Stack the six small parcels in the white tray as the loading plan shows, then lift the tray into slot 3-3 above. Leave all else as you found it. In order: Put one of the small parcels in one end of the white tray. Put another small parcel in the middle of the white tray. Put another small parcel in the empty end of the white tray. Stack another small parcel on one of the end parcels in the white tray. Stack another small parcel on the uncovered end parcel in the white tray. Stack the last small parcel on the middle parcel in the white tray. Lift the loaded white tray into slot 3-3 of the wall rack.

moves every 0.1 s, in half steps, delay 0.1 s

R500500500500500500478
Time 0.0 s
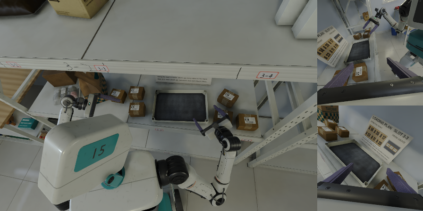C559 R541714356474548584586473543128e543738252 L415700359586552500494510401128e331708303

R486500506500498500500 L496502498500494500500
R460502516497494501500 L491508495497486501500
R434500527496490500500 L482514491496478503500
R415502535496486500500 L476516490495470504500
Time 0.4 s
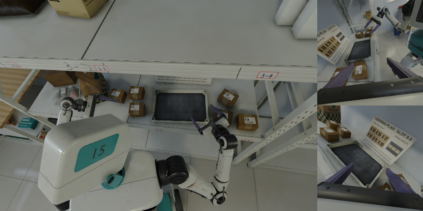C559 R535714358471549582585474546111e544738253 L414701358585552505501509400128e329708301

R404502538493484501500 L474518489494466504500
R400502541493484501500 L472520488494466504500
R399502543495482502500 L472520488494466504500
R400502541495482502500 L472520485494464504500
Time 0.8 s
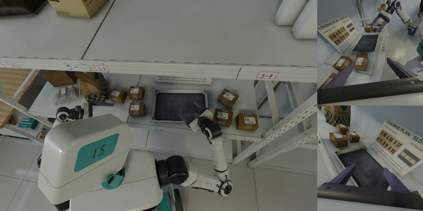C559 R514715367462553576579477557106e552733263 L408705356579556524526505404128e320710290

R400502541495484502500 L472520485494464504500
R398500542495484502500 L472520485494466504500
R400500541495484502500 L471520487494468504500
R406502539495484502500 L471520487494468504500
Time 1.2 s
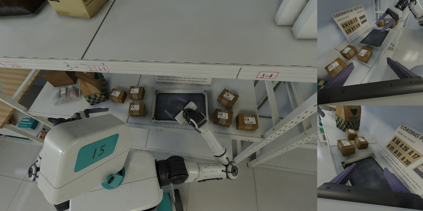C559 R492715376452556568571480567106e560724279 L402710353569559542551502414128e313709277

R411502538495484502500 L473518486495468504500
R419500535495486502500e487474588 L475516487496472503500
R422500534495486502500e454516589 L477516488495474502500
R411500538494484504500e431532595 L479514489495476502500
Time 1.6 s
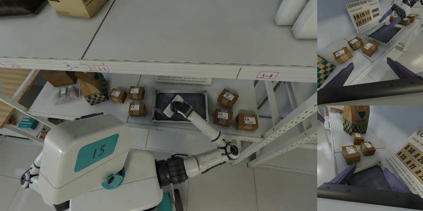C559 R473716383445559559564484575106e562712299 L396713350556562555569501428128e309706269

R403500540495484502500 L482512491496480503500
R400500541495484502500 L489508495499488502500
R399500540495484502500 L496502498
R399502540495484502500
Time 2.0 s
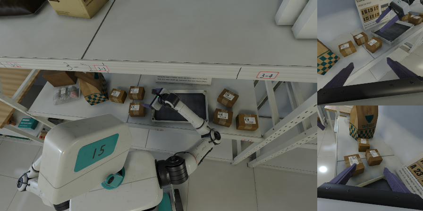C559 R452716392438561549554488583106e546718319 L393715348548564560578500437128e307704265

R400502541495484502500
R402500542495482502500
R401500539495484502500
R401502539495484502500
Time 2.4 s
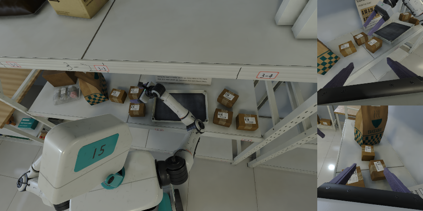C559 R430717401432563537543493590106e527717334 L393715348548564560578500437128e307704265

R402502542495484502500
R402500542495484502500
R404500538495486502500
R420500533495488502500
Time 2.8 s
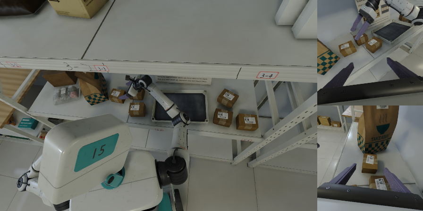C559 R409717409428564525531497595106e506710343 L393715348548564560578500437128e307704265

R440500525496490503500
R467500517
hold
hold
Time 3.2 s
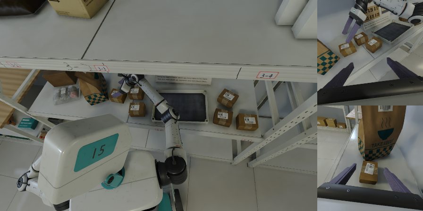C559 R398717414426564519525500597106e492702347 L393715348548564560578500437128e307704265

R500500500
R497502501
R492518503
R484540505e480516494
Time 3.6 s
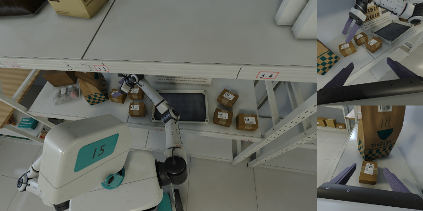C559 R397718414426564520526499597106e492703347 L393715348548564560578500437128e307704265

R473560509
R468572510
R470564510500500500500
R476548508
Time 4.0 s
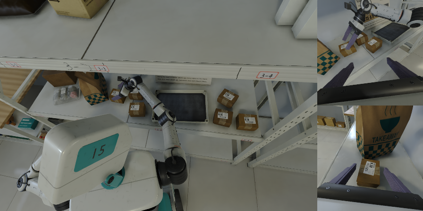C559 R391731416426564520525500597106e487706345 L393715348548564560578500437128e307704265

R484528505
R493514501
hold
hold
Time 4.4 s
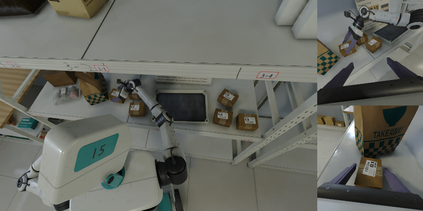C559 R388737416426564519525500597106e483707344 L393715348548564560578500437128e307704265

hold
R500500500500500500476
hold
hold
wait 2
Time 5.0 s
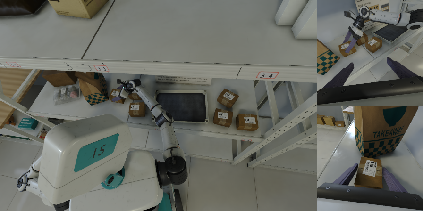C559 R389737416426564520525500597085e483707344 L393715348548564560578500437128e307704265

hold
hold
R500500500500500500497
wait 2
R502476501 L516502513497492501500
R504450500 L536504527497482501500
R504430500 L553506541497474501500
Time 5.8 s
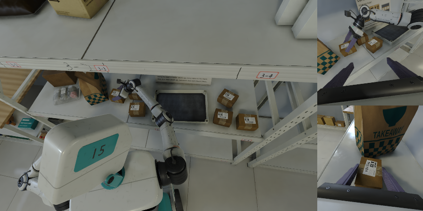C559 R389735416426564519525500597084e483706344 L394716349547564560579500439128e309706268

R505428498 L565506549497470501500
R513438497 L570504552497468501500
R527456491 L572504553497466501500
R552474482499496502500e544516502 L572504553499466502500
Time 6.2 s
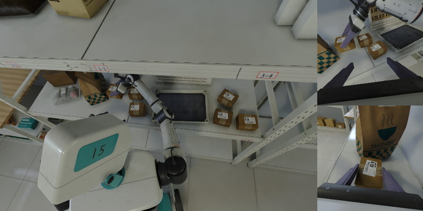C559 R390721416426564520526500597084e485700346 L407717359533566567590499457128e325712294

R577484477499494502500e563530496 L575504552499466502500e601468592
R592494473498494499500 L573504551497466501500e588436583
R597498469498494499500 L568504548497468501500e582424569
R600500468500492500500 L557504538498474499500e574436549
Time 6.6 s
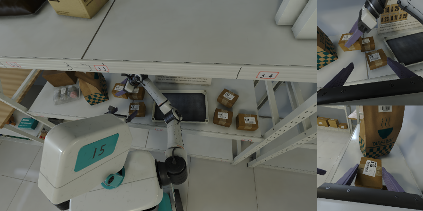C559 R406716411425564517523500597084e498705346 L423718371513568572598500483128e347706315

R600502468500492500500 L542504528498480499500e556454531
R600502468500494500500 L521504515e528474515
R600502468500494500500 L506500505500498500500
R600502468498492499500
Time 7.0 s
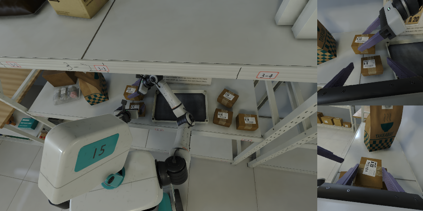C559 R427716405425564515519500598084e515711341 L432719378501569573600500498128e360695323

R600502468497492501500
R599508470499492502500
R599514470500492500500
R597518469498494499500
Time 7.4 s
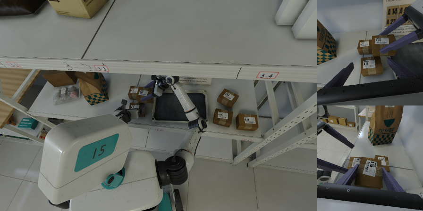C559 R449717398424564511514500599084e531713334 L432719378501568573600500498128e360695323

R592522470498494499500
R575522476e539506464
R556518484500496500500
R530510490
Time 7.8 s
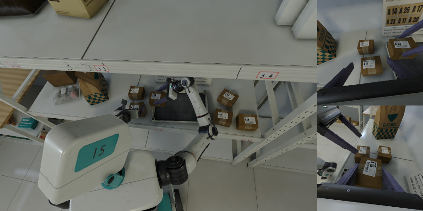C559 R469721392423564507510500599084e543714325 L432719378501569573600500498128e360695323

hold
R500500500
hold
R504500500
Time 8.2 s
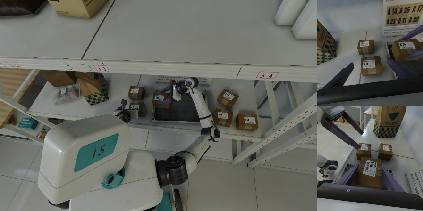C559 R473723391423564507509500600084e545714323 L432719378501569573600500498128e360695323

R523500498
R545500496 L500500500501502498500e491490500
R554502496501502498500 Le491488500
R549500496
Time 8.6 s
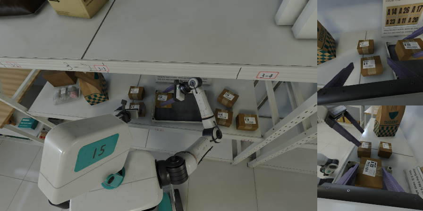C559 R479723390424564507509500600084e547714321 L432719378502568573600500497128e359694323

R529500497
R510500498
L499500502
hold
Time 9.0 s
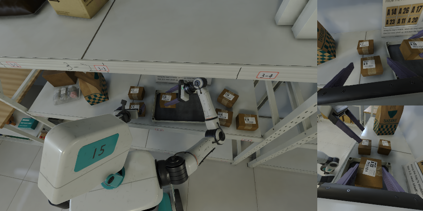C559 R484723390424565508510500600084e550712319 L432719378503568573600500497128e358693323

R496500500
R477500502
R458498503 Le499486502
R448498505
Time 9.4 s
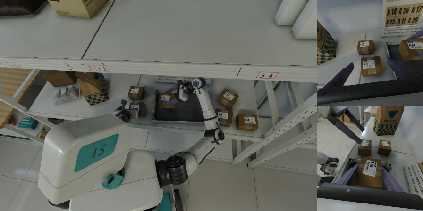C559 R481723390424565507510500600084e549713319 L432719378502568573600500497128e358693323

R451498504499500502500
R470500501 L500500500
hold
R500498500
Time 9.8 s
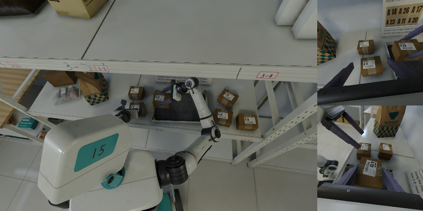C559 R473723391424564507510501600084e545714322 L432719378502568573600500497128e358692323

hold
L499504502
L501520507e502492501
R500504500 L501540516501498503500e497492501
R500526500500498500500 L501558525e498504499
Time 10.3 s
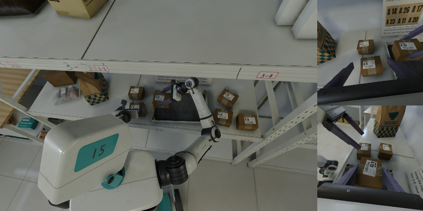C559 R473723391424564507510500600084e545714322 L432720379502568573600500497128e358691323

R499548502 L501568530
R499556502 L500560527
R500550500501500498500 L501544521
R501532498 L503526513
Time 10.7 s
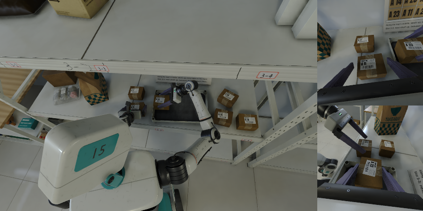C559 R473731391424564506509501600084e545717320 L432734385501568573600501498128e358694322

R501514498 L502514505
R502502501
hold
hold
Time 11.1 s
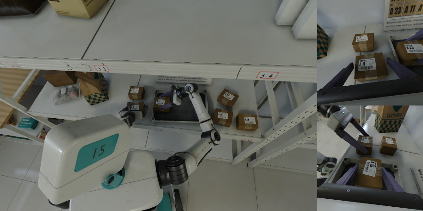C559 R473736391424565507509500600084e545718319 L432737386501568573600501498128e358696322

R500500500500500500510 L498500499500500500474
hold
L500500500
hold
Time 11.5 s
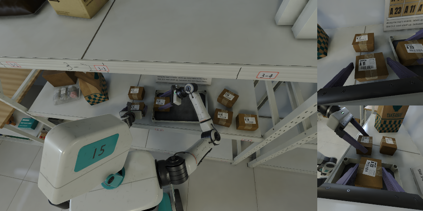C559 R473736391424565507509500600087e545718319 L432737386501568573600501498128e358696322

hold
hold
hold
hold
R512476499 L501476498500500500497
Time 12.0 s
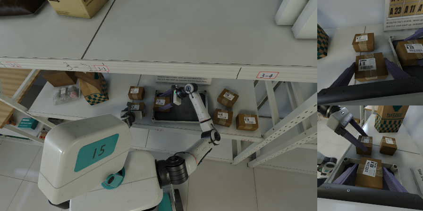C559 R473736391424565507509500600094e545718319 L432737386501568573600501498104e358696322

R521452498 L499452497
R522444496 L491442495
R514452494500504500500 L476450494500498500500
R494468490500512500500e510500489 L448462496500492500500
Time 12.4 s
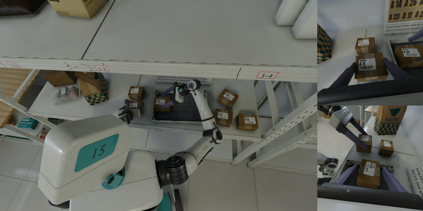C559 R477726390424565507509500600094e547715320 L431728386501568573600501498104e357693323

R472482484500520500532 L425474493500490500500
R455488479500528500500 L409480494500488500500
R446488474500534500500 L401482492500488500500
R443486471499538502500 L399482491500488500500
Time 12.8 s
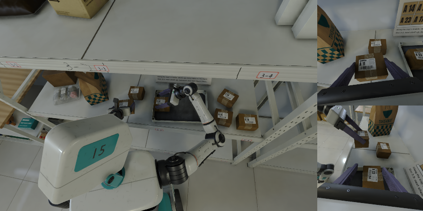C559 R470722386427565521527499596102e550715316 L414722384496568573600500506104e347690319

R443486471499538502500 L398482493500486500500
R443486471499538502500 L400482494499486502500
R442488468499536502500e475514519 L403484491499488502500e441484456
R444486469500536500500e459518533 L420486493500490500500
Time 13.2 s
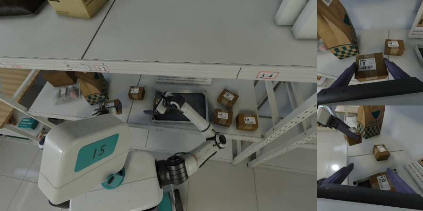C559 R458719380436565541553500585126e551716314 L392718382489568572599501515104e332689310

R448488471500536500500 L440490494500492500500
R456488477499532502500 L468494497
R466492483499524502500 L491498500500498500500
R482494491
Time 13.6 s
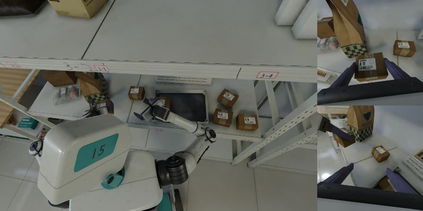C559 R447716374448564556573500569126e541720322 L381717381486568572598500519104e323686303

R496498495500502500500
hold
hold
B499500501
B492500507
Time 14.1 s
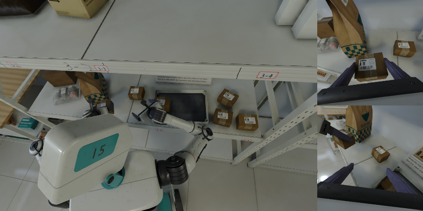C559 R446716373449564557575500567126e537721325 L381717381485568572598500520104e324686303

B478500519
B463499531
R499496497 L498496495 B451498541
R498498499 L497496496 B444498547
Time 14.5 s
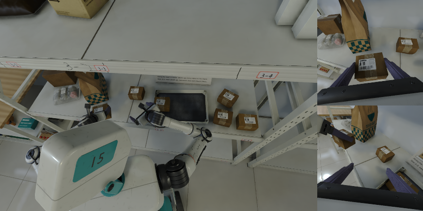C559 R441716365446565554571500571126e535721321 L376717369481568571597500525104e323686289

B443498548
B448498544
B457498537
L501502503 B469498527
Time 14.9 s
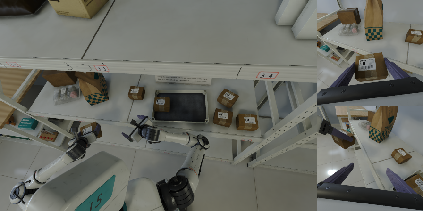C559 R430716340439564546560500580126e529721311 L366716335472568568592500538104e324686248

R501502503 B484499514
R503502504 L503502504 B492500499
B486501481
R501500498 B470501464
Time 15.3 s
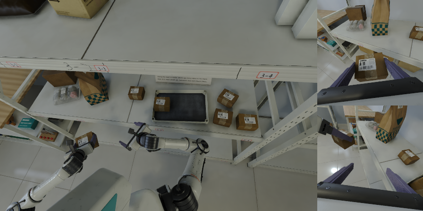C559 R429716331437564543556500583126e529720306 L364717323469568566590500543104e327686233

R505496496 L504494497 B455502450
R504498497500502500500 L505496498 B446503442
B444503438
B446503441
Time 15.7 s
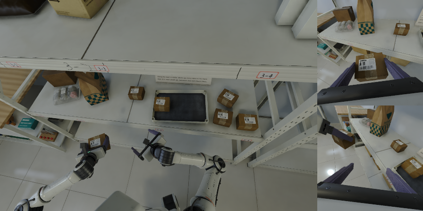C559 R453716317444565552568500574126e548720278 L388716318478568570595500530104e338686235

R500500500 B454502449
L497500501 B466501462
B481501478
L496502503 B497500491
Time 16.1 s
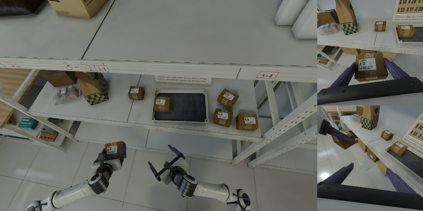C559 R477716296453564560578500562126e565720243 L413716307489568573599501515104e351686234

R496502503 L495502502 B511500490
B524500479
L504502502 B535499465
R502502501 B545498454
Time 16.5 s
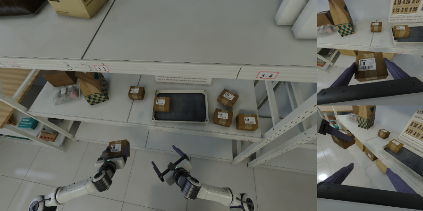C559 R481716299456565562581500558126e567721242 L418716313492568573599500510104e353686241

R504502502 B553497445
B559497439
L502500501 B562496436
B563496435
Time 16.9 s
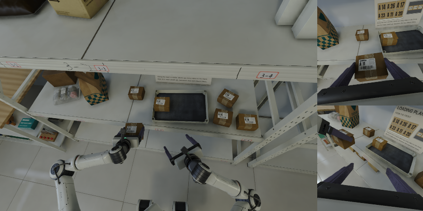C559 R501716317466565568590500544126e576720247 L440717341504568573600500494104e365686281

B561496436
B557497441
B550497448
B541498457
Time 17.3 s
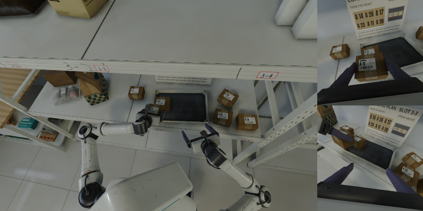C559 R527716335480565574596500527126e588720251 L473717370518568571597500475104e387686325

B531499467
L496498498 B520499479
R498498499
R496498498 L496498498
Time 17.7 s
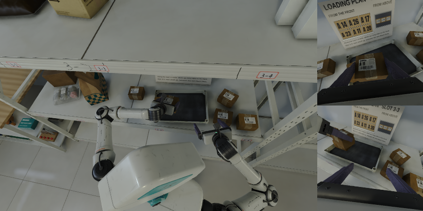C559 R543716342488565575599500516126e595720252 L493717383525568568594500465104e403686347

hold
hold
L502500501
hold
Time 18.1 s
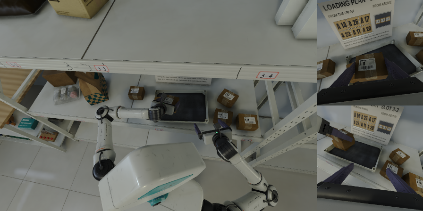C559 R543716341488565575599500516126e595720252 L492717382526568569594500465104e402686347

hold
R515500519500510500500 L516500508500492500500
R532502539500520500500 L533500519500484500500
R547502558500528500500 L550500530500476500500
R555502569503534499500 L558498532500470500500e604480508
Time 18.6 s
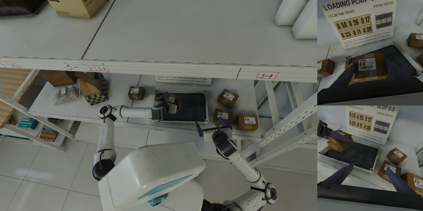C559 R546716346493565576600500509126e594720255 L496717384522568570595500470104e409686348

R561502574503538499500 L553498527500474500500e586468504
R562502572503538499500 L539496520501480498500e566478498
R559502573501538498500e491470549 L520498513e535490498
R559502573501538498500e504444549 L507498504
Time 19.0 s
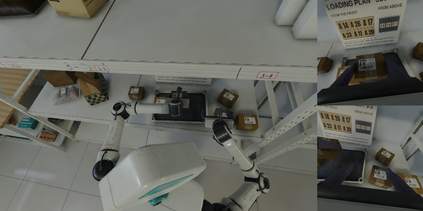C559 R559717361514564575598500482126e589719266 L507716391508569572599500489104e428682349

R561500574503540499500e505436547 L500500500500500500500
R560500571502538501500e498432548
R560502571502538501500e490432551
R557502568503536499500e481436551
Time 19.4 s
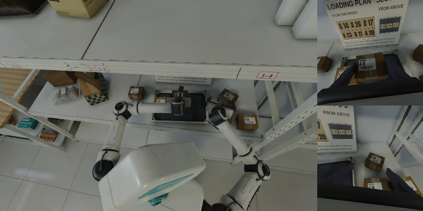C559 R572717377536564568589499454126e588706277 L508716391507568573600500491104e429681349

R548500556503530499500e477444544
R537500542502524501500e477454536
R519500523502514501500
hold
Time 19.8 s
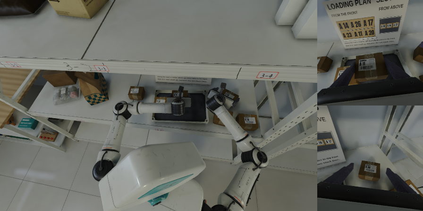C559 R582718390551563558575499434126e583694287 L508716391507568573600500491104e429681349

hold
hold
R502500501
hold
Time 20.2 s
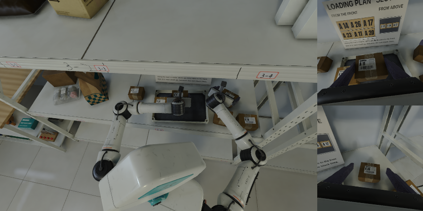C559 R583718391552563558574500433126e583693288 L508716391507568573600500491104e429681349

R500500500 L498506499
L497516501
R504512502 L496530503503500499500
R512530508500498500500e508498493 L497540501
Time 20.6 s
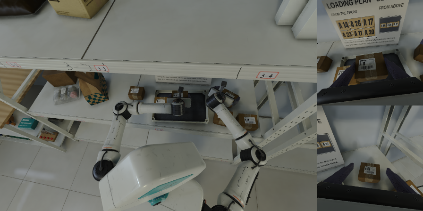C559 R583718391552563558574500433126e583693288 L507718391507568573600500491104e429682349

R520550515e511492492 L498548499
R526564520500498500500e508494493 L500558500
R523568521 L500558500
R519554519 L500546500
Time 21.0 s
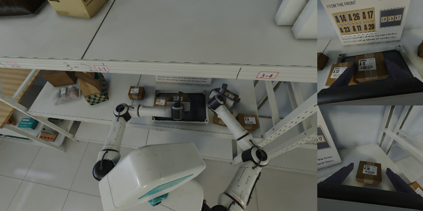C559 R587728394552563558575500434126e584692287 L507729391507567573600500491104e428688349

R511536514 L500528500
R505518507 L500514500
L500506500
R502502501
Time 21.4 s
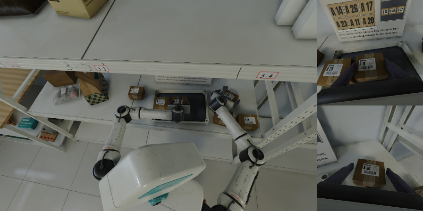C559 R590736397551563558575500434126e582695287 L507736391507568573600500491104e427691348

hold
hold
R498498499500500500476 L501500498500500500506
hold
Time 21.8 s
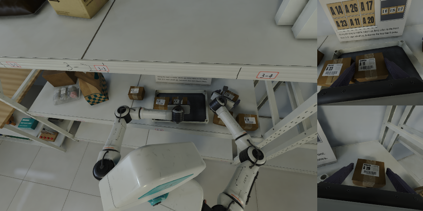C559 R590737397551563558575500434126e582695287 L507736391507568573600500491104e427692348

hold
hold
hold
hold
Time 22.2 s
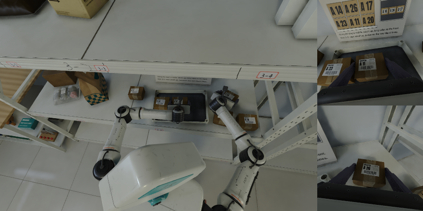C559 R590737397551563558575500434104e582695287 L507736391507568573600500491110e428692348

hold
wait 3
R498476499 L498476490
R496452498500498500500 L497454480e500468504
R488440496502496501500 L493444478e495450506
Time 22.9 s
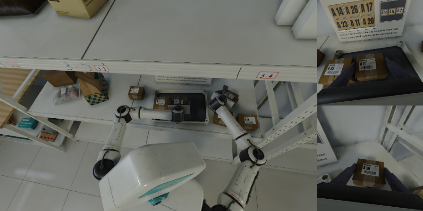C559 R590733397551563558575500434104e582695287 L507733390507568573600500490110e428691348

R473448495502492501500 L486452484e488456505
R447462493500482500500 L464468500
R422474489500472500500 L441484515500502500516
R410480487500468500500 L421492527
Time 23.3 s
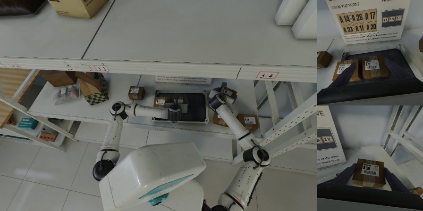C559 R581724395544563564582500443104e585691286 L501724388507567574600500490110e424683350

R402482486500466500500 L408492531502502501500
R399482486500466500500 L402492533503502499500
R399482486500464500500 L401492535503502499500
R400482485500464500500 L401492535502502501500e396494467
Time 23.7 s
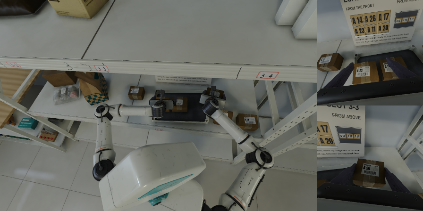C559 R560720392527563573594500465104e587691284 L481722395509566574599499488126e403682347

R404482485500466500500 L401492535502502501500e399488460
R419484488500472500500 L401492535503502499500
R440488490500480500500e497488505 L401492535503502499500
R467492494500488500500e499492502 L402490533502502501500
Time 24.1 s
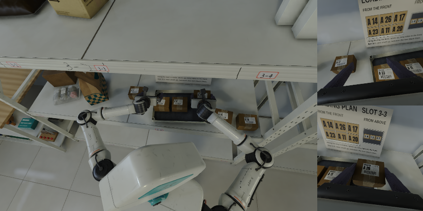C559 R541716389509563577599500488104e587690285 L459721402511565575599499486126e381681338

Re500498500 L402492533504502502500
L401494535504502500500
L404492534503502499500
L421490527
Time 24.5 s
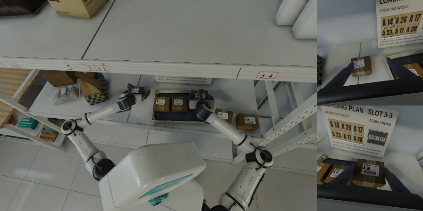C559 R538716389507563578600500492104e587689285 L437719410512563577599500484126e364680325

L443494520502502501500
L469498511
L489500503
hold
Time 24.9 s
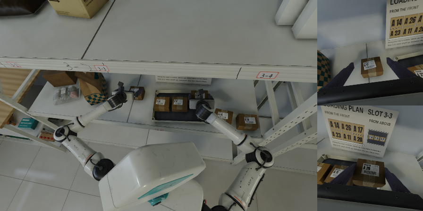C559 R538716389507563578600500492104e587689285 L427718413513562577598500483126e357680317

hold
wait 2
R500520500 L502520510
R500544500 L503542520498498499500
R500566500500502500500 L506562528
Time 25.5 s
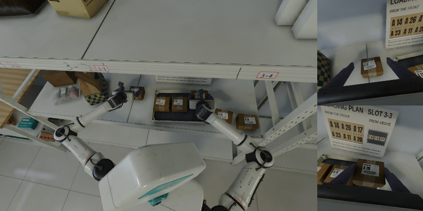C559 R538717388507563578600500492104e587690285 L427719414513562577599500483126e358680317

R501572498 L506568532
R499564497 L505560530
R500546500 L504544522
R500526500 L502524514
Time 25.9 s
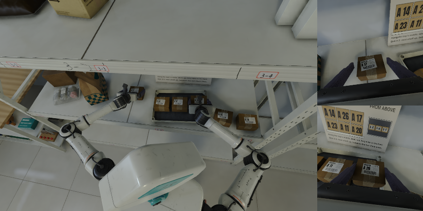C559 R538732388507563578600500491104e586697283 L428733420513563576599500484126e361683322

R500510500 L501512507
hold
hold
R500500500500500500506 L500500500500500500476
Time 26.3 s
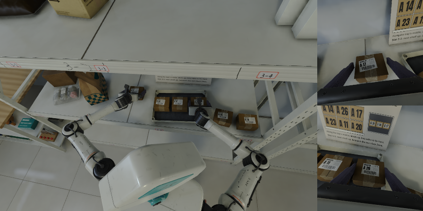C559 R538735389507563578600500491104e586699283 L429737422513563577599500484126e363685323

hold
hold
hold
hold
hold
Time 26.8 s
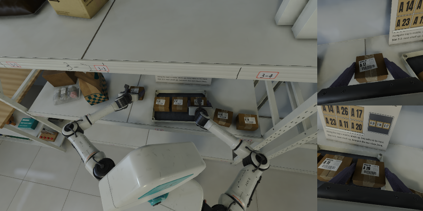C559 R538735389507563578600500491110e586699283 L429737422513563577599500484104e363685323

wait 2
R499478488 L499472497
R498454477 L502448496e496482498
R502444470 L513436493e499480502
R511450470 L530444486e510486512
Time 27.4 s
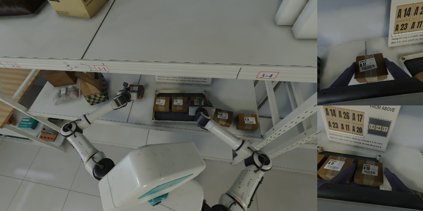C559 R538729385507562578600500491110e587697282 L429729422513563577599500484104e362683323

R538468465497502501500 L557456480500498500500e527492530
R561484459497504501516e542482454 L583464475
R580492453497504501500e552484434 L597468473500498500500
R589492449497502501500e554484420 L599466470
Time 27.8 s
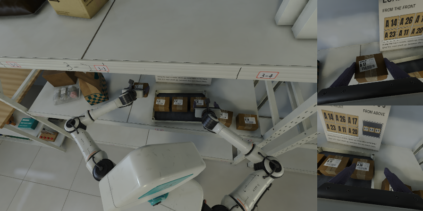C559 R548723377508563577599500489110e594693276 L443720417512563577599500485104e367680328

R595494445496502500500 L599466470500498500500
R594492447496504500500 L599466470
R593494446 L599470470
R593494446497504501500 L599470470500498500500
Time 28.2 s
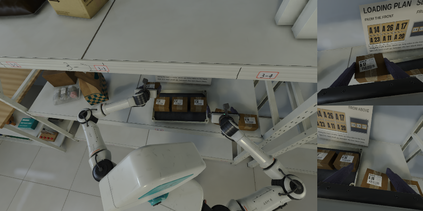C559 R568721365510565575599500487126e605690258 L465713411511563577599500486104e383679340

R594494445497504501500 L601472469
R594494447496504500500 L603478470
R594492449 L601484469501498498500e602486521
R589494449497504501500 L602490467e604482513
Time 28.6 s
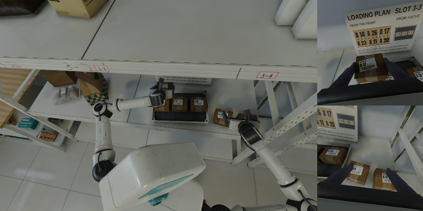C559 R589720354511567573599500484126e610687238 L487708404510564577599500487104e404676348

R575494455497504501500 L604496468
R555496467 L604498468500498500500
R531498484 L604500468
R510500494 L604500468
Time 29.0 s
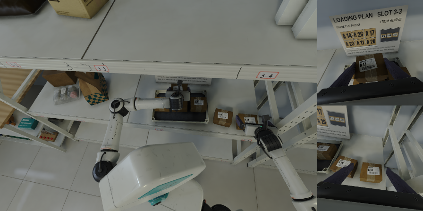C559 R604718345512568572598500483126e611684224 L510707397508564577599500490104e427673349

L601500469501500498500
L597498469501498498500
L583498473
L562498480
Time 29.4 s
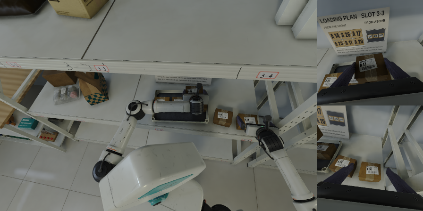C559 R604718345512568572598500483126e611683223 L532707390507564577600499491104e450673344

L531498491
L510498498
L502500501
hold
R502504501
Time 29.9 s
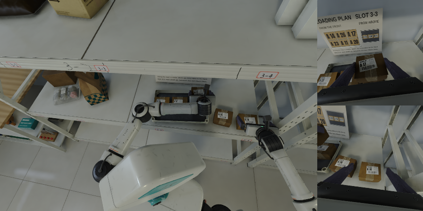C559 R604718345513568572598500483126e611683223 L538707389508563577600499491104e459672340

R505520507498500499500e501500503
R509542514498498499500e501502507 L500504500
R511560522 L500526500
R512568529500498500500 L498550499501500503500
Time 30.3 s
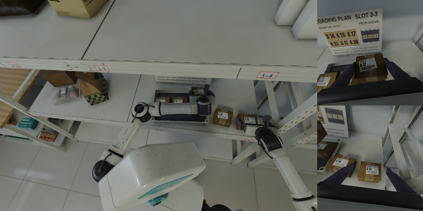C559 R605723346512568572599500483126e611684224 L538707389508563577600499491104e458672340

R507562526 L498558499
R505546521 L501550498
R503526513 L501530498
R500512504 L500512500
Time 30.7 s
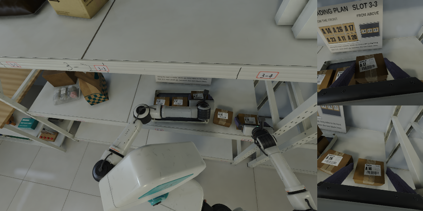C559 R607736352512569572599500484126e611688229 L538718388507563577600500491104e458678340

hold
R500500500 L498500499
R500500500500500500476 L500500500500498500506
hold
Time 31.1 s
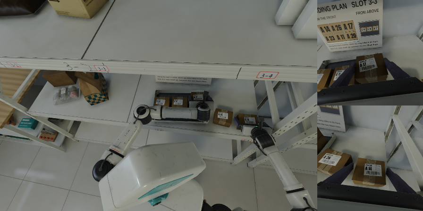C559 R607738353512569572599500484126e611688230 L538720388507563577600500491104e458679340

L500500500
hold
hold
hold
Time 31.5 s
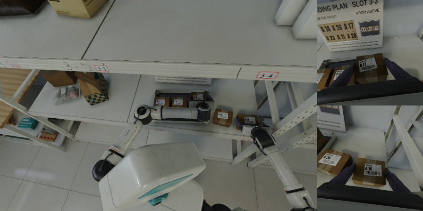C559 R607738353512569572599500484105e611688230 L538720388507563577600500492110e459679340

hold
R500498500500500500497
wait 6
R498474499 L499478488
R496450498 L498456479
R489430495 L493446474500502500500
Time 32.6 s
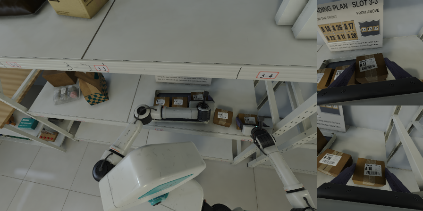C559 R607736353511569572599500484104e611688230 L538719388506563577600500492110e459678340

R478422495 L487452478
R456422498 L466470487500504500500
R437430499500498500500 L444488496500510500460
R421450500 L423500501499514502460
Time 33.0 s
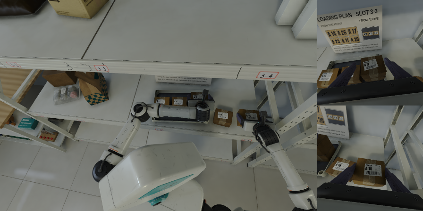C559 R602720352511569572599500484104e611685231 L535709383508563577599500489110e455673342

R409470498500496500500e498490535 L410506501499516502460
R403490497e498494535 L402514502497516501500
R402502499500496500500 L401520501497516501500
R401510501 L405524501497516501460
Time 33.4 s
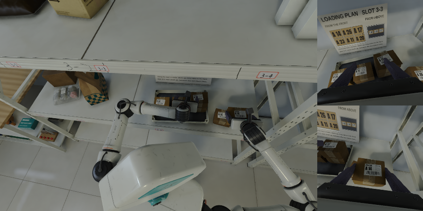C559 R583712351510569572599500486104e611683238 L516710383517563576597500477093e431674349

R402514499500498500500 L410528501497514501460
R403514497500496500500 L425526502499512502460
R407512497e480506566 L444522500499508502460
R422510498e482502558 L469512500499504502460
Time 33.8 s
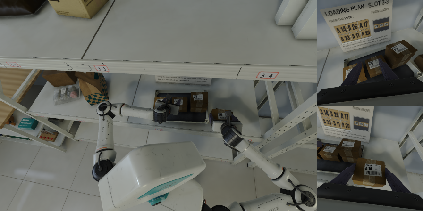C559 R561715351509568572599499488104e608685251 L497715383526564573594500467053e406678348

R442508499500498500500 L491504500500502500480
R470504501 L500500500500500500500
R491500500499498502500
hold
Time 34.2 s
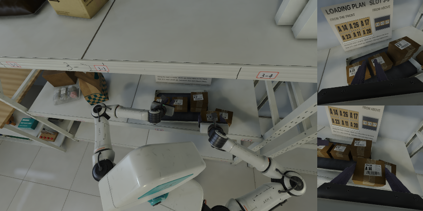C559 R548716350508569572599499489104e604686261 L493716383527564572593500464024e400679347

hold
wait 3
R498500499
R498502499
hold
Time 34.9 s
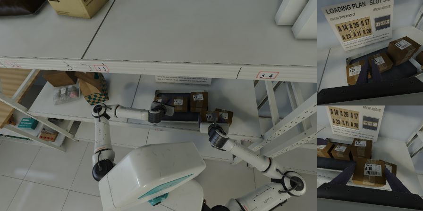C559 R548716350507569572599500490104e604686261 L493716383527564572594500465012e401679347

hold
hold
B497500505
B489500519
B480499537
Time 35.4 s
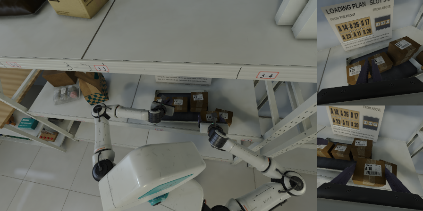C559 R548717350507569572600500490104e604686261 L492716383527564572594500465012e400679346

R496498498 L496498498 B473499550
L496498498 B471499553
R500498500501500498500 L498500499 B474499547
B482499533
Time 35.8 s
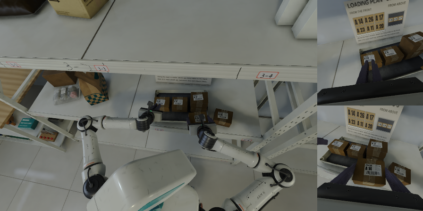C559 R528717349497569572600500504104e596686269 L469716374517564575598500478012e383679325

R502500501 B492499515
R504502502 L504502502
hold
hold
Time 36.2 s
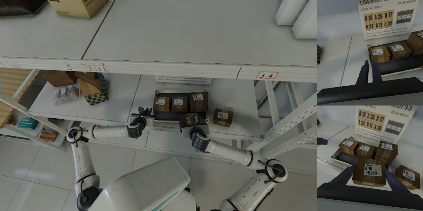C559 R520717348493569572599499510104e593686271 L459716368512564576599500484012e376679315

hold
hold
R486496515500502500500 L481500493500508500500
R467492535500504500500 L461500484500516500500
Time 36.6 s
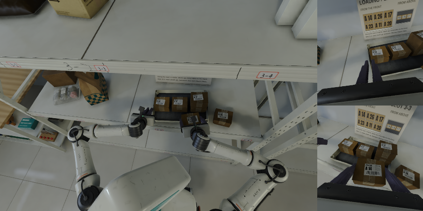C559 R521717349493569572600499510104e593686271 L460716369513564576599500483012e377679315

R449490550500506500500 L441500479498524499500
R439488561500506500500 L435500473498528499500
R435486566502508501500 L441500474500526500500
R433484569502508501500 L456500480500520500500
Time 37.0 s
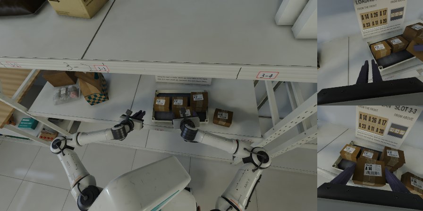C559 R509715360496569572600499505104e582686284 L447716363526564572594500466012e358680302

R435486570502508501500 L476500490500512500500
R433486569503508499500
R433486569503508499500
R433484569502508501500 L500500500
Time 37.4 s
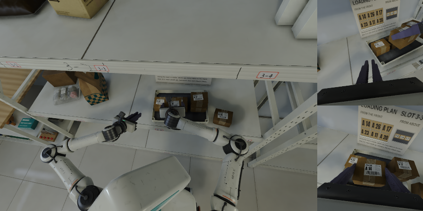C559 R494712375502569573600499499104e563683297 L442716361532564570591500459012e349680293

R434484567502506501500
R438486565502506501500
R448488554502506501500
R461490541502504501500
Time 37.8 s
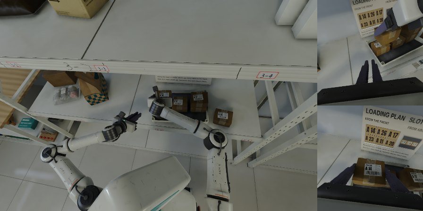C559 R480709390506569572600500493104e542680303 L442716361531564570591500459012e349680293

R479494523
hold
hold
hold
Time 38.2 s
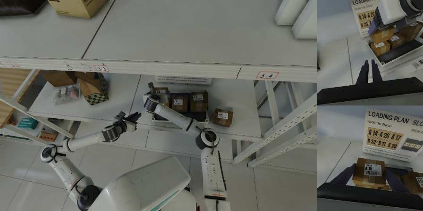C559 R476708394506568573600500492104e533678304 L442716361531564570591500459012e349680293

hold
hold
R501498503
hold
hold
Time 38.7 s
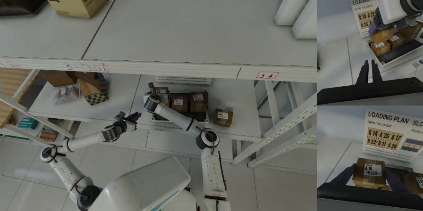C559 R476708394506568573600500492104e533678304 L442716361531564570591500459012e349680293

hold
R501512498
R502528496500502500500
R504538497
R503540499
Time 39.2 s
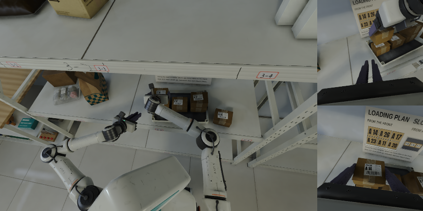C559 R476711394506568573600500491104e534679304 L442716361531564570591500459012e349680293

R503538499
R501534498
R500522500
R500510500500500500506
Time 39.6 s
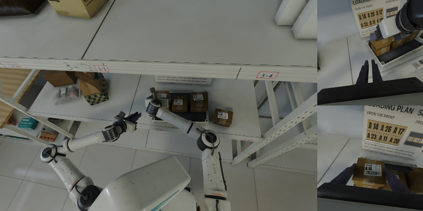C559 R477719393507568573600500491104e535684304 L442716361531564570591500459012e349680293

hold
hold
hold
hold
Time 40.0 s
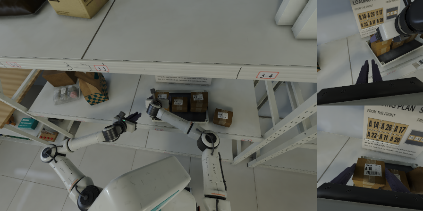C559 R477721393507568573600500491104e535685304 L442716361531564570591500459012e349680293

hold
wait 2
R498478490
R499454479
R504446475
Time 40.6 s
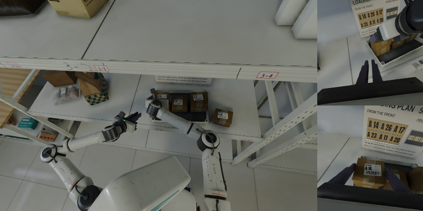C559 R477719393507568573600500491110e535684304 L442716361531564570591500459012e349680293

R511454474
R535476475500504500500 L500500500
R560494475500506500516
R583506470500506500500
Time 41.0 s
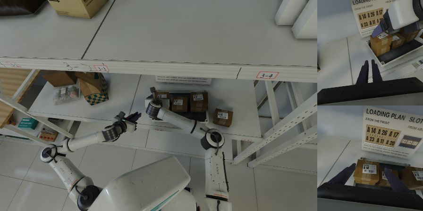C559 R480710387507568573599500490110e540680303 L442716361532564570591500459012e349680293

R596510466500506500500
R601512464498508499500
R604512463498508499500e585502465
R604512463498508499500e584506458
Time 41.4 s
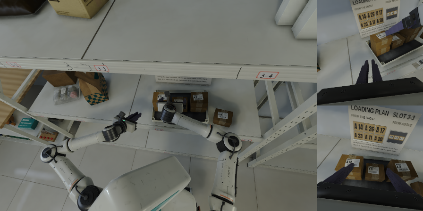C559 R500711380511568573599500485126e559682299 L442716361532564570591500459012e349680293

R604510463498508499500e577510454
R601510464500508500500e577508447
R601512464500508500500
R601510464498508499500
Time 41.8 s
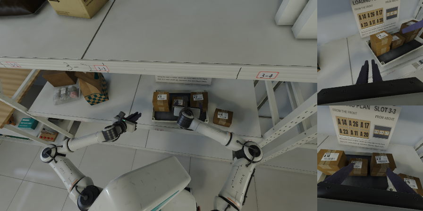C559 R523714372515568572598500480126e577684288 L442716361532564570591500459012e349680293

R601512464498508499500
R601512464498508499500
R601510464500508500500
R601510464500508500500
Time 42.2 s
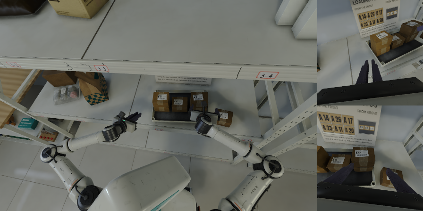C559 R545716364519568571597500474126e592686273 L442716361532564570591500459012e349680293

R597510464500508500500
R580508471500506500500
R560506479498504499500e524488449
R533504488498504499500 Le502498501
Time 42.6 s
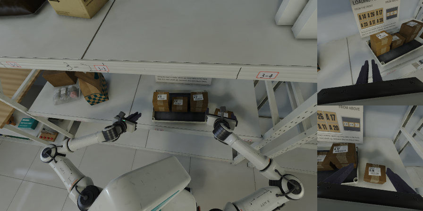C559 R566718357522568570595500469126e602686256 L442716361532564570591500459012e349680293

hold
hold
hold
R504520505
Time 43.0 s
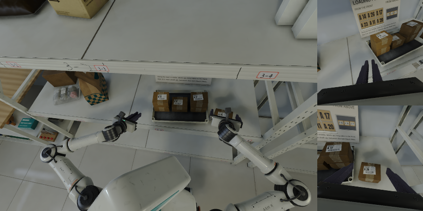C559 R570718355524568569595500468126e603683253 L442716361531564570591500459012e349680293

R511542510
R515564519
R515570523
R511562523
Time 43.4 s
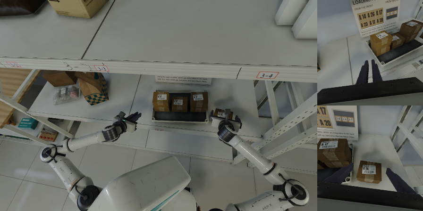C559 R572727358524568569595500468126e603686253 L442716361532564570591500459012e349680293

R508544520
R503526511
R502512505
hold
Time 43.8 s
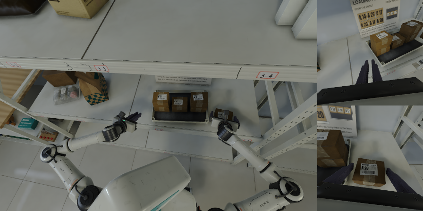C559 R574737362524568569595500468126e602690254 L442716361531564570591500459012e349680293

hold
R500500500500500500475
hold
hold
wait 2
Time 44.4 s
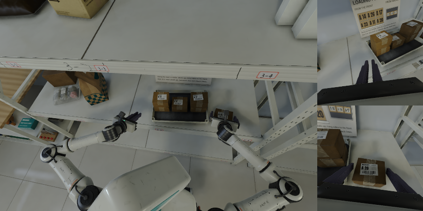C559 R574737362524568569595500468123e602690254 L442716361531564570591500459012e349680293

hold
hold
hold
R499476497
R497452496
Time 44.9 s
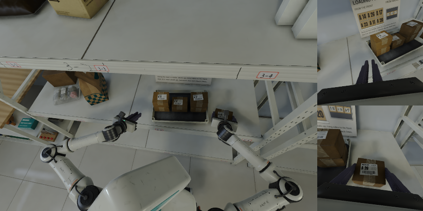C559 R574737362524568569595500468104e602690254 L442716361531564570591500459012e349680293

R488434494
R473434491499498502500
R450436488500494500500
R429442486500492500500
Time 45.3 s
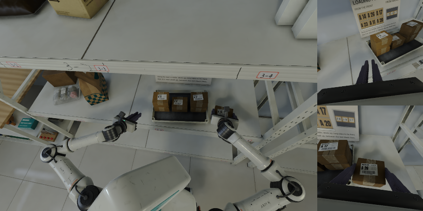C559 R570724360523568569595500469104e602687255 L442716361531564570591500459012e349680293

R416444484500492500500
R416442484500492500500
R414444488500492500500
R412448496500492500500e465476560
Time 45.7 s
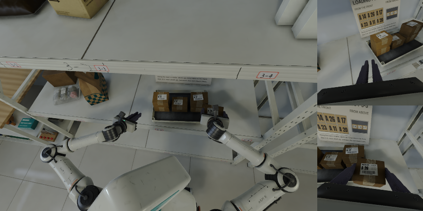C559 R552711357518568571597500475104e598684264 L442716361531564570591500459012e349680293

R412456513500492500500e457472566
R414464532500492500500
R419476553500490500500
R425486567500490500500
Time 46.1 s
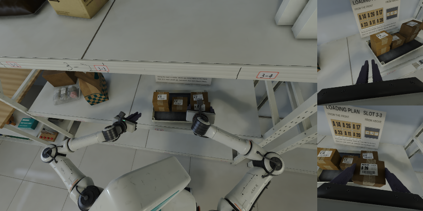C559 R532702361514568572598500481104e588679278 L442716361531564570591500459012e349680293

R433494578502492501500
R436498582502492501500
R438500581502492501500
R442500578502492501500
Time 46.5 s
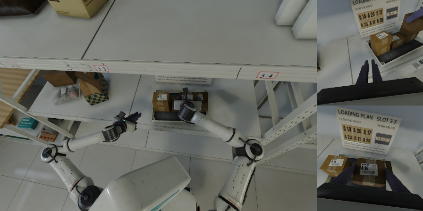C559 R518701378510569572599500487104e574677291 L442716361531564570591500459012e349680293

R453500566502494501500
R466498550503494499500
R482498527
R495498509
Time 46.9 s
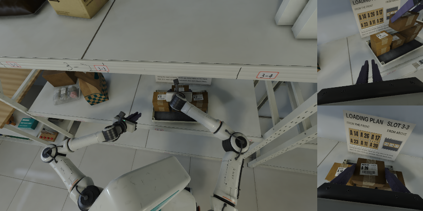C559 R508701390507569572600500491104e561676298 L442716361531564570591500459012e349680293

hold
R502500501
R502504501
R502522501
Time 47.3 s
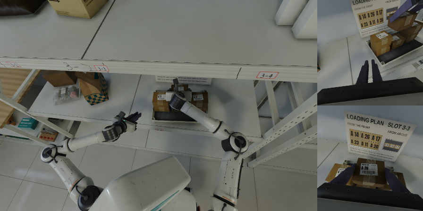C559 R508701391506568573600500491104e561676298 L442716361531564570591500459012e349680293

R500544500
R500564500
R502574501
R500564500501500503500
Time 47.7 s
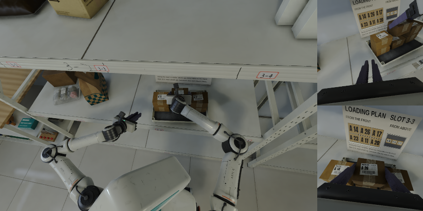C559 R508712391507568573600500491104e562681297 L442716361532564570591500459012e349680293

R500548500
R500526500500500500500
R500512500500500500506
R500502500500500500500
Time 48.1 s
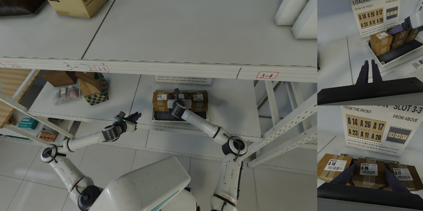C559 R508721391506568573600501491104e563687297 L442716361531564570591500459012e349680293

hold
hold
hold
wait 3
R498480490 L509496518499496497500e512492515
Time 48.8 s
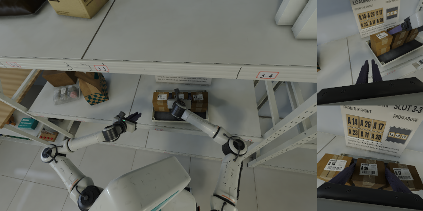C559 R508721391506568573600501491110e563687297 L442716361531564570591500459012e349680293

R498460481 L517492538497490496500
R501450476 L525490556498486495500
R506452479 L532488568497484492500
R523468482499498502500 L534486574497482492500
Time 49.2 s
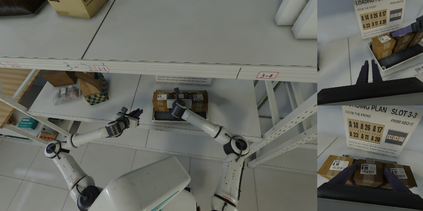C559 R508714388506568573600501491110e564683296 L446715369529564571594497465012e355679299

R546488485501498503500 L533484571497482492500
R569500488503496504500 L530486560499486493500
R585504487503494504460 L522490545501490494500e534490526
R590504486502494505460 L511494523502494496500e518490514
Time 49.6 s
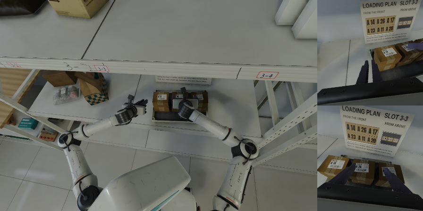C559 R517710384503567574600502493110e573683291 L453712384524565573597491477012e367680309

R593504485504494506460 Le506500505
R593504485504494505500e564506432
R593506485503494504460e558500431 L500500500
R592504487502494505460
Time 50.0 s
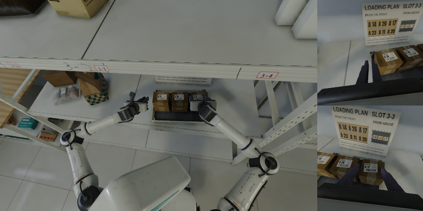C559 R538711381497565576600506498072e589685277 L454712387523564574597490479012e369678311

R588506487502494505460
R573502488503496504460
R556502491503498504460
R531502496502498501469
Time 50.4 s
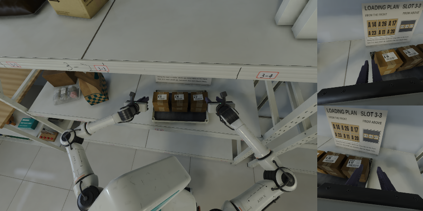C559 R556711378492564577599510503042e598686263 L454712387523564574597490479012e369679311

R509500500500500500500
hold
hold
hold
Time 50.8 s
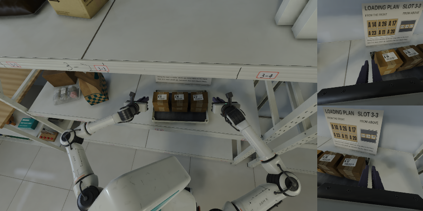C559 R560712378491563577599511503011e600686261 L454712387523564574597490479012e369679311

hold
R496522507 L500522509
R494548515 L502548519
R494574520 L506574523
R498586521 L507586522
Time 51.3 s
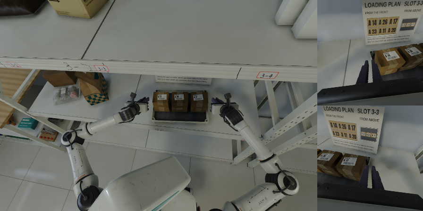C559 R559717379491563577599511503011e599688262 L454717389523564574597490479012e370681311

R497586519 L504586518
R497574514e491522509 L506574514
R486548511501500498500 L516548508
R476524508 L526526502
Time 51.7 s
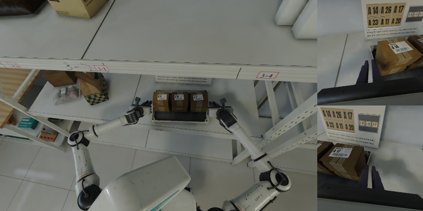C559 R559735383491564577599511503011e597694264 L456734393523564574597490479012e372690312

R466510505 L533510497e527500514
R465502502 L534504495
R477500502 L523498498
L507500499
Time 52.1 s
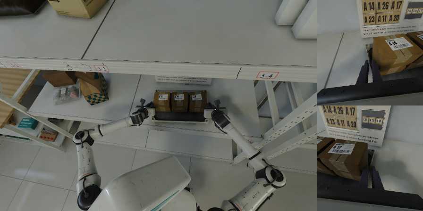C559 R552738385492563577599510503011e594696267 L462738393523563574597490479012e377691315

R503498499499508502500 L496496500500494500500
R510496498499514502500 L490494502500486500500
R512496499498516499500 L490494502500484500500
R511498501498514499500 L490500502500486500500
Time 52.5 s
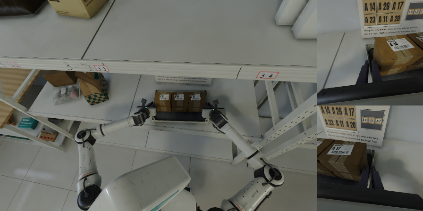C559 R552737385495564577599511498011e593697268 L462737393519564575598490484012e379691315

R505510503500508500500 L494512504498492499500
R502526505 L500526504
R499534506 L504534506500498500500
R497532505 L504532505
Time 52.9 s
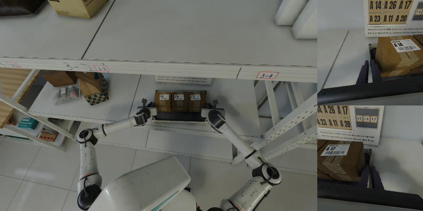C559 R553740385500564577599510491011e592698269 L461740394514564575599489491012e381693316

R496520503 L503520504
R499508502
R500500500
R500500500500500500488 L501500498499500502488
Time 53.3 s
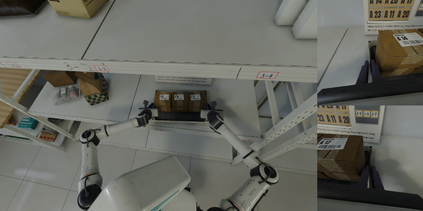C559 R553744386500564577599510491011e591700270 L461744395514564576599489491012e383695316

hold
hold
hold
hold
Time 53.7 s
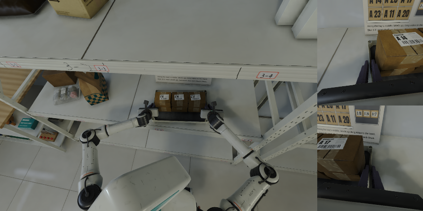C559 R553744386500564577599510491011e591700270 L462744394513564575599490491011e383695316

hold
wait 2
R500482500 L500482500
R500462500 L500464500
R500434500 L499436502
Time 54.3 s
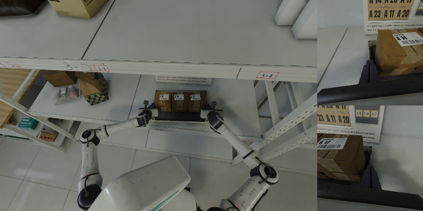C559 R553744386500564576599510491002e591700269 L462744394513565575599490491002e383695316

R499420497 L499422497e495464504
R498416495 L497416496503500499500e495460504
R497422489 L497422492e490460502
R493438474e514470491 L493438478
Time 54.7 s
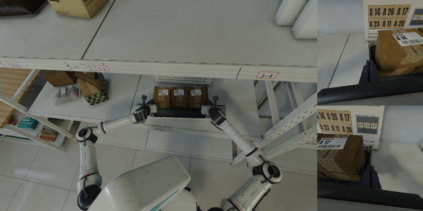C559 R553729386501564577599510491002e592694271 L461729394513565575599490491002e382688317

R489454456502502501500 L488456462501502498500
R482474435 L482476443
R478490421500504500500 L478490433500504500500
R476498416 L477496427
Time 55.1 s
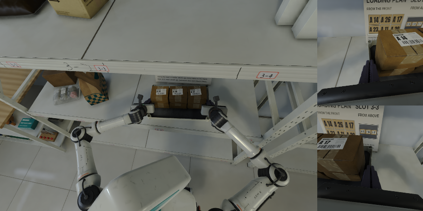C559 R550719377502564577599510490002e596690267 L459719386515564575599490490002e377683315

R477498414500502500500 L477498426500504500500
R477498414500504500500 L478500424
R477500414 L477500426500504500500
R478498417499502502500 L478500428e468494479
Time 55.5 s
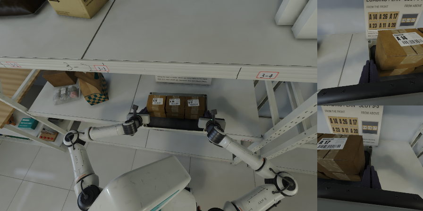C559 R545719358504564577599510487002e600690259 L454719370517564575599490487002e369684311

R479498422499502502500 L478500433500504500500e471490478
R483498437499502502500e506494483 L483498446
R487500455e504494488 L486500461
R494500477e501492494 L492500480
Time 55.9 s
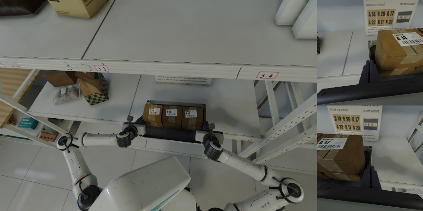C559 R541719341506564577598510484002e602689254 L450719356519564575598490484002e363682306

R497500492500500500500 L496500494500500500500
R501498498
hold
hold
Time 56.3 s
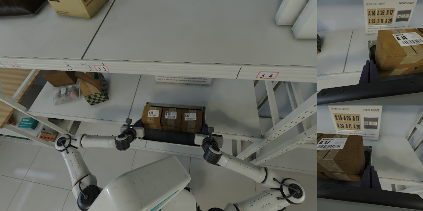C559 R540719339506564577598510484002e602689254 L449719353519564574598490484002e362682305

B492500500
B478500500
B463500500
B451500500
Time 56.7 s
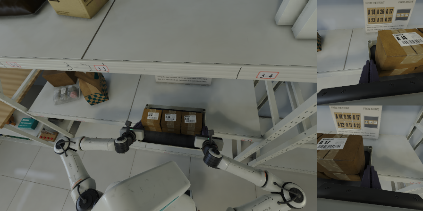C559 R539720333506564576598510484002e602689250 L448720348519565574598490484002e361682301

B445500500
L499496497 B443500500
B447500500
B455500500
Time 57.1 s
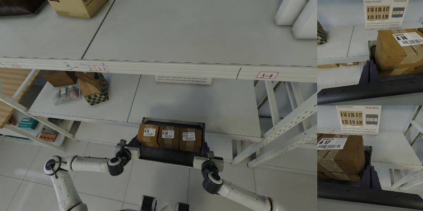C559 R535719309506564577598510484002e598689227 L444719324519564574598490484002e357682279

B466500500
B481500500
hold
hold
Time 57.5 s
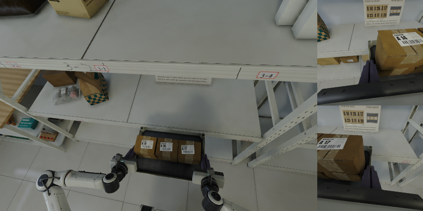C559 R533719296506564577598510484002e595689211 L442719311519564574598490484002e355682263

hold
hold
hold
hold
R499494497 L499494497500500500500
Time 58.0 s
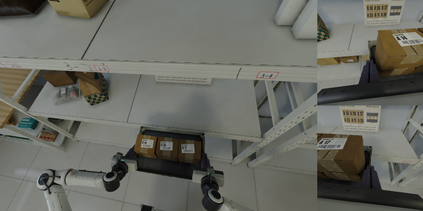C559 R533719297506564577598510484002e595689212 L443719312519564574598490484002e355682264

R499486497e500490500 L499488497e500490500
R500476500e500478500 L500476500e500478500
R500464500e500468500 L500464500e500468500
R501454498e500462500 L501454498e500462500
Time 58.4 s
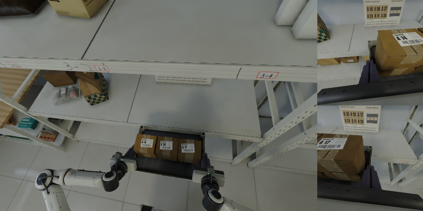C559 R533716297506564576598510484002e595687212 L442716312519565574598490484002e355680264

R499452497e500462500 L499454497e500462500
R499458497e500462500 L499458497e499462497
R500464500e501464498 L498464499e499466497
R500462500e501464498 L500462500e500464500
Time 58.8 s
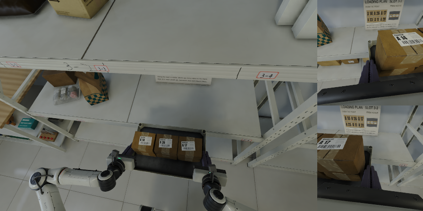C559 R533707297506564576598510484002e595678212 L442707312519565574598490484002e355672264

R501462498e498464499 L501462498e499464497
R499458497e501460498 L499460497e500460500
R499458497e500462500 L499460497e500462500
R501464498e500468500 L501464498e499468497
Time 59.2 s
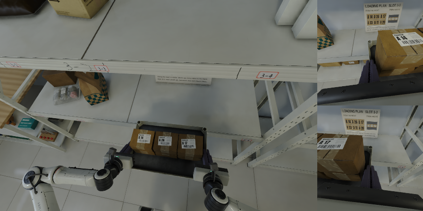C559 R533699297506564576598510484002e595670212 L443699312519564574598490484002e355664264

R500468500e501472498 L500468500e501470498
R500468500e501470498 L500468500e499470497
R498464499e500466500 L499466497e498466499
R499464497e501466498 L499464497e499466497
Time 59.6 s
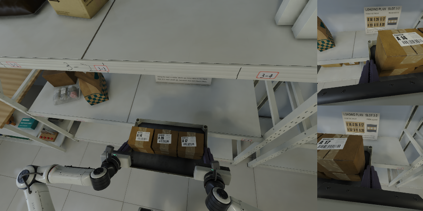C559 R533692297506564576598510484002e595663212 L443692312519565574598490484002e355657264

R501464498e501466498 L501464498e499466497
R501464498e501468498 L501464498e499468497
R501466498e498466499 L499466497e499468497
R499460497e501462498 L498460499e499464497
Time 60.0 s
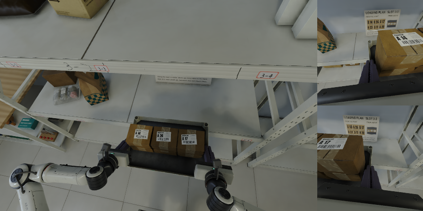C559 R533685297506564576598510484002e595656212 L443685312519565574598490484002e355650264

R499458497e500462500 L498460499e499462497
R500462500e500466500 L498464499e499464497
R500464500e501466498 L499466497e501466498
R501468498e502466496 L501468498e501468498
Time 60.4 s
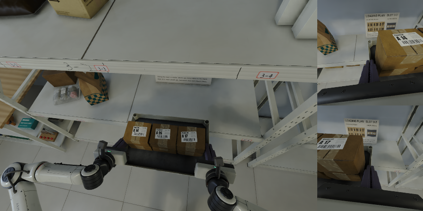C559 R533677297506564576598510484002e595648213 L442677312519565574598490484002e355642264

R501478498e500472496 L501478498e498472499
R499490497
hold
hold
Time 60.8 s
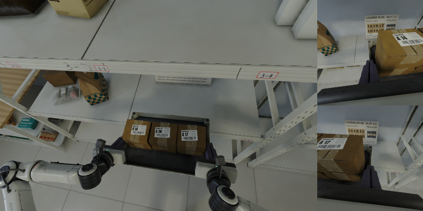C559 R533674297506564576598510484002e596643212 L443674312519565574598490484002e355636264

hold
hold
R498476499 L498476499
R498454499 L498454499
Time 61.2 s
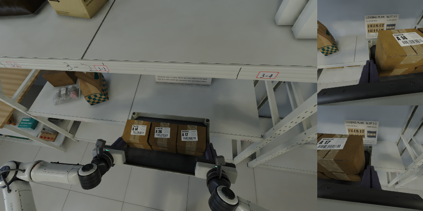C559 R533674297506564576598510484002e595643212 L443674312519565574598490484002e355637264

R500432500 L501432498
R501416498 L501416498
R501402498 L500402500
R498396499 L500396500e512446504
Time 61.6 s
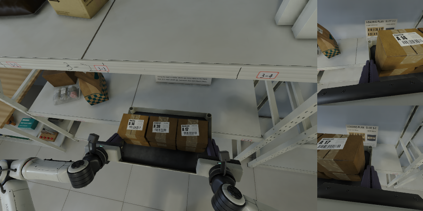C559 R533658297506565576598510484002e595638215 L443658312519565574598490484002e356631265

R498394499 L498394499e513444502
R498392499 L500394500e513448502
R500392500 L500394500
R498394499 L500392500
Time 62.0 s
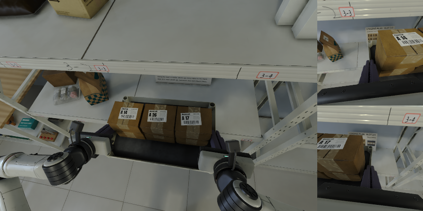C559 R533635297506565576598510484002e592629221 L442636312519565574598490484002e359619265

R498394499e481438515 L500392500
R498392499e480424503 L500394500
R498392499e481420493 L501394498e517434484
R498394499e480422487 L501394498e516430477
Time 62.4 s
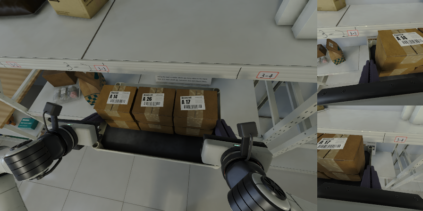C559 R533613297506565576598510484002e587615225 L442613312519565573598490484002e364608266

R499398497e478428486 L501398498e516434472
R499408497e477434484 L501410498e516444477
R496428498e480450487 L498428499e515460483
R498448499e484470496 L498450499e510472485
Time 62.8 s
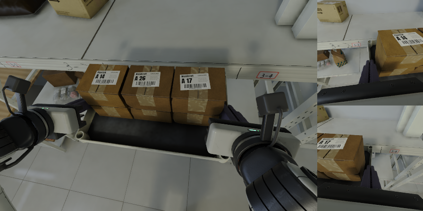C559 R533592297506565576598510484002e582599223 L442592312519565574598490484002e368594261

R498472499e491486500 L500472500e503484490
Le500494496
hold
L501498498
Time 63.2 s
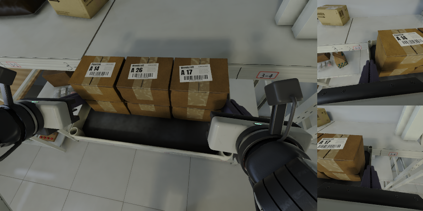C559 R533588297506564576598510484002e580595222 L442588312519565574598490484002e370590259

B501500500
B507500500
B518500500
B530500501
B542500501
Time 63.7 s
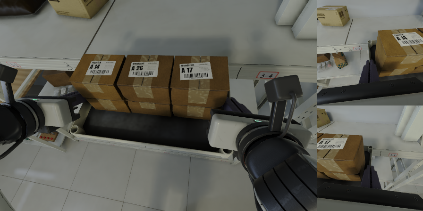C559 R533587299506564577598510484002e580595225 L443587314519564574598490484002e370590262

B551500501
R499498502 B558500500
B562500501
B563500501
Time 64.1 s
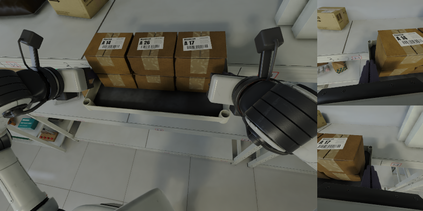C559 R537588321506564576598510484002e584595247 L446588336519564574598490484002e374590283

B562500501
B559500501
B553500501
B544500500
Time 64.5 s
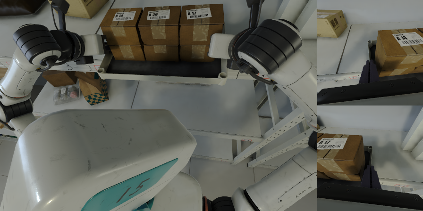C559 R541588349506564576598510484002e588595274 L450588364518565574598490484002e378590310

B534500500
B522500501
B510500501
hold
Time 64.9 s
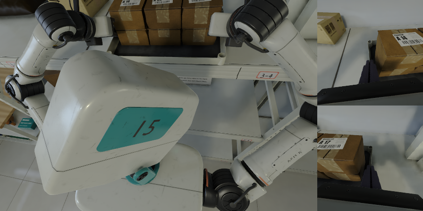C559 R543588365506565576598510484002e590595290 L452588380518565574598490484002e380590325

hold
hold
hold
hold
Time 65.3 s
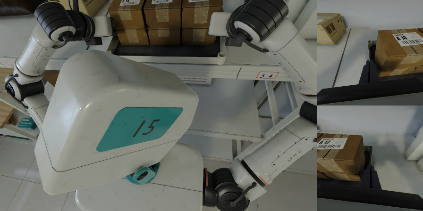C559 R543588365506564577598510484002e590595290 L452588379518564574598490485002e380590325

hold
hold
R504498513 L503498515
R510500534 L510502534
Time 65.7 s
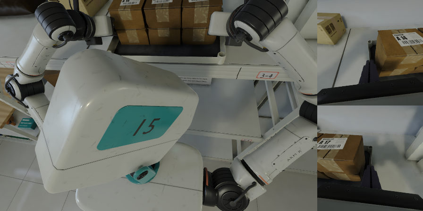C559 R543588365506564576598510484002e590595291 L452588379518565574598490485002e380590325

R514504552 L514506552500500500500
R516504560 L515506562
R516504560 L515504562
R515504555 L514506556
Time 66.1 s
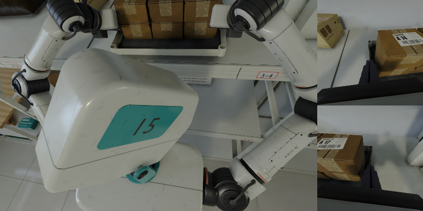C559 R546589376506565576598510484002e589596294 L455589390518565574598490484002e384591329

R509512539 L511514539
R504520522 L506522523
R501526507502500501500 L501526507
R501524498 L501524498
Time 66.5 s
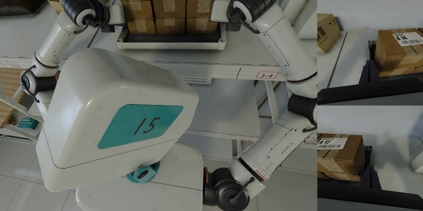C559 R548593385506564576598510484002e588599297 L457593400519565574598490484002e387593332

R500516496 L500514496
R499508497500500500510 L499508497500500500510
hold
L500510500
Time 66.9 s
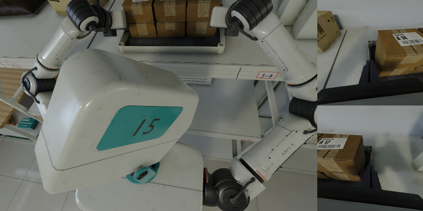C559 R548596385506564577598510484002e590601297 L457596400519564574598490484003e385595332

hold
hold
hold
hold
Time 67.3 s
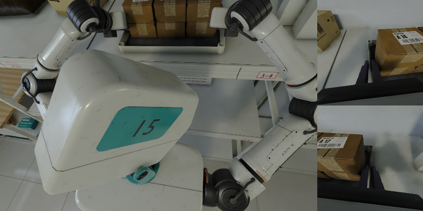C559 R548597385506564577598510484012e590601297 L458597400519564575598490484013e385596332

hold
R501484485 L494484486
R500462464 L488462467
R501444442502500496500 L481444445503500504500
R501442424505500491500 L473444430508500506500
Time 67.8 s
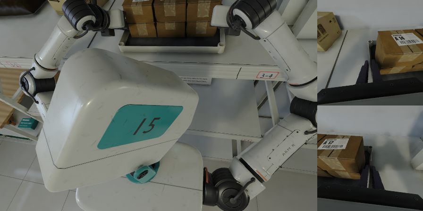C559 R548593382506564577598510484012e590599296 L456593397519564574598490484012e385594331

R504450410506502488500e511472456 L466450417511500510500
R505460402510502485500e520468434 L462460408512500511500e465468450
R505474394511502488500e527474417 L463472402514498507500e450464432
R502486391511500492500e527486422 L463486398514498503500e446474430
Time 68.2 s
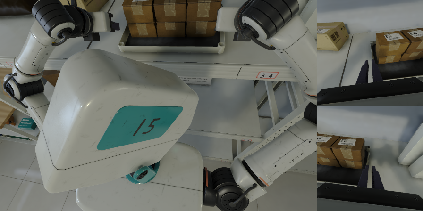C559 R549582363512559580599502484012e592593286 L450582379515559579599497483012e379587323

R499494392511500497500e526496423 L465496397513500502500e452490444
R496500399510500498540e523502433 L469500403509500500540e463498458
R496502415507500499540 L476500420508500497540e473498468
R497500436505500498540 L482500439505500498540
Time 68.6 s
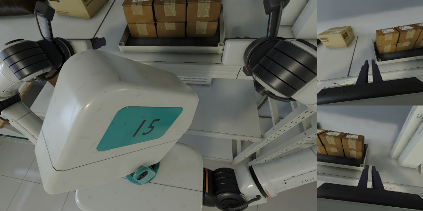C559 R549580339514550585599500484012e598591269 L442580357514550585599500484012e369584310

R499500466503500499540 L490502468503500499540
R500502491500500500534 L497502489500500500540
L500500500497500501538
R499500502
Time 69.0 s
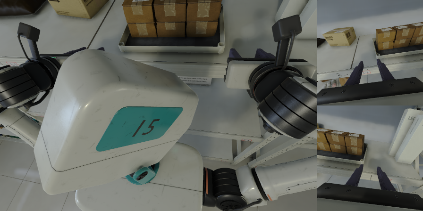C559 R549580330514547587599500484052e600592264 L439580348514547587599500484052e366584307

hold
hold
hold
hold
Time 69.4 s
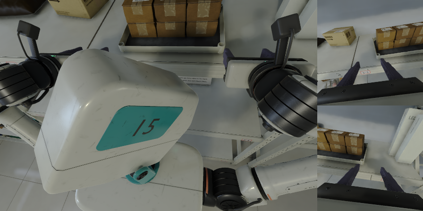C559 R549580330515547587599500484080e599592265 L439580348514548587599500484080e366584307

hold
hold
hold
hold
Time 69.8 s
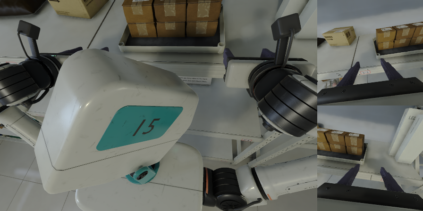C559 R549580330515547587599500484080e599592265 L439580348514548587599500484080e366584307

hold
hold
hold
hold
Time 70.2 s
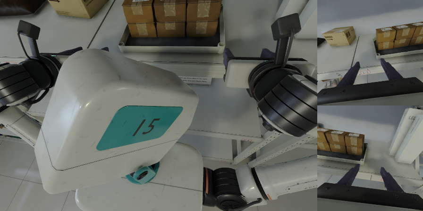C559 R549580330515547587599500484080e599592265 L439580348514548587599500484080e366584307

done
